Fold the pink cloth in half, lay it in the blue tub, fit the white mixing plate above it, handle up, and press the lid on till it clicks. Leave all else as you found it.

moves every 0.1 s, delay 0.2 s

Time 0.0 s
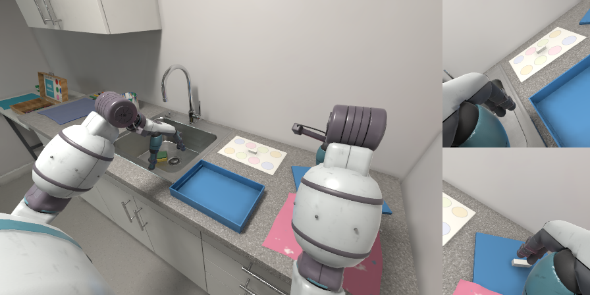C536 R575604356500600500559500581119t521486652i530630654m506630655e540637266 L449615392500600500441500419119t521513652i530370654m506370654e371622300

hold
B500501499
B499503498
B497506496
B496509494
B495512492
B493515490
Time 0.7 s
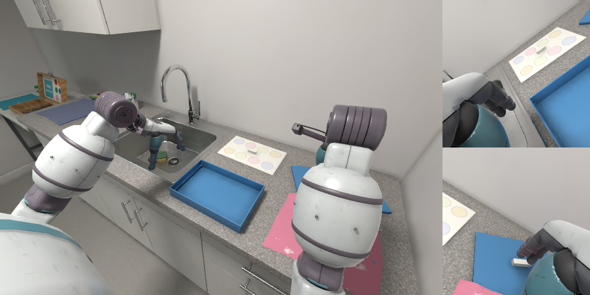C536 R575604356500600500559500581119t521486652i530630654m506630655e540637266 L449615392500600500441500419119t521513652i530370654m506370654e370622300

B492518488
B491521486
B490523484
B489526482
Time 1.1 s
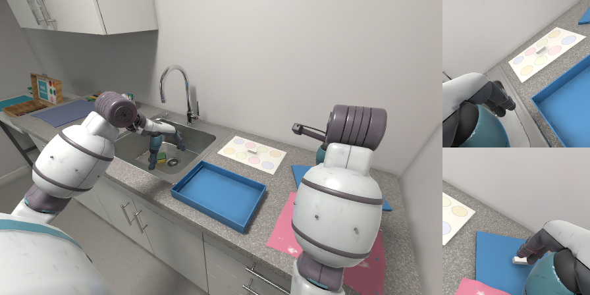C536 R575604356500600500559500581119t521486652i530630654m506630655e540637266 L449615392500600500441500419119t521513652i530370654m506370654e371622300

B488528480
B487531479
B486533478
B485535476
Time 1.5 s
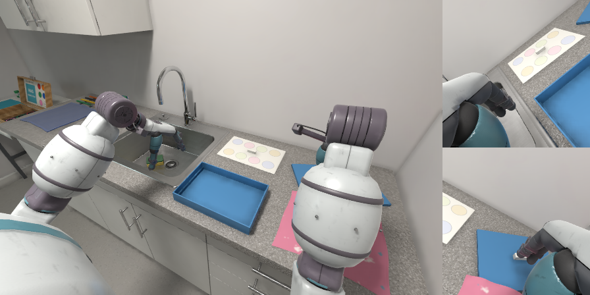C536 R575604356500600500559500581119t521486652i530630654m506630655e539637266 L449615392500600500441500419119t521513652i530370654m506370654e370622301

B485537475
B484538474
B484540473
B483541472
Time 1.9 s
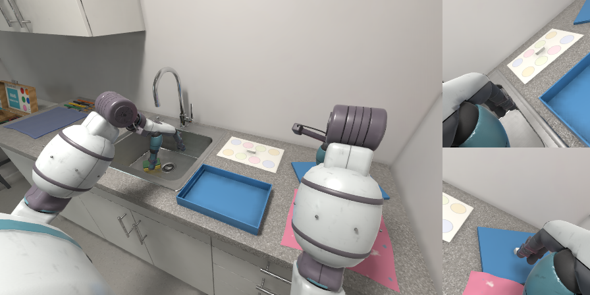C536 R575603356500600500559500581119t521486652i530630654m506630655e539637266 L449615392500600500441500419119t521513652i530370654m506370654e370622302

B482542471
B482543471
B482543470
B482544470
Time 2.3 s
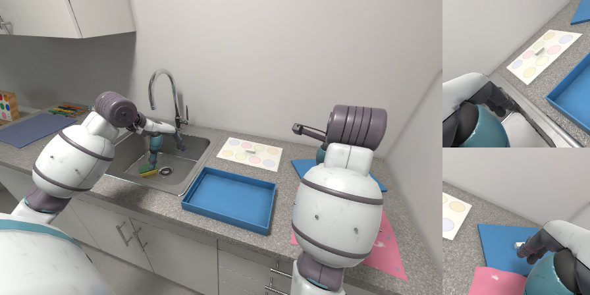C536 R575604356500600500559500581119t521486652i530630654m506630655e540637266 L449615392500600500441500419119t521513652i530370654m506370654e371622300

B482544470
B482544470
B482543471
B482543471
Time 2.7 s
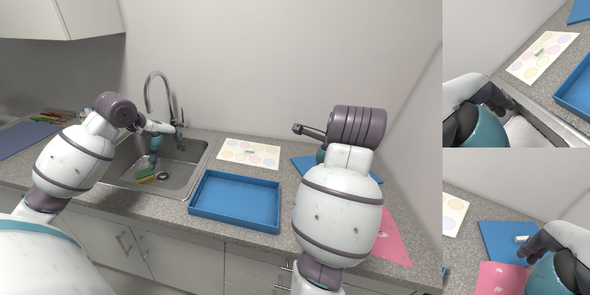C536 R575604356500600500559500581119t521486652i530630654m506630655e539637266 L449615392500600500441500419119t521513652i530370654m506370654e370622302

B483542472
B483541472
B483540473
B484538473
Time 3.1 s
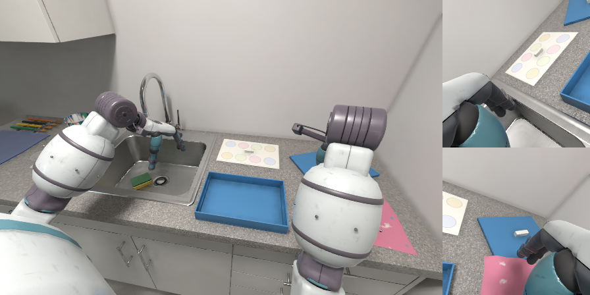C536 R575603356500600500559500581119t521486652i530630654m506630655e541637266 L449615392500600500441500419119t521513652i530370654m506370654e371622300

B485537475
B486535476
B486533478
B487530479
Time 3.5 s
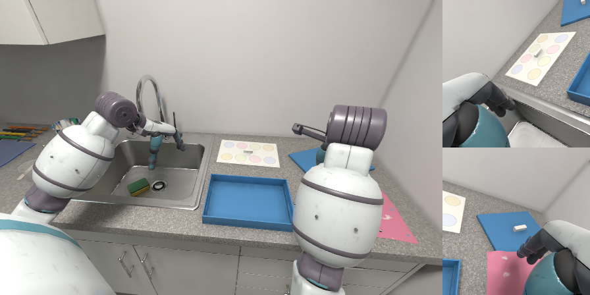C536 R575603356500600500559500581119t521486652i530630654m506630655e539637266 L449615392500600500441500419119t521513652i530370654m506370654e370622302

B488528481
B489526482
B490524484
B491521485
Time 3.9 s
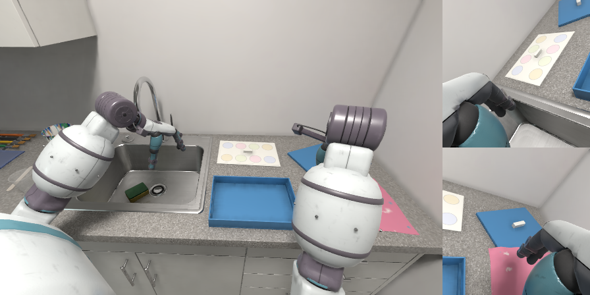C536 R575603356500600500559500581119t521486652i530630654m506630655e541637266 L449615392500600500441500419119t521513652i530370654m506370654e371622300

B492518488
B493515490
B495512492
B496509493
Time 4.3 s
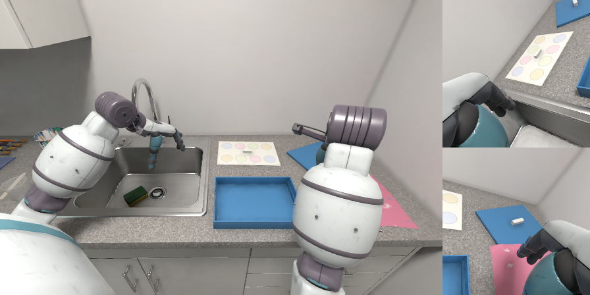C536 R575604356500600500559500581119t521486652i530630654m506630655e540637265 L449615392500600500441500419119t521513652i530370654m506370654e371622300

B497506496
hold
hold
hold
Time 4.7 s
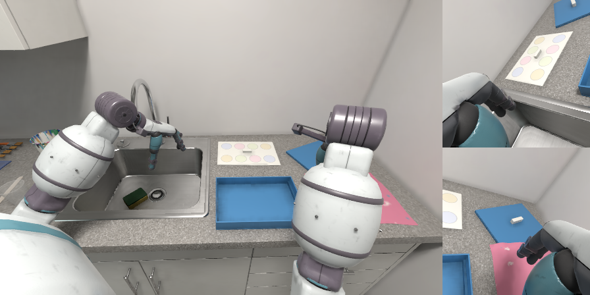C536 R575604356500600500559500581119t521486652i530630654m506630655e540637265 L449615392500600500441500419119t521513652i530370654m506370654e371622300

hold
hold
hold
R503501500500501500500t500501500i500499500m500499500e506501498 L512501500500502500500t500499500i500501500m500501500
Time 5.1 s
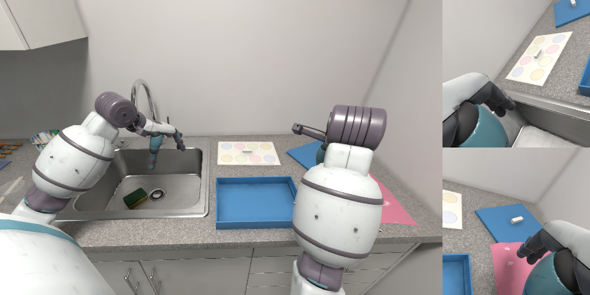C536 R575604356500600500559500581119t521486652i530630654m506630655e540637266 L449615392500600500441500419119t521513652i530370654m506370654e371622300

R508503499500503500500t500504501i500496501m500496500e514502497 L527501500500505500500t500496501i500504501m500504500
R514505499500505500500t500507501i500493501m500492500e523503494 L544501501500509500500t500493501i500507501m500508500
R517508499500507500500t500510501i500491501m500490500e529503492 L553502502500511500500t500490501i500509501m500510500
R517507500500507500500t500511500i500490500m500489500e531502492 L559502502500511500500t500489500i500510500m500511500
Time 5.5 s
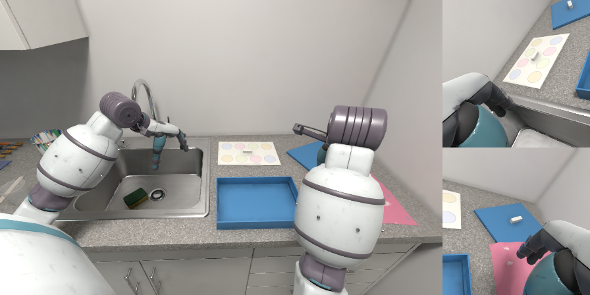C536 R577604356500600500561500579118t521489652i530627654m506628654e546638265 L456615392500600500438500422118t522511652i530373654m506372654e374620305

R517508499500507500500t500511500i500490500m500489500e531502491 L559503501500511499500t500489500i500510500m500511500
R517507499500507500500t500511500i500490500m500489500e531500492 L559503501500512499500t500489500i500510500m500511500e530500532
R517506499500507501500t500511500i500490500m500489500e531499491 L559502501500512499500t500489500i500510500m500511500e536503530
R518507499500507501500t500511500i500489500m500489500e530498491 L560502501500512499500t500489500i500511500m500511500e540505529
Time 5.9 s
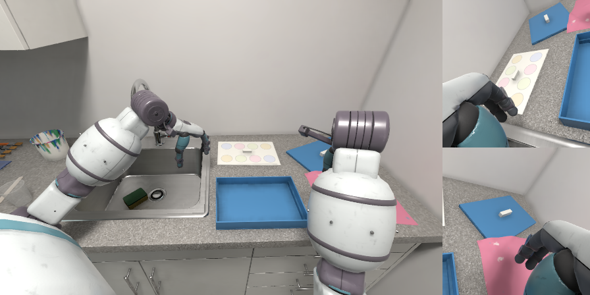C536 R584607355501600500569499573091t522502653i530614655m506614654e558638261 L479616392499600500426499432091t522498653i530386655m506386654e382617319

R518507499500507500500t500511500i500490500m500489500e530498490 L561502501500512499500t500489500i500510500m500511500
R518508498500507500500t500510500i500490500m500490500e530498490 L560503501500512499500t500490500i500510500m500510500
R517507499501507500500i500496500m500497500e529496491 L560502501500512498500i500504500m500503500
R517507499501507501500t500498500i500499500m500499500e527496491 L560502501500512498500t500502500i500501500m500501500
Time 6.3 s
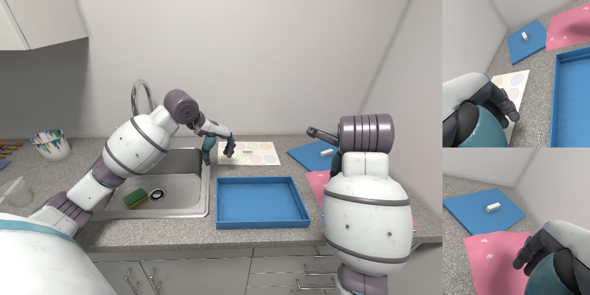C536 R591610355501600500576500565065t522515653i530601655m506601655e570637258 L503617393499600500416499446065t522485653i530399655m506400655e399618331

R517506499500507500500t500499500i500498500m500498500e518497494 L560502501500512499500t500501500i500502500m500502500
R517506498500507500500t500501500m500499500e509498496 L559503502501511499500t500499500m500501500
R517507499500507500500t501516498i500490498m500495499 L559503502501511499500t501484498i500510498m500505499
R517507499500507500500t500501500i500499500m500499500 L558502501500511499500t500499500i500501500m500501500
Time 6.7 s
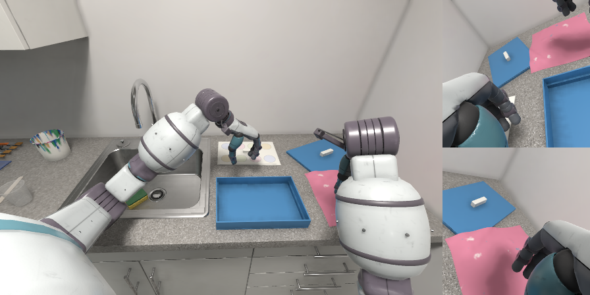C536 R597612355501600500582499558059t522517653i530597655m506597655e578636255 L527618393499600499408499461059t522483653i530403655m506403655e420620339

R517507499500507500500t500502500i500498500m500498500 L559502501500512499500t500498500i500502500m500502500
R517507498500508500500t499494501i500504501m500501501 L559502501501512499500t499506501i500496501m500499501
R517507498500508500500 L559503502501512499500
R517507499500507500500 L559502502501511499500
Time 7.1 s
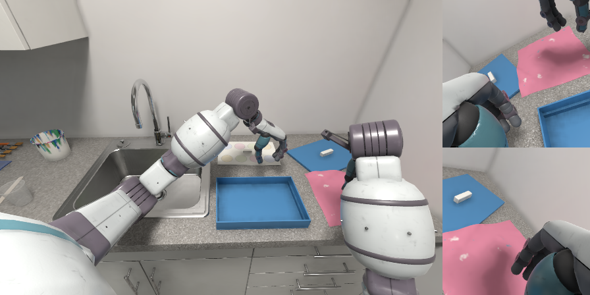C536 R604615354500600500587500549051t522523653i530593655m506595654e579636254 L551619394500600499403500476051t522477653i530407655m506405654e441618344

R517507499500507500500 L559502501500511499500
R517507499500507500500 L560502501500511499500
R517506499501507499500 L559502501500512499500
R517507499500507499500 L559503501501512499500
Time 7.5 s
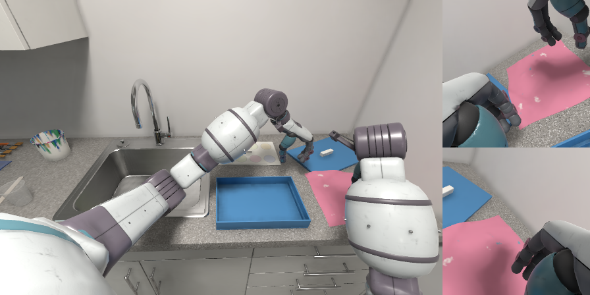C536 R612618354500600500592500538054t521521653i530595655m506596655e580636254 L577620395500600499400500494054t521479653i530405655m506405655e463613347

R517508499500507500500 L559504502501511499500
R517511499500506500500 L559508501501510499500
R517516499500506500500 L557513501501509499500
R516522499500505500500 L555520501501508499500
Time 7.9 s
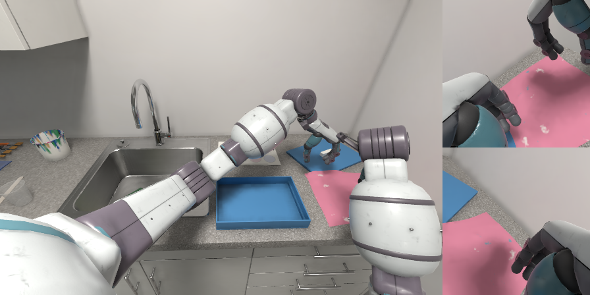C536 R618621353500600500595500530054t521521653i530595655m506596655e581635254 L598621395500600499400500508054t521479653i530405655m506405655e485605347

R515524499500504500500e502506491 L552523502501507499500
R512521499501503499500e503506491 L543522502501505499500
R509516499501503499500 L532517501501504499500
R505509499 L517510501
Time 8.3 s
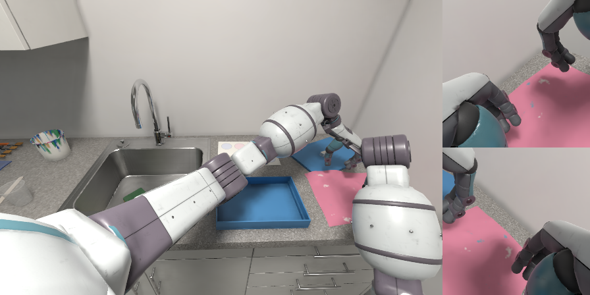C536 R624629353500600500597500524054t521521653i530595655m506596655e581637251 L620629395500600499402500520054t521479653i530405655m506405655e506595343

hold
L499501501
hold
hold
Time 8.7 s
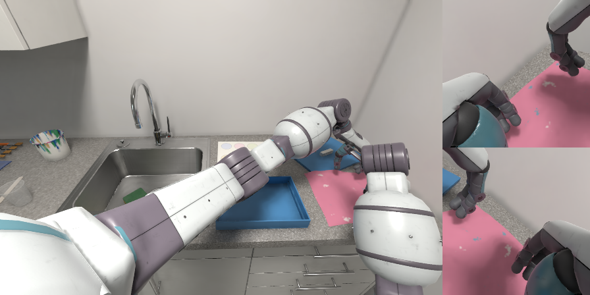C536 R626633353501600500597499522054t521521653i530595655m506596655e581638250 L626632396501600500403501523054t521479653i530405655m506405655e511592341

hold
hold
L501500500
R500500500
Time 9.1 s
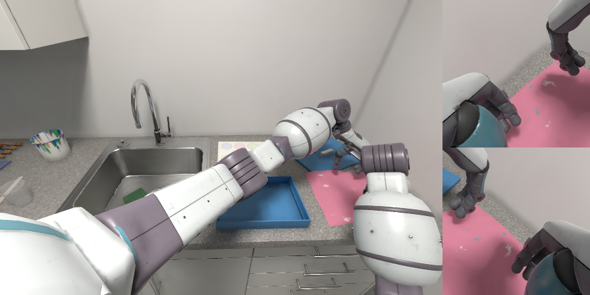C536 R626633353501600500597499522054t521521653i530595655m506596655e581638250 L626632396501600500403501522054t521479653i530405655m506405655e511592341

hold
hold
R501509499 L501509500500501501500
R501517499499501500500 L502518500
R501524499 L502524500
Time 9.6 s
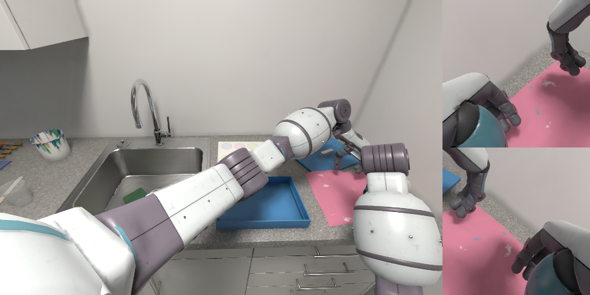C536 R626633353501600501597499522054t521521653i530595655m506596655e581638249 L627633396501600500403501523054t521479653i530405655m506405655e511591341

R500521501500501500500 L501522500500501500500
R499520500 L500519500
R499517500 L500516499
R500510500 L500510500
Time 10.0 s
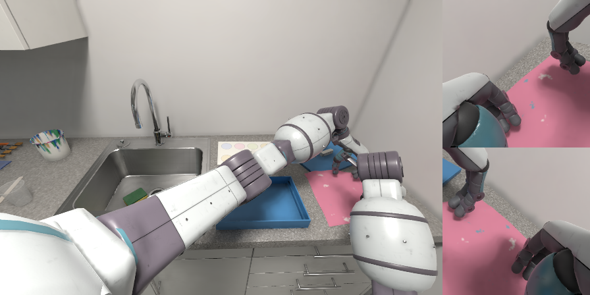C536 R626642353500600500598500521054t521521653i530595655m506596655e579641247 L627642395500600500403500524054t521479653i530405655m506405655e513593339

hold
hold
hold
Rm500500499
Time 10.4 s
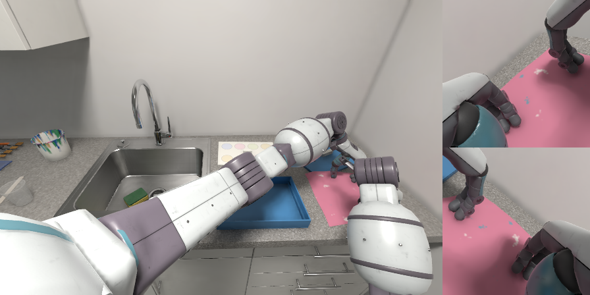C536 R627643353501600500598499521054t521521653i530595655m506596655e579642247 L627644396500600500403500524054t521479653i530405655m506405655e514593339

Rt500505500i500496500m500496500 L501503501t500495500i500504500m500504500
R501506500t500506500i500495500m500495500 L501505501t500494500i500506500m500506500
Rt500505500 L501506501500500501500
Rt500505500i500494500m500495500 Lt500494500i500506500m500506500
Rt500505500i500494500m500495500 Lt500495500i500506500m500506500
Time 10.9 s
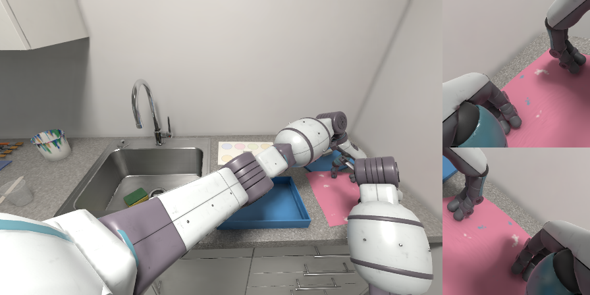C536 R627643353500600500598499521048t521523653i530592655m506591655e579642247 L628644396500600500403500524047t521477654i530410655m506410655e515593339

Ri500494500m500495500 Lt500495500i500506500m500506500
Rt500505500i500494500m500495500 Lt500494500i500506500m500506500
Rt500506500i500494500m500495500 Li500506500m500506500
Ri500493500m500495500 Lt501493500i500506500m500506500
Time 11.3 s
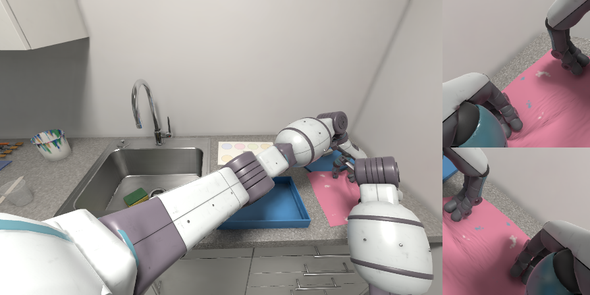C536 R627643353500600501598499521041t521525654i530587655m506585655e579642247 L628644396500600500403500524037t521473654i530415655m506417655e515593339

Rt501506500i500493500m500495500 Lt501493500i500507500m500506500
Rt501507500i500492500m500495500 Lt501493499i500507499m500506499
Rt501507499i500492499m500495500 Lt500493499i500507499m500506499
Rt500507499i500491499m500495500 Lt500493500i500507500m500505500
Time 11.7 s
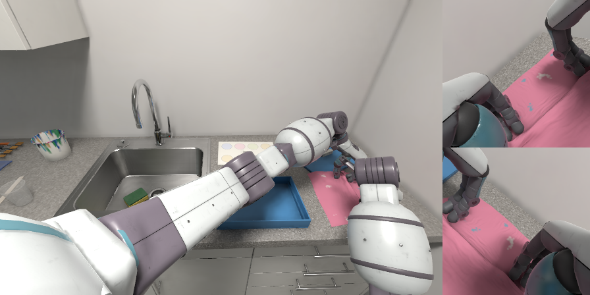C536 R627643353501600501598499521028t521530654i530580656m506578655e579642247 L628644396499600500403499524022t521467654i530423655m506425654e515593339

Rt500507499i500492499m500495500 Lt500494500m500504500
Rm500495500 Lt500494500i500505500m500504500
Ri500495500m500495500 Lt500492499i500507499m500505500
Rt500506500i500495500m500495500 Lt500491499m500505500
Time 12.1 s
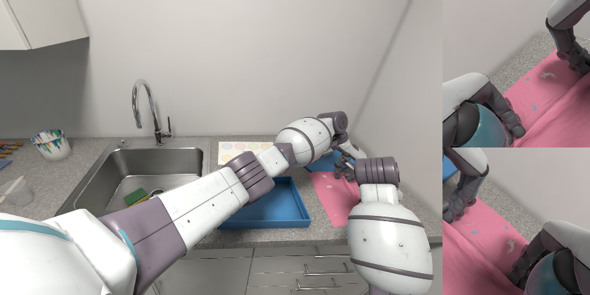C536 R627643353500600500598500521017t521534653i530571655m506572655e579642247 L628644396499600500403499524013t522463654i530430655m506431654e515592339

Rt500506500i500495500m500495500 Lt500491499i500505500m500505500
Rt500506500i500495500m500495500 Lt500492499i500504500m500505500
Rt500507500i500495500m500495500 Lt500493500i500505500m500505500
Rt500508500i500494500m500495500 Lt500493500
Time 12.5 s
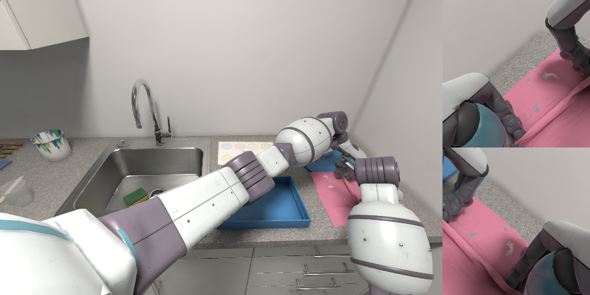C536 R627643353500600500598500521009t521537654i530566655m506567655e579642247 L628644396499600500403499524001t522457654i530435655m506436655e515592339

Rt501509499m500495500 Lt500492499
Rt501510499 Lt500490499
Rt501510499 Lt500493498i500503499
Lt501480493i499512495m500506497
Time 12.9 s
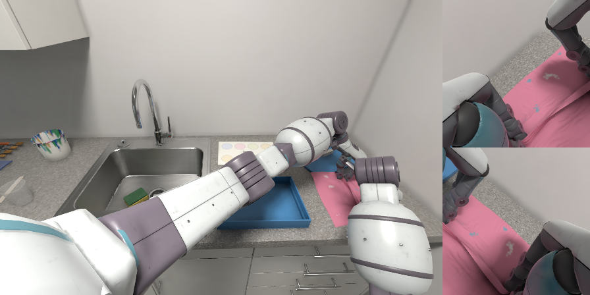C536 R627643353500600500598500521000t521542654i530561654m506561655e579642247 L628644396499600500403499524000t521455655i530437655m506438655e515592339

Rt501506498i499499499m500499499 Lt503467486i498521490m501511494
R503506500t502519494i499490496m500494497 L501506502t505457480i497527487m501514492
R502505500t504532487i498481491m501490494 L501504502
R502500500t506543481i498476488m501488493 L501500501
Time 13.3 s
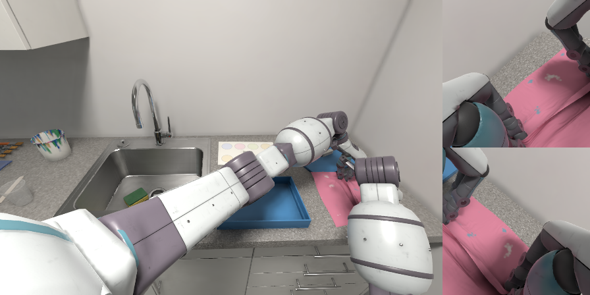C536 R627643353500600500598500521000t521543654i530560654m506560654e579642247 L628644396499600500403499524000t522454654i531437655m507440655e515592339

R502493500 L501493501
R502485501t505540482 L499485502
R500477501 L498477502m496513493
R499477500e507490507 L498477500
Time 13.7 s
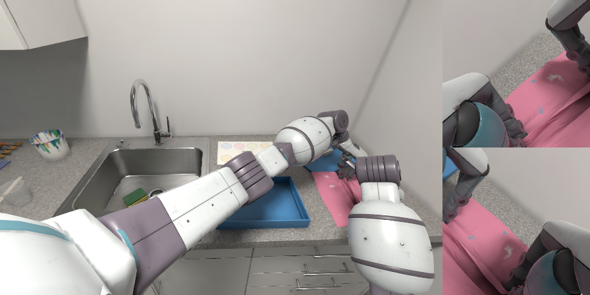C536 R627639353500600500598500521000t521546654i531561654m505558653e579641247 L627640395499600500403499524000t522453654i531437655m511439655e513592339

R499480499 L499480500
R501487500 L501487500t505460481
L501495500
hold
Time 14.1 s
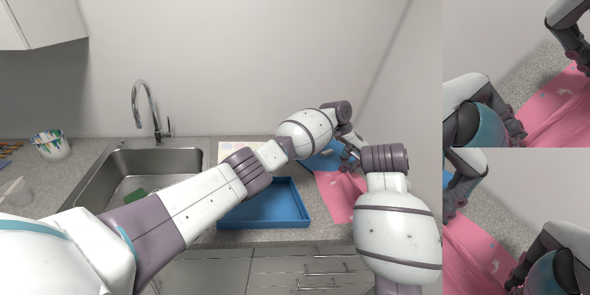C536 R627631353501600500598499521000t521546654i531561654m505558653e581638250 L627633396499600500403499524000t521452654i531437655m504442654e513590341

hold
hold
hold
R500501499
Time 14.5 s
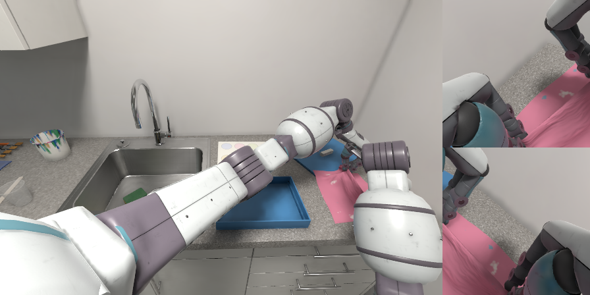C536 R627631353501600500598499521000t521546654i531561654m505558653e581637250 L627633396499600500403499524000t521452654i531437655m504442654e513590341

L500502500
R499502499
L499502500
hold
hold
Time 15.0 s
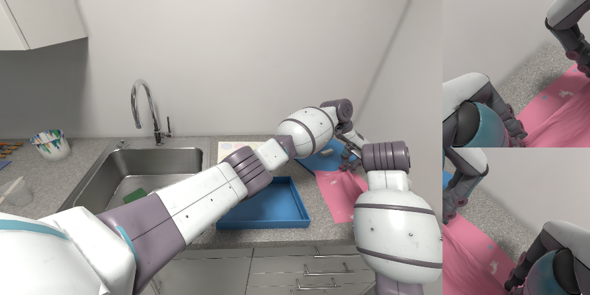C536 R627632353501600500598499521000t521546654i531561654m505558653e581638250 L627633395499600500403499524000t521452654i531437655m504442654e513590341

hold
R506491500500500497500 L505491501500499496500
R511481500500499493500 L509481501500498493500
R517469501500498489500 L514469501500498489500
R519465501500497487500 L516464501500498487500
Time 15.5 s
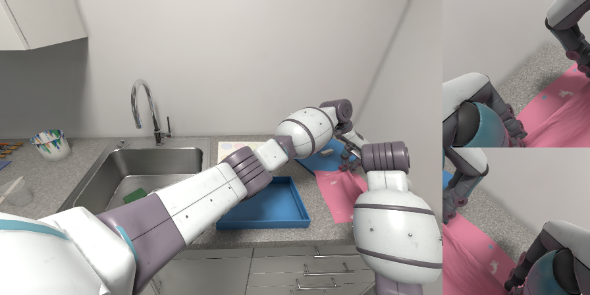C536 R628630353503600500598497521000t521546654i531561654m505558653e583636250 L628631395502600500403502523000t521452654i531437655m504442654e512591341

R522461501500497486500 L518461501500497486500
R521462501500497486500e524486499 L517463501501497486500
R511470500500497487500e519490497 L507470500501497487500
R498481499500497489500e511498494 L494481500500498488500
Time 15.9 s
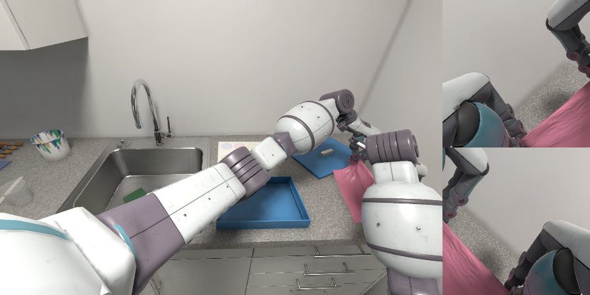C536 R638613353523597500594477525000t521546654i531561654m505558653e591631251 L637614396522598501404521520000t521452654i531437655m504442654e512591341

R479499499 L477500500
R467515499 L466516500500499498500
R461525499500500502500 L460526499500499502500
R462526498500500503500 L460527498499500503500e463526502
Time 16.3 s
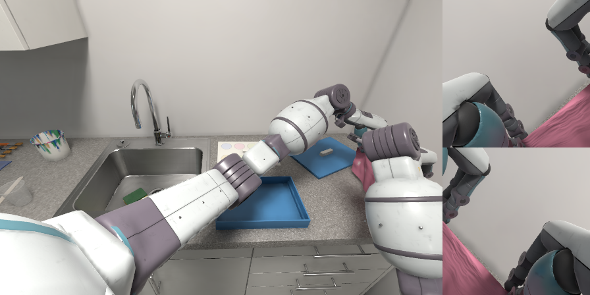C536 R634609353532595501591468528000t521546654i531561654m505558653e591633249 L632610396532595502407531518000t521452654i531437655m504442654e502602342

R463526497500500504500 L462527498499501504500
R463527497499500505500 L462528498499501505500
R464528498499500506500e478514496 L463530498499500506500
R465527498499500507500e479513497 L464530499499500507500
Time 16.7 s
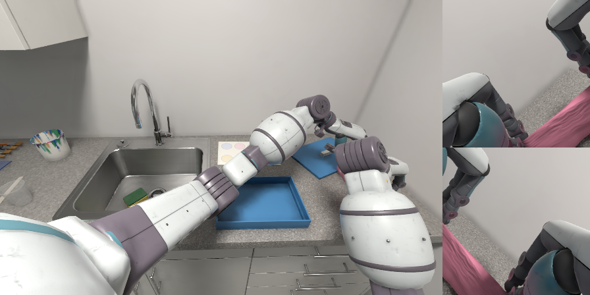C536 R617622352528596501592473528000t521546654i531561654m505558653e582639247 L615622395527596502405527517000t521452654i531437655m504442654e489611342

R468526498499500507500e480512496 L466528499499500507500
R470525498499500506500 L469527498499501507500
R473523498500501506500 L471525498500501507500
R475523498500500506500 L474524499500500507500
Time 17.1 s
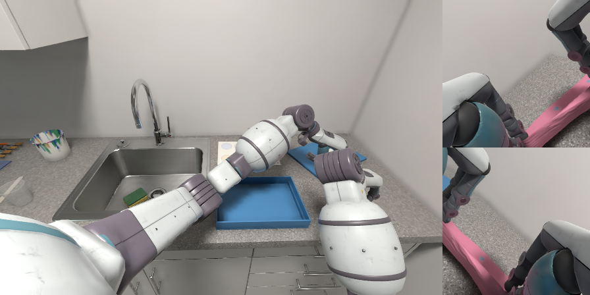C536 R604632351519598501594481528000t521546654i531561654m505558653e574644245 L602633394519598501403519517000t521452654i531437655m504442654e478617341

R478520499499500506500 L477522499499500506500
R482517499499500505500e496504496 L480519499499500506500
R489510499e503501497 L487512500
hold
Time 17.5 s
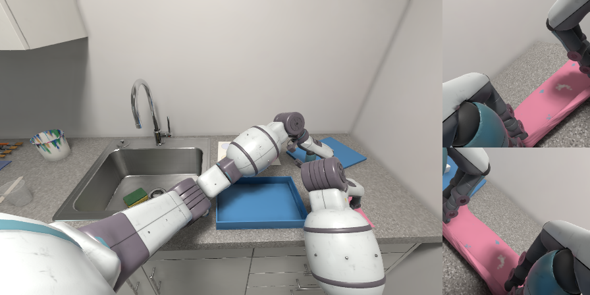C536 R595639351512599500595488528000t521546654i531561654m505558653e568647244 L593640394513599501402512517000t521452654i531437655m504442654e472620341

hold
hold
hold
R505490502500497499500 L501489502500498499500
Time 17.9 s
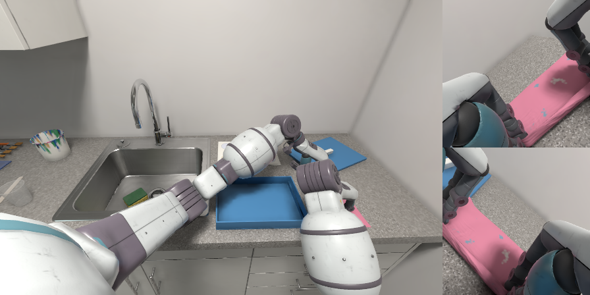C536 R593641351511599500596489527000t521546654i531561654m505558653e568647243 L591642393510599501402510517000t521452654i531437655m504442654e471620341

R510476504501494499500 L502475504501495499500
R517460507501491498500 L503458506501491498500
R520452509502489498500e526481512 L504451506502489497500
R523448511502487497500 L503447507502487497500
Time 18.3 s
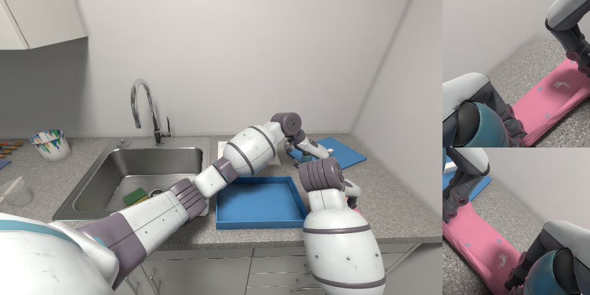C536 R596635352512599501594488532000t521546654i531561654m505558653e572645245 L591636394511599502401511513000t521452654i531437655m504442654e471618342

R523449513502485496500 L501449508502485496500
R522456515502483496500 L497455508502483496500
R520463517503481496500e529483502 L493463508503481495500
R518471518504480495500e540481494 L491471507503481495500
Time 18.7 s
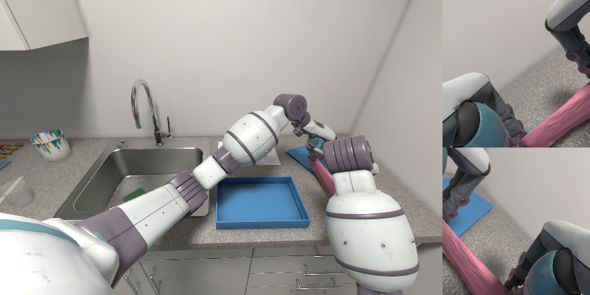C536 R604615357516599506586483549000t520546654i531561654m504558653e583636251 L592615398515599507401516494000t521452654i531437655m504442654e470615346

R516478519504480495500e550476487 L489480506503481495500
R514484520504480495500e548476485 L489485505503481495500
R513487520504480496500e535481487 L488489504503480495500
R511490521503479496500 L487492503503480496500
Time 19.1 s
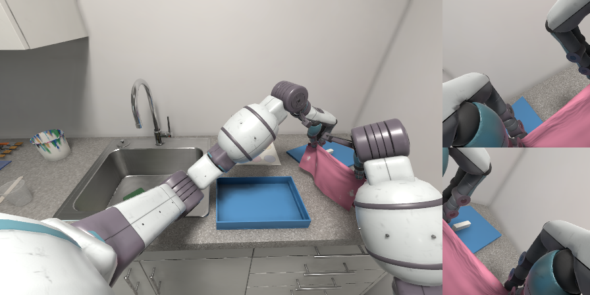C536 R611604365520597514568476569000t520547654i531560654m504558653e601627248 L589604401519597515408523469000t521451654i531437655m504442654e467617344

R510489522503480496500 L488492503503481496500
R508489521504482497500 L490492503503483496500
R507493517503485498500 L492495502503486497500
R505495510503491498500 L496497500502491498500
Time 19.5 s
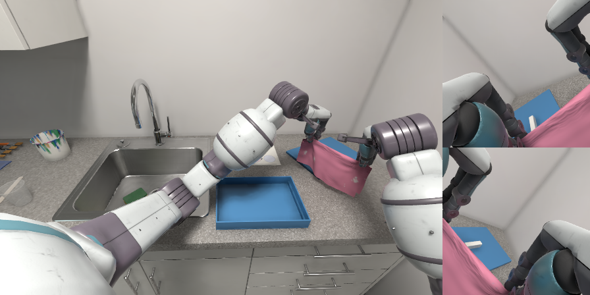C536 R615600374521595523546470584000t520547654i531560654m504558653e608622246 L584600402520595524421530447000t521451654i531437655m504442654e465622341

R503498504502496499500 L499499500
hold
R500500500
hold
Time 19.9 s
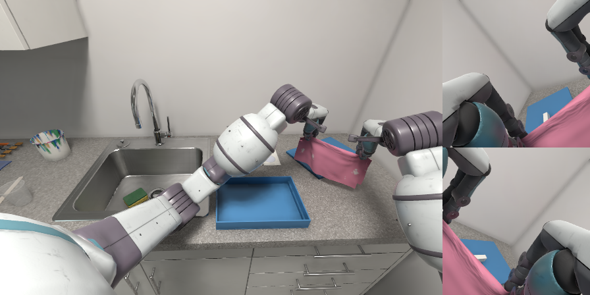C536 R616598377520594527536467587000t519547654i531560654m504558653e609621245 L582599403520594528428533439000t521451654i531437655m504442654e465623340

hold
hold
B500497505
B501492514
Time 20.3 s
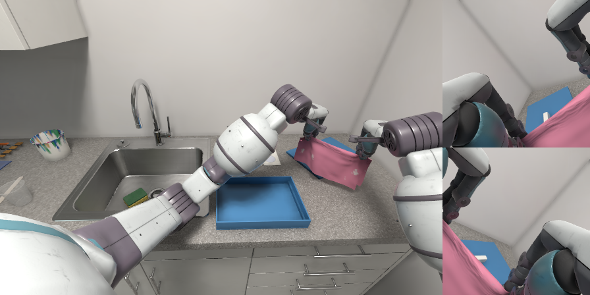C536 R616598377520594528536466587000t519547654i531560654m504558653e609621245 L582599403520594528428533439000t521451654i531437655m504442654e465623340

B502485526
B504479537
B505474547
B506470555
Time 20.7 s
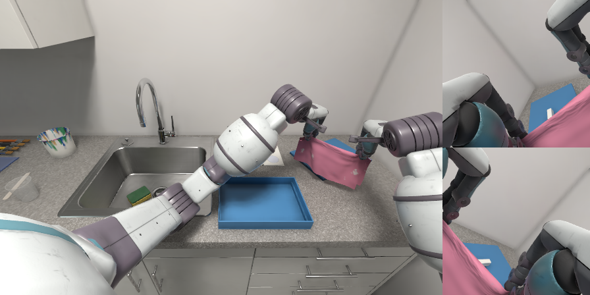C536 R616598377520594528536466587000t519547654i531560654m504558653e610621246 L583599403520594528428533439000t521451654i531437655m504442653e465623339

B506466562
B507463566
B507462569
B507462569
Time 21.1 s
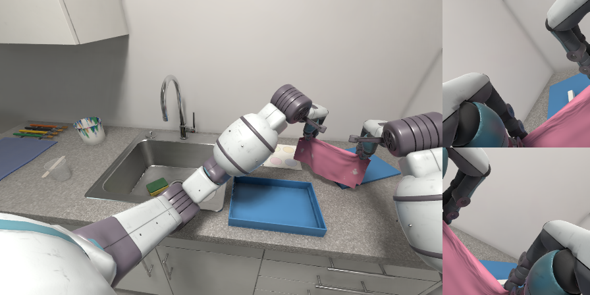C536 R616598377520594528536467587000t519547654i531560654m504558653e610621247 L582599403520594528428533439000t521451654i531437655m504442653e464623338

B507463567
B507465563
B506469557
B505473549
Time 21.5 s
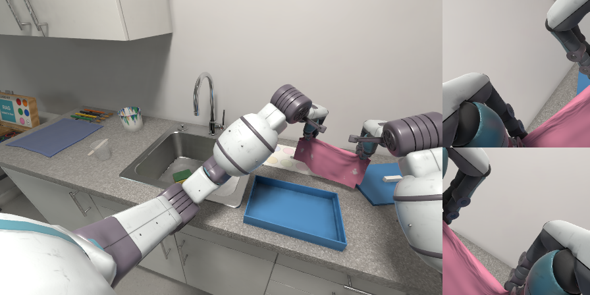C536 R616598377520594528536467587000t519547653i531560654m504559653e609621245 L582599403520594528428533439000t521451654i531437655m504442653e465623340

B504478540
B503484530
B501490518
hold
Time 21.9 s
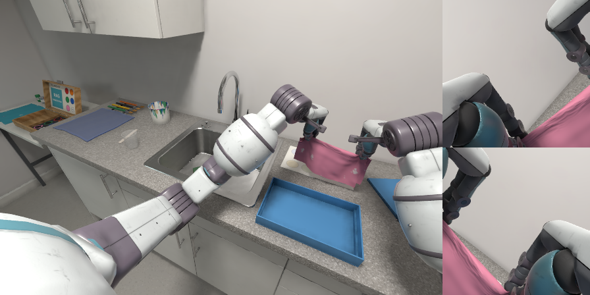C536 R616598377520594528536467587000t519547653i531559654m504559653e609621246 L582599403520594528428533439000t521451654i531437655m504442653e464623340

hold
hold
hold
hold
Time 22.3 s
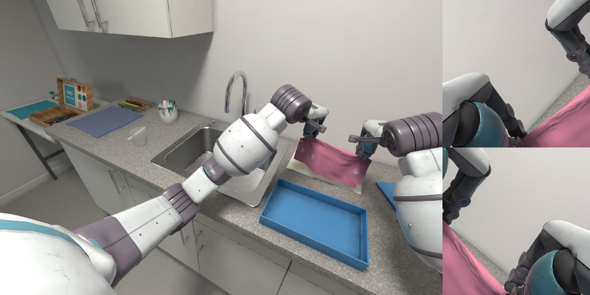C536 R616598377520594528536466587000t519547653i531559654m504559653e609621245 L583599403520594528428533439000t521451654i531437655m504442653e465623340

L500500500
hold
hold
hold
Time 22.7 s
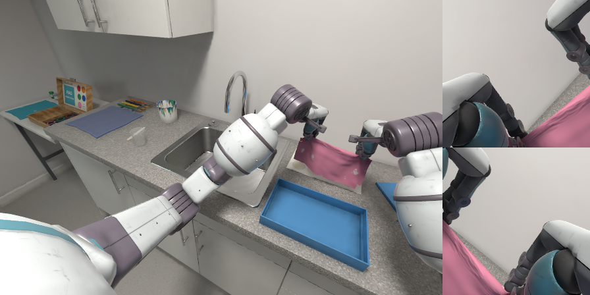C536 R616598377520594528536466587000t519547653i531559654m504559653e609621245 L582599403520594528428533439000t521451654i531437655m504442653e465623340

R500500500 L500500500
hold
hold
hold
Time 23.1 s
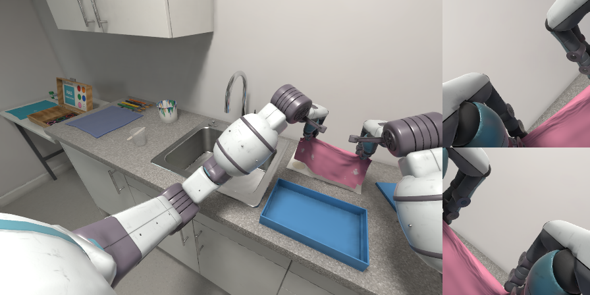C536 R616598377520594528536466587000t519547653i531559654m504559653e609621245 L583599403520594528428533439000t521451654i531437655m504442653e465623340

hold
hold
hold
hold
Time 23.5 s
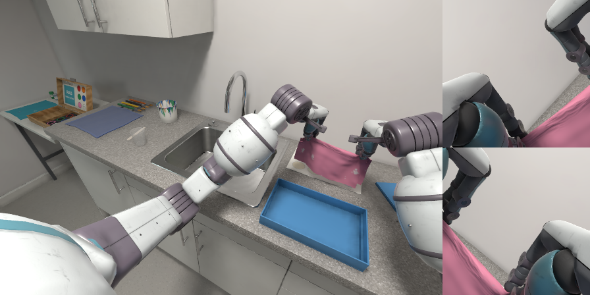C536 R616598377520594528536466587000t519547653i531559654m504559653e609621245 L583599403520594528428533439000t521451654i531437655m504442653e465623340

hold
R499504491500496500500 L494504487500496500500
R496508481500492500500 L489509473500492500500
R492517471500491500500 L484518461500492500500
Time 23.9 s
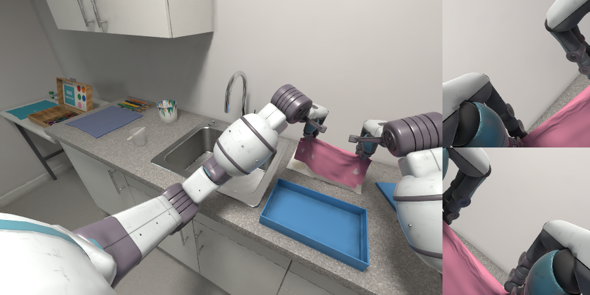C536 R616598376520594528535466588000t519547653i531559654m504559653e610621244 L582599401520594528429533438000t521451654i531437655m504442653e465624339

R488521466500493500500 L482522458500494500500
R483528464 L480529461499496501500
R480530465499498501500 L479531464
R479531465498500502500 L479530466498500502500
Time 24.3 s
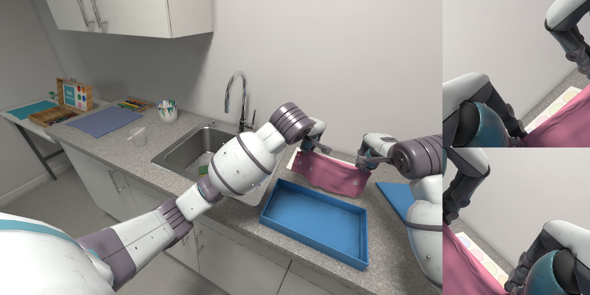C536 R611606365518594530526466590000t519547653i530559654m504559653e611629231 L575608386518594530435534432000t521451654i531437655m504442653e458634331

R480530464496500503500 L479529465496500503500
R480528463495500503500 L479527465495500503500
R480527463494500503500 L479527464494500504500e479513483
R479526463493500504500 L479527463493500505500e480511484
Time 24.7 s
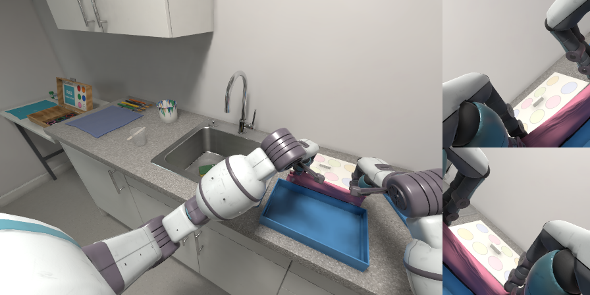C536 R602620348514596526527471592000t519547653i531559654m504559653e608637218 L565621370515596525434529430000t521450654i531437655m504442653e449642322

R479525464492500504500 L479526464492500505500
R481525467491499504500 L481526467492500505500
R483527471492499505500e498507480 L483527472492500505500
R487525477493500504500 L487525478493500504500
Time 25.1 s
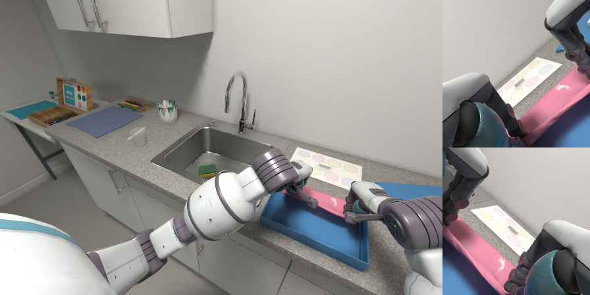C536 R594630334509598516528482594000t519547653i531559654m504559653e606642207 L557631355509598516433518428000t521450654i531437655m504442653e441647315

R491522483494500503500 L490523484494500504500
R495513491496500502500 L495513491
R498506497
hold
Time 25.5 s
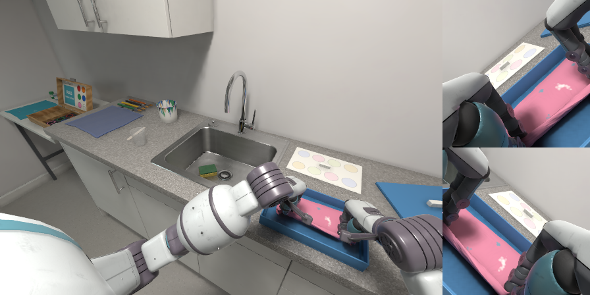C536 R590637328506599510529488595000t519547653i531559654m504559653e604644201 L554638349506599510432511427000t521450654i531436655m504442653e437650310

hold
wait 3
R500499500 L499499501
R500499501 L499498501
hold
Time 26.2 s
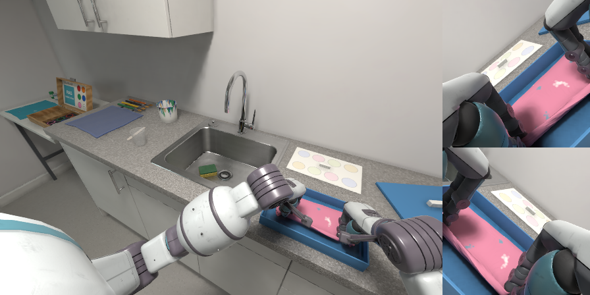C536 R590637328505599510529489595000t519547653i531559654m504559653e604644202 L554639349505599509432511427000t521450654i531436655m504442653e438650310

hold
hold
R501499501t507533485i498481491m502493496 L501500501t505467484i497523489m503506495
R502499502t505514494i499499498m502506499 L501499502t502487493i498506496m502494499
R502499502t503491499i499518501m501520501 L501499503t501511499i499486500m500483501
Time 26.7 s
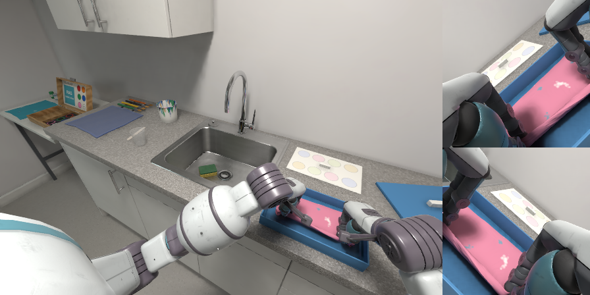C536 R590637328505599510529489595000t519548653i530559654m504559653e604644202 L554638349505599509432511427000t521450653i531436655m504442653e438649310

R502499502t503482501i500523502m500525502 L501499503t501521500i499480500m500479501
R502498503t504478501i499525500m501522500 L502499503t501524501i499477499m501481500
R502496503t501498501i500503500m501499500 L502496503t500502501i500499499m501498500
R505488503t500504500i500497499m501494500 L503488504t500495501i500505500m500502501
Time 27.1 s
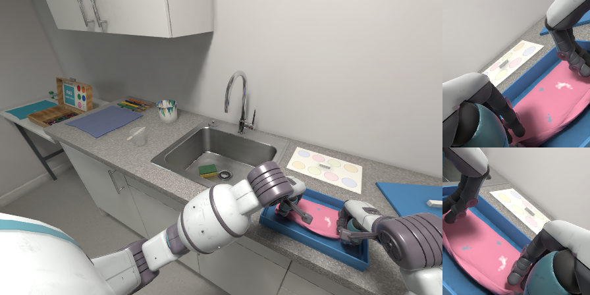C536 R591636329505599510529489595028t521534653i530581655m505584655e605644203 L554637351505599509432511427027t522466653i530418655m506421654e439649311

R510477503t500503500i500497500m500496500 L506477506t500496500i500504500m500500501
R519464506t499495500i500505500m500505500 L512463511t500504500i500495500m500494500
R528459509499499500500 L517457517499499500500t500506500m500493500
R540467513499498501500t500496500m500504500 L526463526499498501500
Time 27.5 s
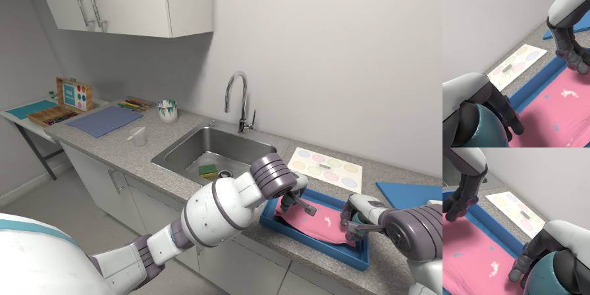C536 R595628331505599510529489595026t522535653i530581655m506581654e608640208 L557629353505599510432511427024t521464653i530420655m506420655e445646316

R550481515498497501500 L533477534498497501500
R556493516499497501500 L539490539498497501500i500499500
R558497517499497501500 L541496541499496500500
R557500517499497501500 L541500542499496500500e534479515
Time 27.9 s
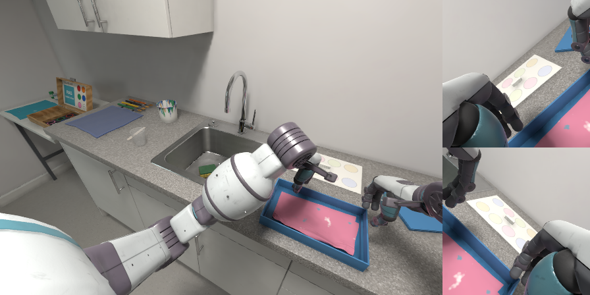C536 R613618336504600508525492596033t521531653i530585655m506585655e616631214 L569618365504600507435508425032t521468653i530416655m506415655e462639325

R557500517499497500500 L540501542499496500500
R556500517499497500500 L540500543499496500500
R556501517499497500500 L540501542499496500500
R557500517499497500500 L541500542499496500500e535473512
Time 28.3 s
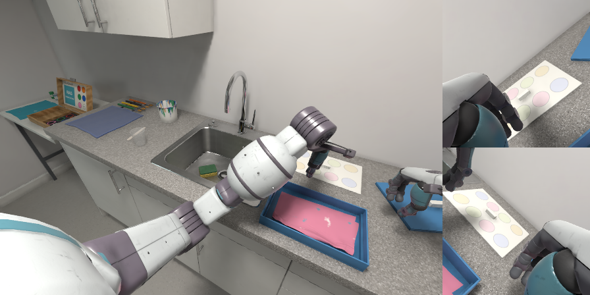C536 R638619344502600505520495598033t521531653i530585655m506585655e623624217 L587618384502600504439504421033t521468653i530415655m506415655e477630331

R557500517499497500500 L541501541499496500500e528465520
R557501517499497500500 L541502541500496500500e522458525
R556501518499497500500 L539505542500496500500e522457522
R556501518499497500500 L535516539500496499500e525468510
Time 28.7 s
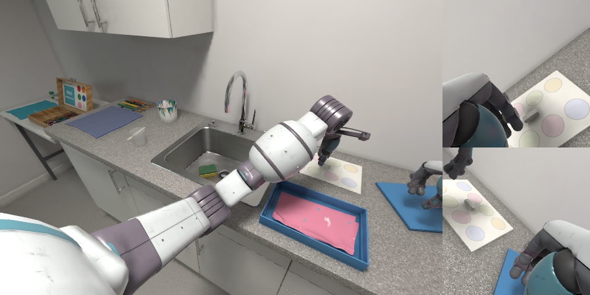C536 R658618350501600503516497599033t521531653i530585655m506585655e627614225 L601618398500600502443501418033t521468653i530415655m506415655e490615339

R555504517499497500500 L531528533499496499500e526481500
R553515516499497500500 L523535524e520493495
R547525514499497500500 L516528516
R536527511500498499500 L507517508501499499500
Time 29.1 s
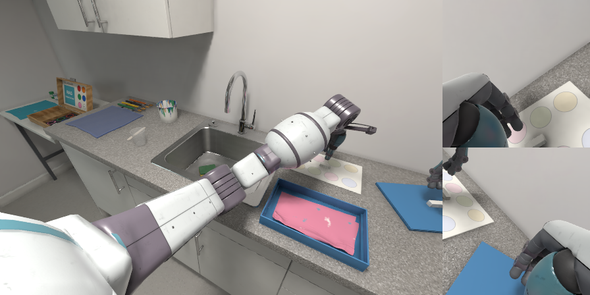C536 R680620357499600501512499599033t521531653i530585655m506585655e630601236 L613627411499600499447499415033t521468653i530415655m506415655e500605341

R525523508
R512514504 L499501500
R504506501
hold
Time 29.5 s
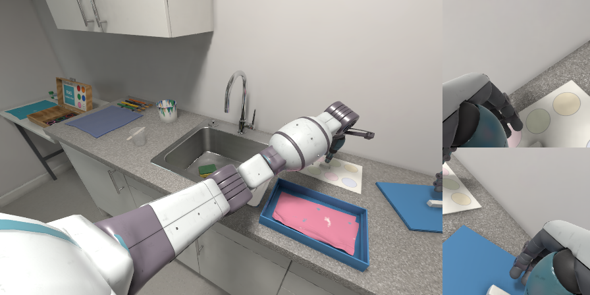C536 R691629360499600501510499600033t521531653i530585655m506585655e629595243 L615631413500600500448500415033t521468653i530415655m506415655e502605340

hold
hold
hold
R500507499 L500509500
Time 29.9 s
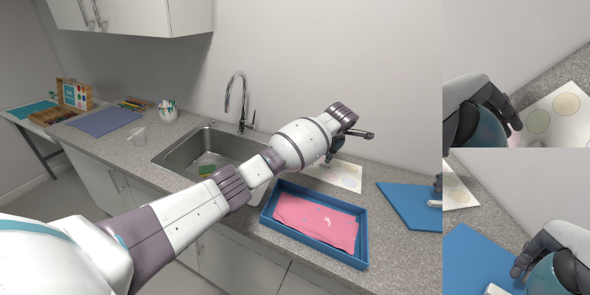C536 R692630360500600501510499599033t521531653i530585655m506585655e629595243 L615631413500600500448500415033t521468653i530415655m506415655e502605340

R500515498 L501518499
R500522498 L501525498500501500500
R501521499 L502524499
R501518499 L501521500
R500516499 L500517500
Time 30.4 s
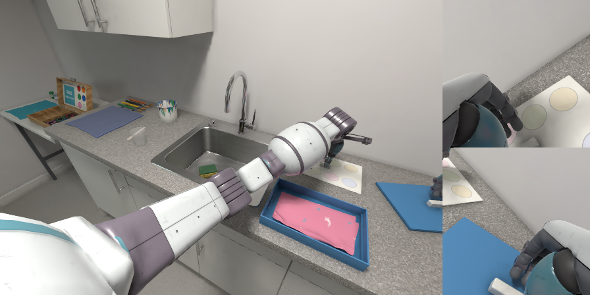C536 R692636360500600501510499599033t521531653i530585655m506585655e628598242 L616638413500600500447500415033t521468653i530415655m506415655e501608338

R499511500 L500509499
L500505499
R500506500499499500500
Lt500502500
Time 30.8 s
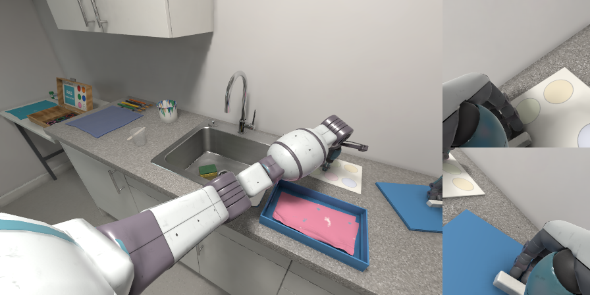C536 R692640360500600501510499599033t521531653i530585655m506585655e628599243 L616643413500600500447500415032t521467653i530415655m506415655e502609337

R500506500499500500500 Lt500503500
hold
hold
Lt500503501
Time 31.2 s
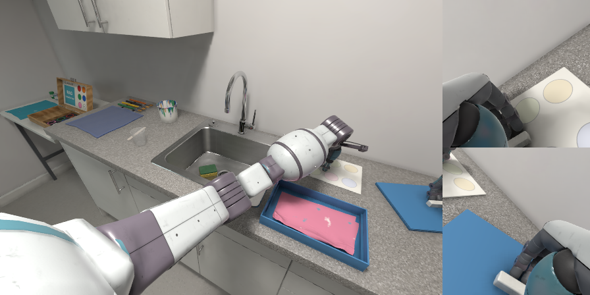C536 R692640360500600501510499600033t521531653i529585655m506585655e628599243 L616643413500600500447500415032t521468653i530415654m506415655e502609337

R501505500t500504500i500496500m500496500 L500503501t500499501i500503500m500504500
R500501500t500506500i500494500m500495500 L500501500t500497501i500504500m500505500
R500500500m500495500 L501500500t500496500i500505500m500505500
Rt500505500i500493500m500495500 L501500501t500495500i500505500m500505500
R501500500t500504500i500494500m500495500 Lt500494500i500505500m500505500
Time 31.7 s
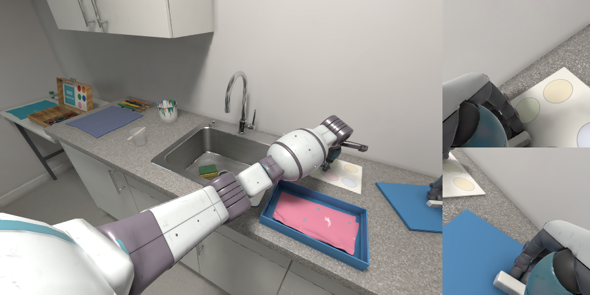C536 R692639359500600501510499600024t521536653i529580655m506580655e628599242 L616643413500600500447500415026t521466654i530419655m506420655e502609337

Rt500504500i500493500m500495500 L500500500t500495500i500505500m500505500
Rt500499500i500493500m500495500 Lt500495500i500505500m500505500
Rm500495500 Lt500495500i500505500m500501500
Rt501508498i500494498m500498499 L500500500t500495500i500505500
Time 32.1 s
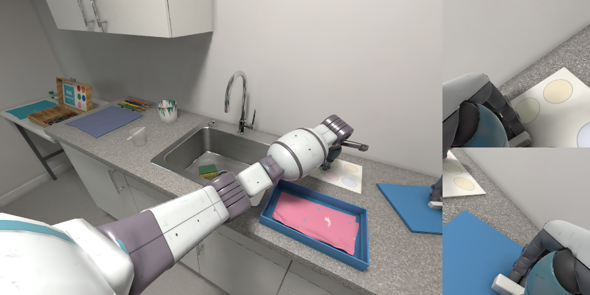C536 R692639359500600500510500600016t521539653i529575655m506575655e628599242 L616643413500600500447500415016t521461654i530424655m506424655e502609337

Rt502524493i500488495m500496497 Lt500499500i500501500m500501500
Rt504537486i500481491m500492495 Lt501486496i499509497m500506498
Rt504538485i499477490m501490495 Lt503473490i499517493m500511496
Ri499476489m501488495 Lt504463483i499524489m501513494
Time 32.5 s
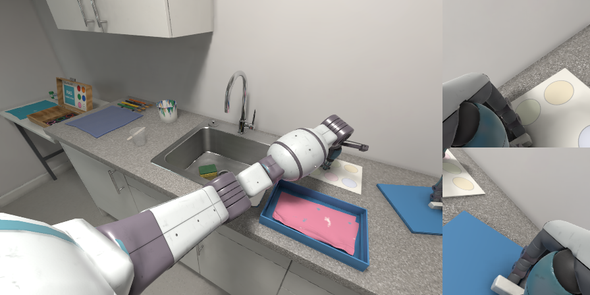C536 R692639359500600500510500600013t521540653i530572655m506574654e628599242 L616642413500600500447500415012t521458654i530427655m506426655e501609337

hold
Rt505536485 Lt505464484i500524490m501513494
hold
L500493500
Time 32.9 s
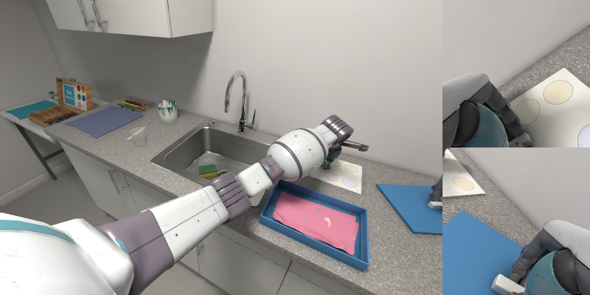C536 R692639359500600500510500600012t521541653i531572655m506574654e628599242 L616643413500600500447500415007t522456653i529428654m506428654e501609337

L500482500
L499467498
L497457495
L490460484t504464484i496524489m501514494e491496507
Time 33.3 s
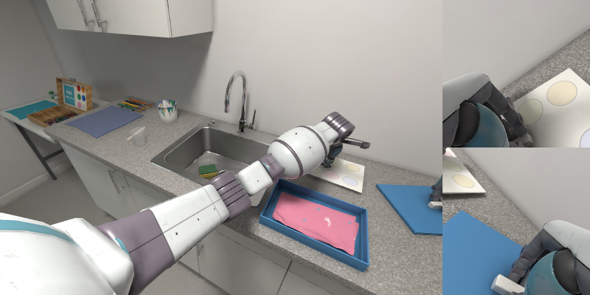C536 R692639359500600500510500600012t521541653i531572655m506574654e628599242 L616636413500600500447501415006t522455653i533429655m506428654e502607338

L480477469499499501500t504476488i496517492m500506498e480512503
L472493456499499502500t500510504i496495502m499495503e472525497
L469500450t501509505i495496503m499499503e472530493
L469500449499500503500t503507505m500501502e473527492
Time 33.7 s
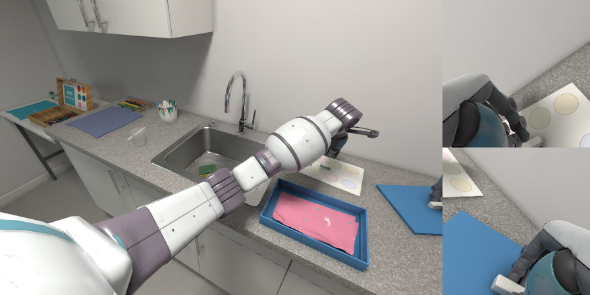C536 R692640359500600500510500600012t521541653i531572655m506574654e628599242 L609625402500600501448500415000t518441648i530435653m506435652e495611339

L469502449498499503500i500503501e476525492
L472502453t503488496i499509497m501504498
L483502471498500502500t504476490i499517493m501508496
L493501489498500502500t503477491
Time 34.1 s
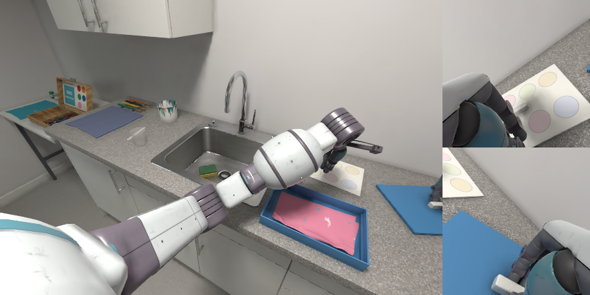C536 R692640359500600500510500600012t521541653i531572655m506574654e628599242 L597625382499600500449500414000t520448653i530435655m506436654e484622336

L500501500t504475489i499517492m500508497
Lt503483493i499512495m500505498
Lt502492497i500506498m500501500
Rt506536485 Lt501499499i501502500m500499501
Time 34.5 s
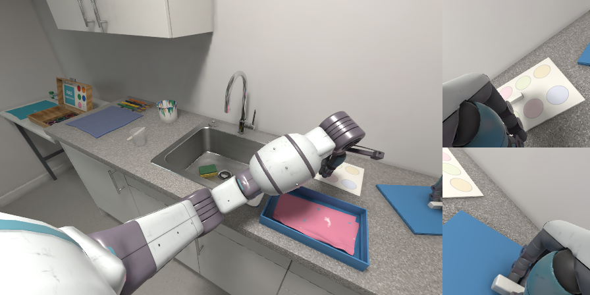C536 R692640359500600500510500600012t521541653i531572655m506574654e628599242 L595625380497600499449497414000t520446652i530435655m505438653e483623335

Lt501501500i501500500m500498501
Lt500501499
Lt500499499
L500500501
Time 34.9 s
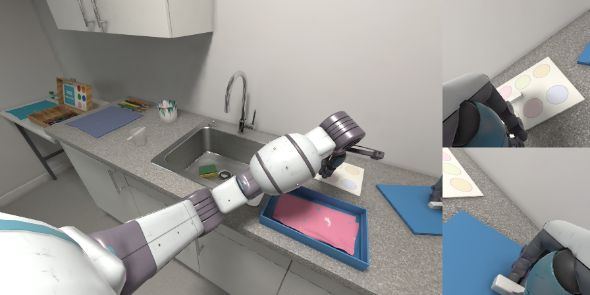C536 R692640359500600500510500600012t522541653i531572655m506574654e628599242 L596625380497600499449497414000t520449652i531434655m505436654e483623335

L504502507t500503500i500497500m500496500
L509504515500501499500t500513501i501487501m500490500
L517506526501502499500t500521501i502481500m500481500
L522508534501502499500t501518501i499483500
L525509539501502499500m500489500
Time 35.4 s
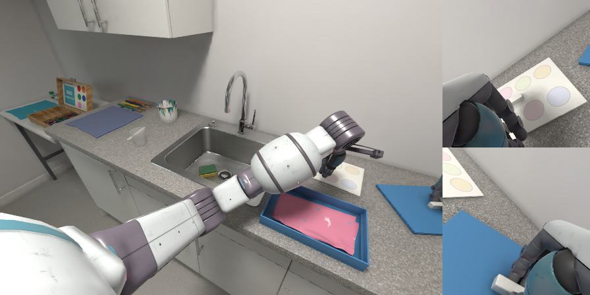C536 R692640359500600500510500600012t522541653i531572655m506574654e628599242 L598626383497600498448497415006t520455652i532427655m505430654e486621336

L525510540501503498500i498497500
L525509540501503498500
L524509539501503498500
L521507532501502498500t500499500
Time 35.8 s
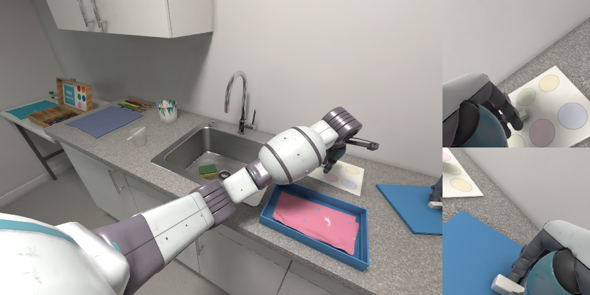C536 R692640359500600500510500600012t522541653i531572655m506574654e628599242 L608630399498600499445498417034t521469653i531414655m505416654e494613338

L515506524502501498500
L509503513
hold
hold
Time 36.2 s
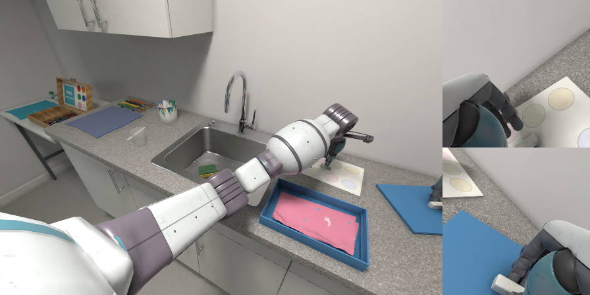C536 R692640359500600500510500600012t522541653i531572655m506574654e628599242 L615633411499600499443499418033t521469653i530415655m505415654e501607339

hold
L500501500
hold
hold
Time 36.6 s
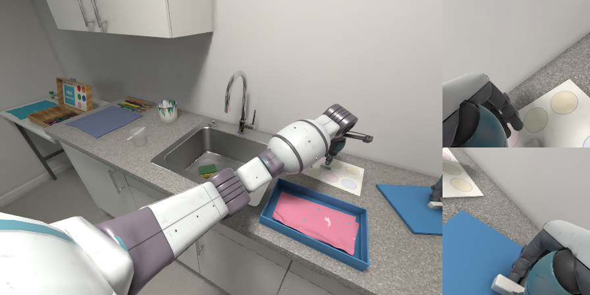C536 R692640359500600500510500600012t522541653i531572655m506574654e628599242 L616633411500600500443500418033t521469653i530415655m505415654e501607339

L501500500
hold
Rt507536484
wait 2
L500513500e497503500
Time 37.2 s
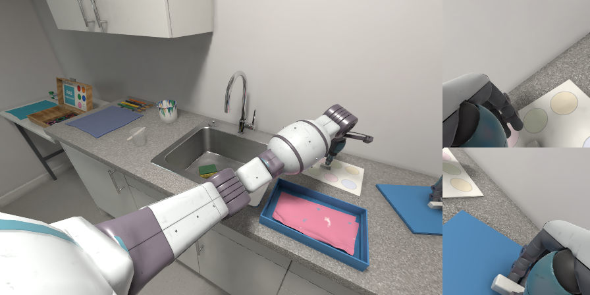C536 R692640359500600500510500600012t522541653i531572655m506574654e628599242 L616633411500600501443500418033t521469653i530415655m505415654e501607339

L500525500499501500500
L500531500
L500524501500500499500
L500514500
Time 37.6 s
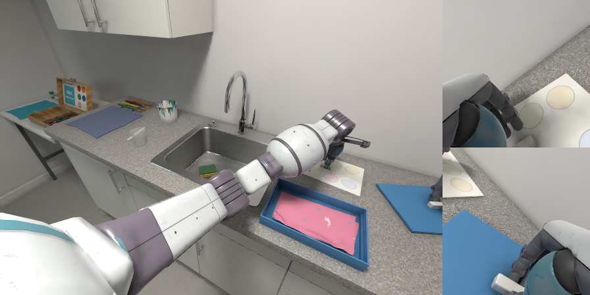C536 R692639359500600500510500600012t523541653i531573655m506574654e628599242 L616640411500600500442500418033t521469653i530415655m505415654e500609338

hold
hold
Li499501499
Li499502499
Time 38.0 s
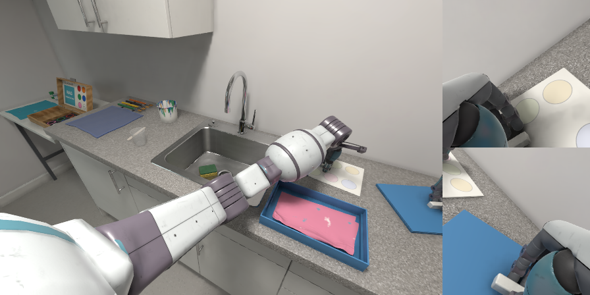C536 R692640359500600500510500600012t523541653i531573655m506574654e628599242 L616643411501600500442501418033t521468653i530414655m505415654e500610337

L500504500t500498500i499505499m500503500
L500502500t500497500i500504500m500504500
L500501501m500504500
L500501501t501497500i500503500m500505500
Lt501496500i500503500m500504500
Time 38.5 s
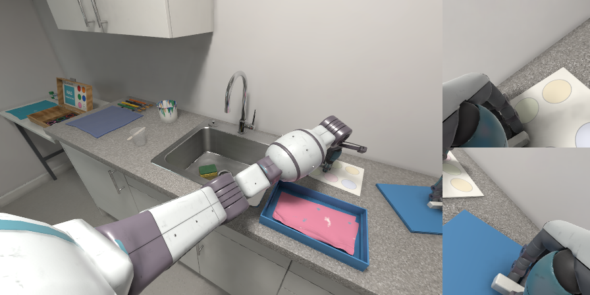C536 R692639359500600500510500600012t523541653i531573655m506574654e628599242 L616643411500600500442500418027t521466653i530419654m505419654e500610337

Li500503500m500505500
Lt500496500i500503500m500505500
Lt500496500i500503500m501500500
Lt500496500i500504500
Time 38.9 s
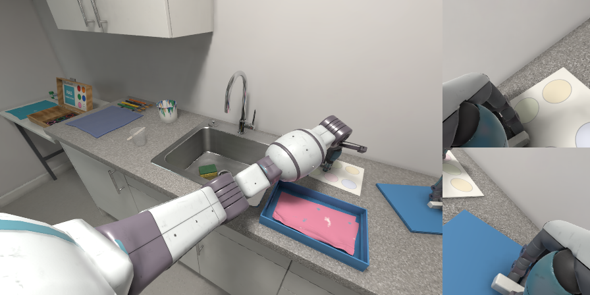C536 R692639359500600500510500600012t523541653i531573655m506574654e628599242 L616643411501600500442500418020t521463653i530422654m505423655e500610337

Lt500496500i500501500
Lt500496500i500499500m500499500
L500501500t500496500
Lt500495500
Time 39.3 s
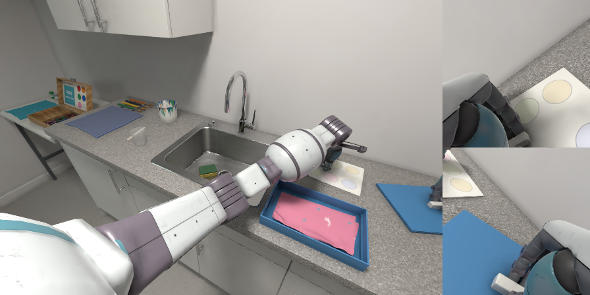C536 R692639359500600500510500600012t523541653i531573655m506574654e628599242 L616643411501600500442500418016t521459653i530422655m506422655e500610337

Lt500495500
Lt500495500
Lt500495500
Lt500495500
Lt501490496i500507498m500504498
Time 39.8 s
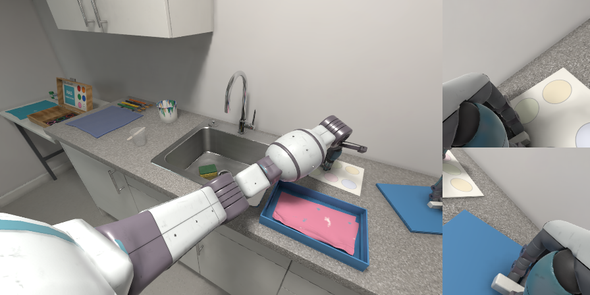C536 R692639359500600500510500600012t523541653i531573655m506574654e628599242 L616643411501600500442500418013t521455654i530422655m506422655e500610337

Rt505536485i498475489 Lt502481492i500514496m500508497
Lt503473488i500520493m500511496
hold
hold
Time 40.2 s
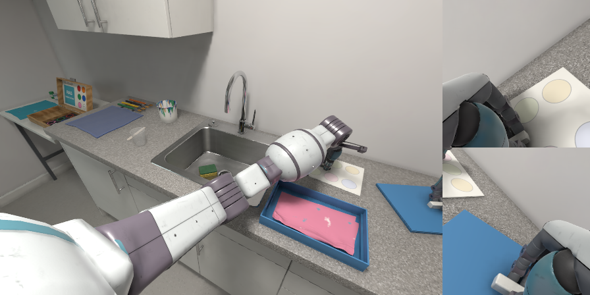C536 R692639359500600500510500600012t522541653i530573655m506574654e628599242 L616643411501600500442500418008t522452653i530424654m506423654e500610337

L500488500i499517494
L499475500
L498459498
L495456491
L486466476499499501500
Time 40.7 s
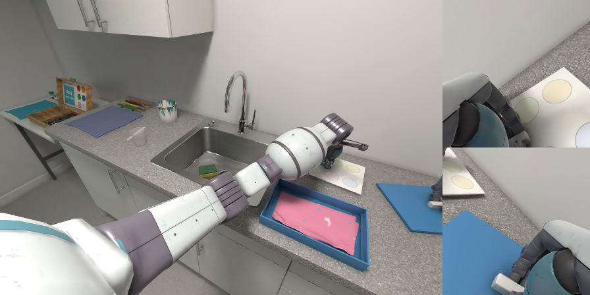C536 R692639359500600500510500600012t522541653i530573655m506573654e628599242 L616637411501600500442501418008t522452653i530424654m506424654e500608338

L477481462499499502500e477516500
L470495453499498502500e471526496
L469498451499498502500e471527494
L469501449498498502500e474526491
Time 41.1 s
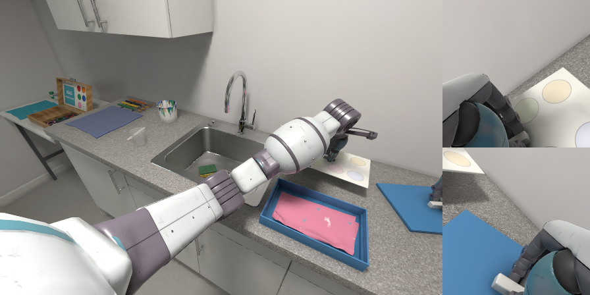C536 R692640359500600500510500600012t522541653i530573655m506573654e628599242 L609626401500600500443500418008t521452653i530424654m506424654e492613339

L469501449498498503500
L469500449498498503500
L469500449498498503500
L469500449498498503500
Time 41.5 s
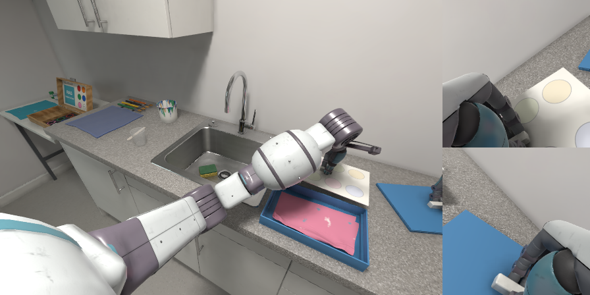C536 R692640359500600500510500600012t522541653i530573655m506573654e628599242 L595625378498600499447498416008t521452653i530424654m506424654e482624335

L469500449498498503500
L469501449498498503500e483517490
L470501451
L474501459498499502500
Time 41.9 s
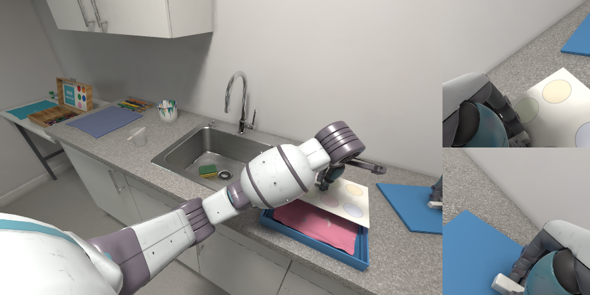C536 R692640359500600500510500600012t522541653i530573655m506573654e628599242 L583625358496600498449496414008t521452653i530424654m506424654e474632330

L481500469498499502500
L490500482
hold
L500500499
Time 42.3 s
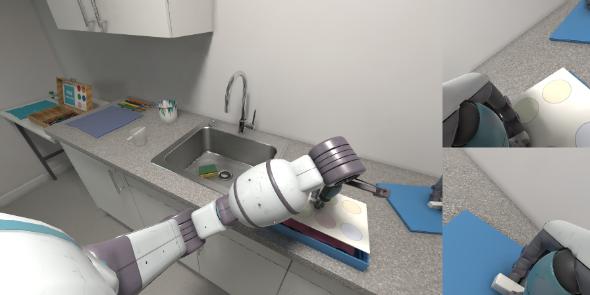C536 R692639359500600500510500600012t522541653i530573655m506573654e628599242 L575625346495600497450495413008t521452653i530424654m506424654e470636326

hold
hold
hold
Rt504536485
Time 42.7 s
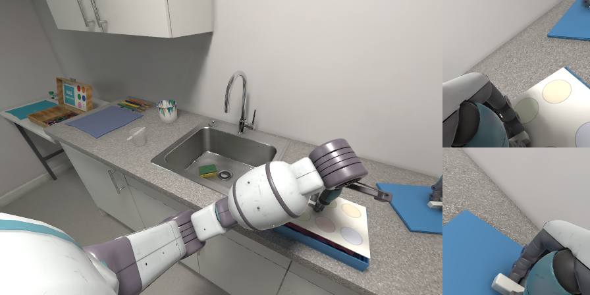C536 R692639359500600500510500600012t522541653i530573655m506573654e628599242 L574625345494600496450493413008t521452653i530424654m506424654e471636326

L500499499
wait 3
L500503501
L500506501
L500509501
L501508501501500500500
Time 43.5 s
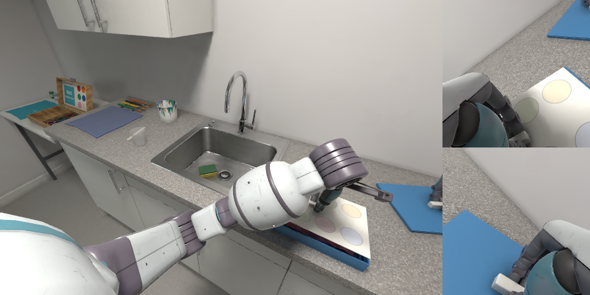C536 R692639359500600500510500600012t522541653i530573655m506573654e628599242 L574626345494600496450493413008t521452653i530424654m506424654e470636326

L501508501
L501507501
L501506502
L502504503
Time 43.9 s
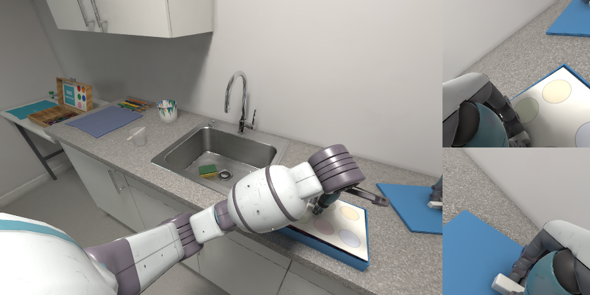C536 R692639359500600500510500600012t522541653i530573655m506573654e628599242 L575629345494600497450494413008t521452653i530424654m506424654e469637325

L503501504
L504500504
L505499503
L506499501
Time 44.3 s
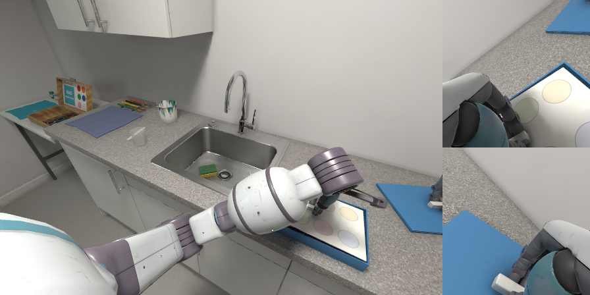C536 R692639359500600500510500600012t522541653i530573655m506573654e628599242 L576631347494600497450494413008t521452653i530424654m506424654e469637325

L505500500500500499500
L504501499501500498500
L502504499502500497500
L501505499502500497500
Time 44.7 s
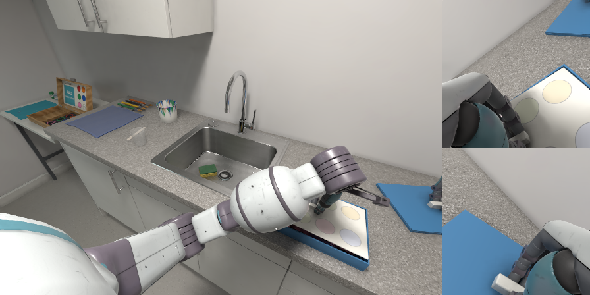C536 R692639359500600500510500600012t522541653i530573655m506573654e628599242 L578631347494600496450494413008t521453653i530424654m506424654e470637325

L500506499502500496500
L499505499502500496500
L499506499e489503499
L499507500501500499500
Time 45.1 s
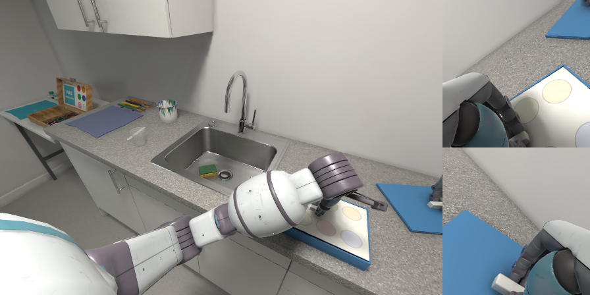C536 R692639359500600500510500600012t522541653i530573655m506573654e628599242 L578633347499600499450499413008t521453653i530424654m506424654e467640323

L499508500
L499509499
L499508499
L500507500
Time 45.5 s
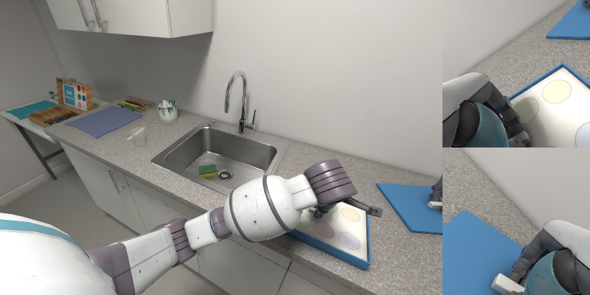C536 R692640359500600500510500600012t522541653i530573655m506573654e628599242 L578636346501600501450501413008t521453653i530424654m506424654e464640322

hold
hold
L500501500
hold
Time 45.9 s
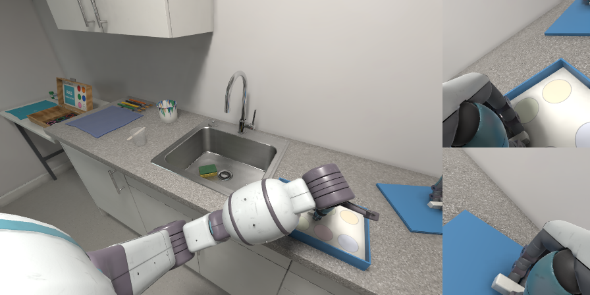C536 R692640359500600500510500600012t522541653i530573655m506573654e628599242 L578638346501600501450501413008t521452653i530424654m506424654e463641322

hold
Lt501487495i500509497m500504498
R500498500 Lt500501500i500501500m500501500
R500488500 L500500500i500499500m500499500
R500475500 L500499500
R496461500 Lt500500499i500499500m500499500
R488457499500501500500 L499497500t500500499i500499500m500499500
R471466498500503500500 L497487502t500505500i500495500m500495500
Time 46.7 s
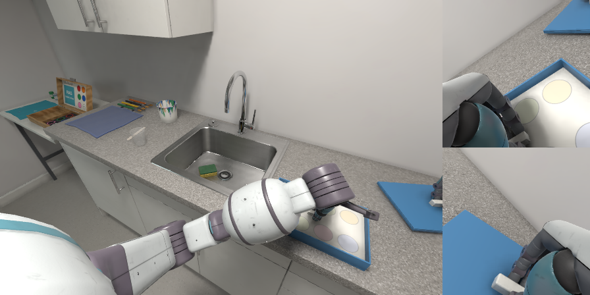C536 R692634359500600500510500600012t522541653i530573655m506574654e629597242 L578638346501600500450501413012t521455653i530423654m506422654e463641322

R455482497499505501500 L494475504t500513501i500490500m500491500
R444496496499506502500 L490461507t500514501
R442499495499506502500 L486453510500501500500t500509500i500495500
R441500495499506502500 L477452516501504499500i500500501m500499500e493481522
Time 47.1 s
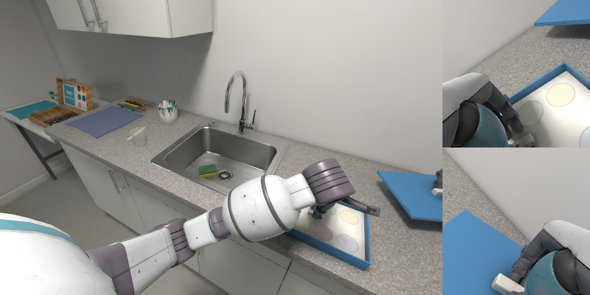C536 R679622358500600500515500599012t522541653i530573655m506574654e628604236 L576632348501600501450501413026t521463653i530416654m506416654e465639325

R441500495499506501500 L468460521502508499500i500502500m500502500e477483522
R441500495499506501500 L459472527502511498500i500503500e459487518
R440500496498506502500 L455482530502513497500e447491512
R441501495498506502500 L452488532503514497500i500501500e440492508
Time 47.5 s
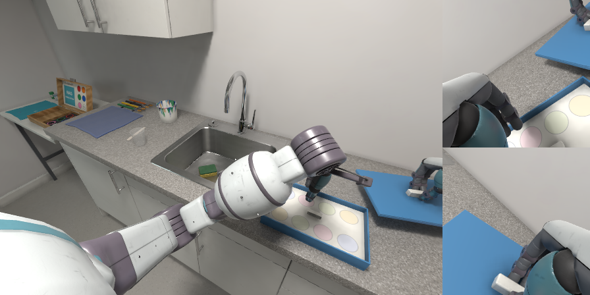C536 R656622356499600500523501597012t522541653i530573655m506574654e623615230 L566614354502600503444504417034t521468653i530414655m506414654e457632333

R441501496499506502500 L452488532504514497500e439491505
R441501495499506501500 L453489532503514497500
R441500495499506501500 L453489532503514497500
R441500495498506501500 L453489532503514497500
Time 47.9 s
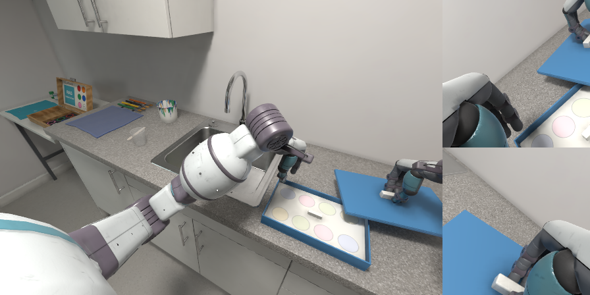C536 R632623354497600499532502595012t522541653i530573655m506574654e618623230 L548609367507600506429509430033t521468653i530415655m506415654e434628335

R441501496498506502500 L454490531503513497500
R441500496498506502500 L462491526503511497500
R442501496499506501500 L472494520502509498500
R442500495499506501500 L485497510
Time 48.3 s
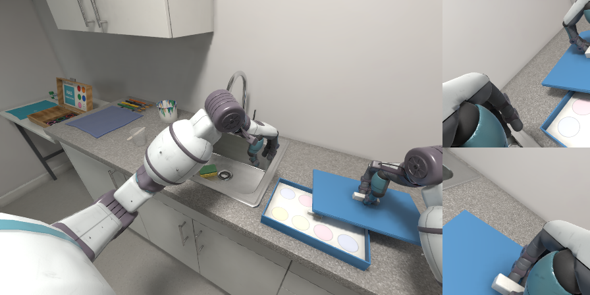C536 R609623352495600498540504592012t522541653i530573655m506574654e610629232 L530605380513599509418515445033t521468653i530415655m506415654e413623334

R444501495498506501500 L495498504
R453500496498505501500e481507514 L500500500500500500500
R465500497499503501500e487504510
R481499498
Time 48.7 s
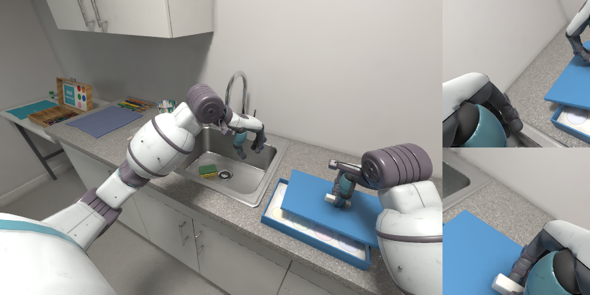C536 R586623349494600497548505588012t522541653i530573655m506574654e600634238 L524603384514599509415517451033t521468653i530415655m506415654e409621333

hold
hold
hold
R500500501
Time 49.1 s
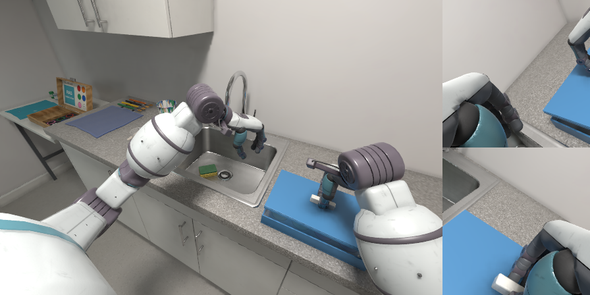C536 R579623349493600497549506587012t522541653i530573655m506574654e599634239 L524603384515599509415517451033t521468653i530415655m506415654e409621333

R500501501500501500500
R501504502
R501506502499501500500
R502506503
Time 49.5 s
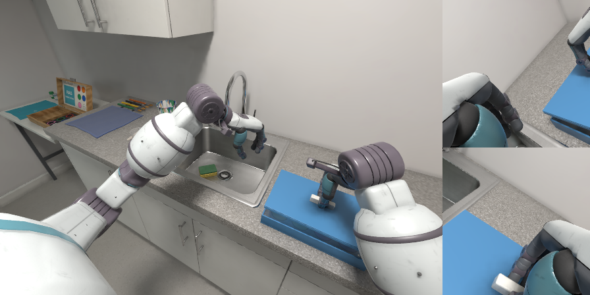C536 R579624349493600497550506586012t522541653i530573655m506574654e598635239 L524603383515599509415517451033t521468653i530415655m506415654e409621333

R501506503
R501507501
R499507499
R499504497
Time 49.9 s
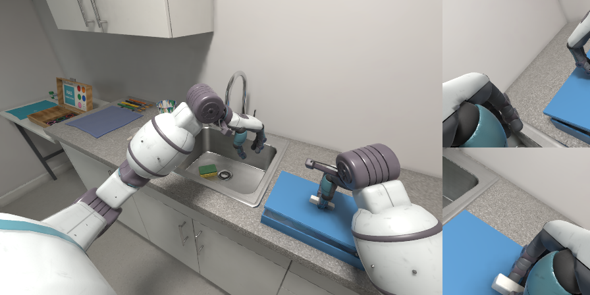C536 R580626350493600496550507586012t522541653i530573655m506574654e598635238 L524603383515599509415517451033t521468653i530415655m506415654e409621333

R497501496
R496500495
R495500496
R495499498
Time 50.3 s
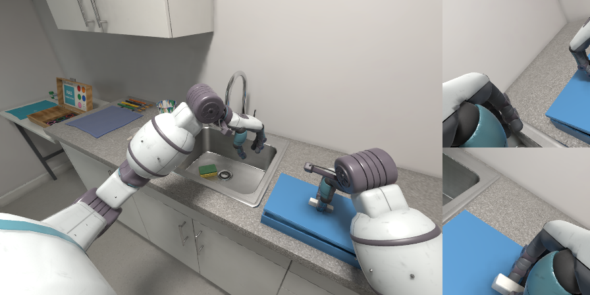C536 R579628349493600496550507586012t522541653i530573655m506574654e597636237 L524603384515599509415517451033t521468653i530415655m506415654e409621333

R494499499
R494500500500500499500
R495503500501500498500
R496504500502500497500
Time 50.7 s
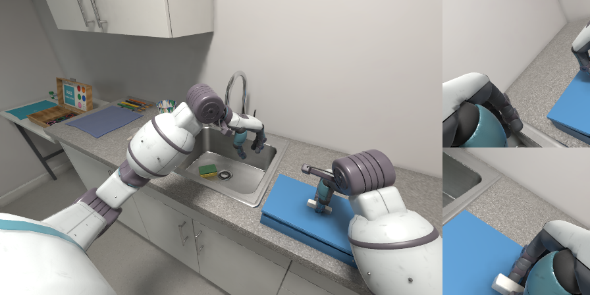C536 R577628348493600496550507586012t522541653i530573655m506574654e597637237 L524603383515599509415517451033t521468653i530415655m506415654e409621333

R497506499502500496500
R497506499502500496500
R498506499502500497500
R499504499
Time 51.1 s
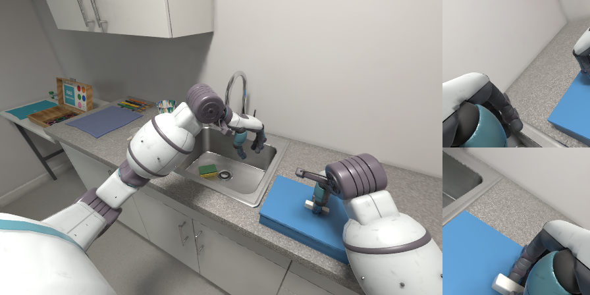C536 R576630348499600499550502586012t522541653i530573655m506574654e597638235 L524603384515599509415517451033t521468653i530415655m506415654e409621333

R500503500
hold
hold
hold
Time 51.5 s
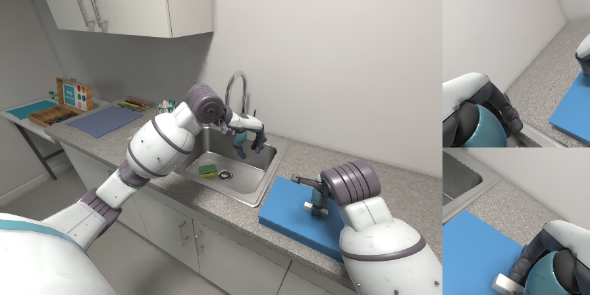C536 R576631348500600500550500586012t522541653i530573655m506573654e597639234 L524603384515599509415517451033t521468653i530415655m506415654e409621333

hold
R500507500
R500512500
R500517499
R500521500
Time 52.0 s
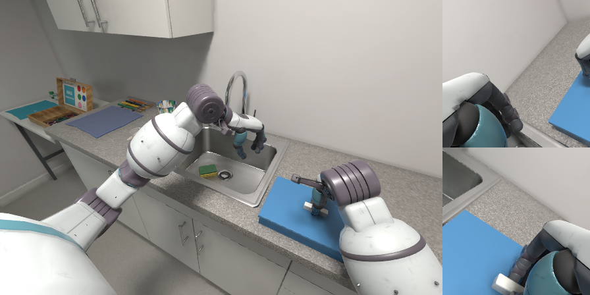C536 R576632349500600501550499586011t522541653i530573655m506573654e597639234 L524603384515598509415517451033t521468653i530415655m506415654e409622334

R500524500
R500526500
R501528500
R501527500
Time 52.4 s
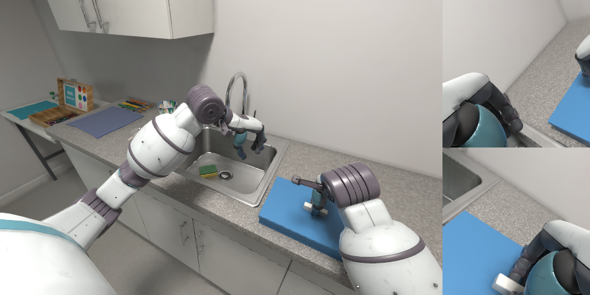C536 R576632349500600502550498586011t522541653i530573655m506574654e597640234 L525604384515598509415517451033t521468653i530415655m506415654e409622334

R501521500
R500514501498500499500
R500506501
R500500500e504496502
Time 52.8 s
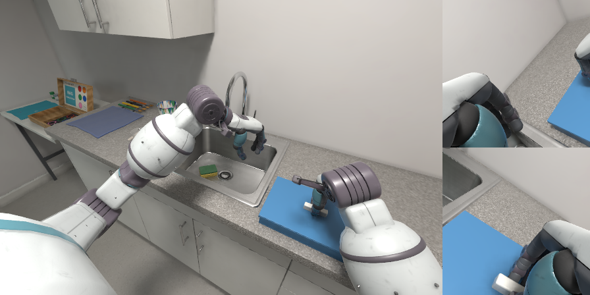C536 R576632349500600501551499586011t522541653i530573655m506573654e596639234 L524604384515599509415517451033t521468653i530415655m506415654e409622333

R501496500
R501493500
R500493500
hold
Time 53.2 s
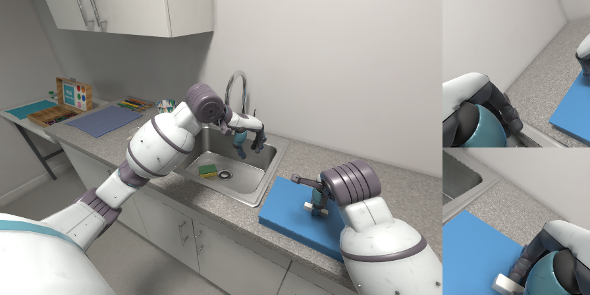C536 R576630348500600500550500586012t522541653i530573655m506574654e597638234 L524603383515599509415517451033t521468653i530415655m506415654e408621333

hold
hold
hold
R500501500
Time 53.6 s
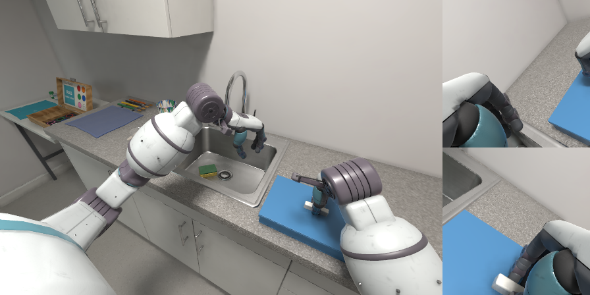C536 R576630348500600500550500586012t522541653i530573655m506574654e597638234 L524603383515598509415517451033t521468653i530415655m506415654e409621333

R500503499
R500504499
R500503499t503527490i499481493m500491496
Rt501510498i500493498m500497499
Rt500499500i500501500m500501500
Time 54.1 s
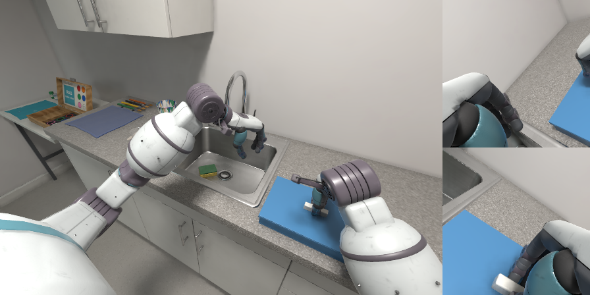C536 R576631348500600500550500586012t522541653i530573655m506574654e597638234 L524603383515598509415517451033t521468653i530415655m506415654e409621333

R500500500
Ri500501500m500501500
R500499500t500500499m500501500
R500498500t500498500i500502500m500503500
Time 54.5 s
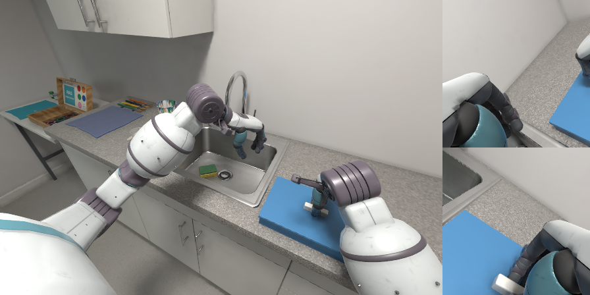C536 R576631348500600500550500586016t521539653i530575655m506575655e597638234 L524603383515599509415517451033t521468653i530415655m506415654e409621333

R500491500t500494499i500508499m500507499
R500482499t500490500i500511499m500509500
R500470498t500492500m500508500
R501462495t500496500e516479515
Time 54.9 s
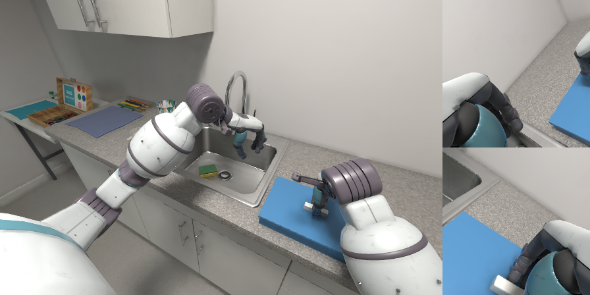C536 R576627348500600500550500586028t521533653i530581654m506582654e597637236 L524603383515599509415517451033t521468653i530415655m506415654e409621333

R505460488e527473509
R509464480e526477502
R509474479
R506481483t500500501
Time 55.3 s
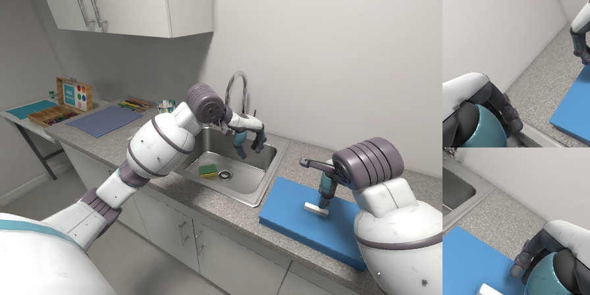C536 R578611342501600501550499586036t521530653i530586654m506586655e605629239 L524604384515599509415517451033t521468653i530415655m506415654e409621333

R503489491
hold
hold
hold
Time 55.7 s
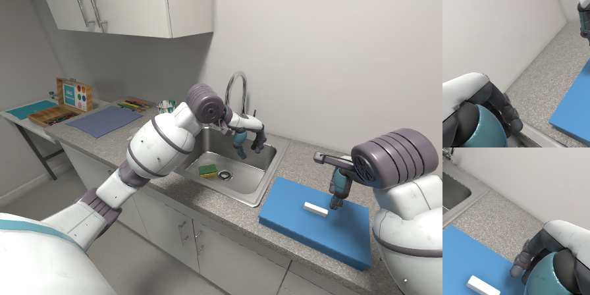C536 R579607339500600500550499586036t521529654i530586654m506586655e607627239 L524603384515599509415517451033t521468653i530415655m506415654e409621333

hold
hold
hold
hold
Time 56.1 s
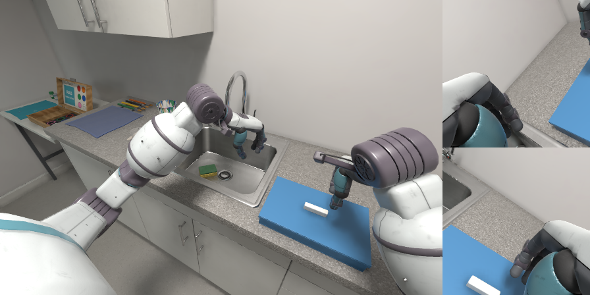C536 R579607339500600500550500586036t521530654i530586654m506586655e607627239 L524603384515599509415517451033t521468653i530415655m506415654e409621333

hold
hold
hold
hold
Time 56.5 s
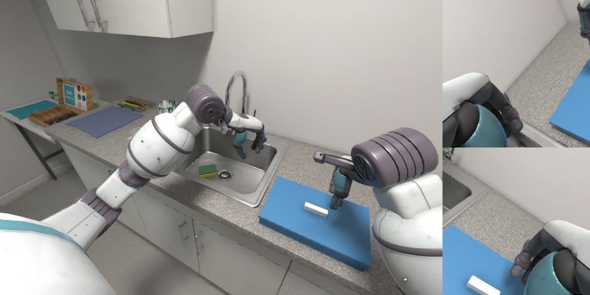C536 R579608339500600500550500586036t521530654i530586654m506586655e607627239 L524603384515599509415517451033t521468653i530415655m506415654e409621333

done
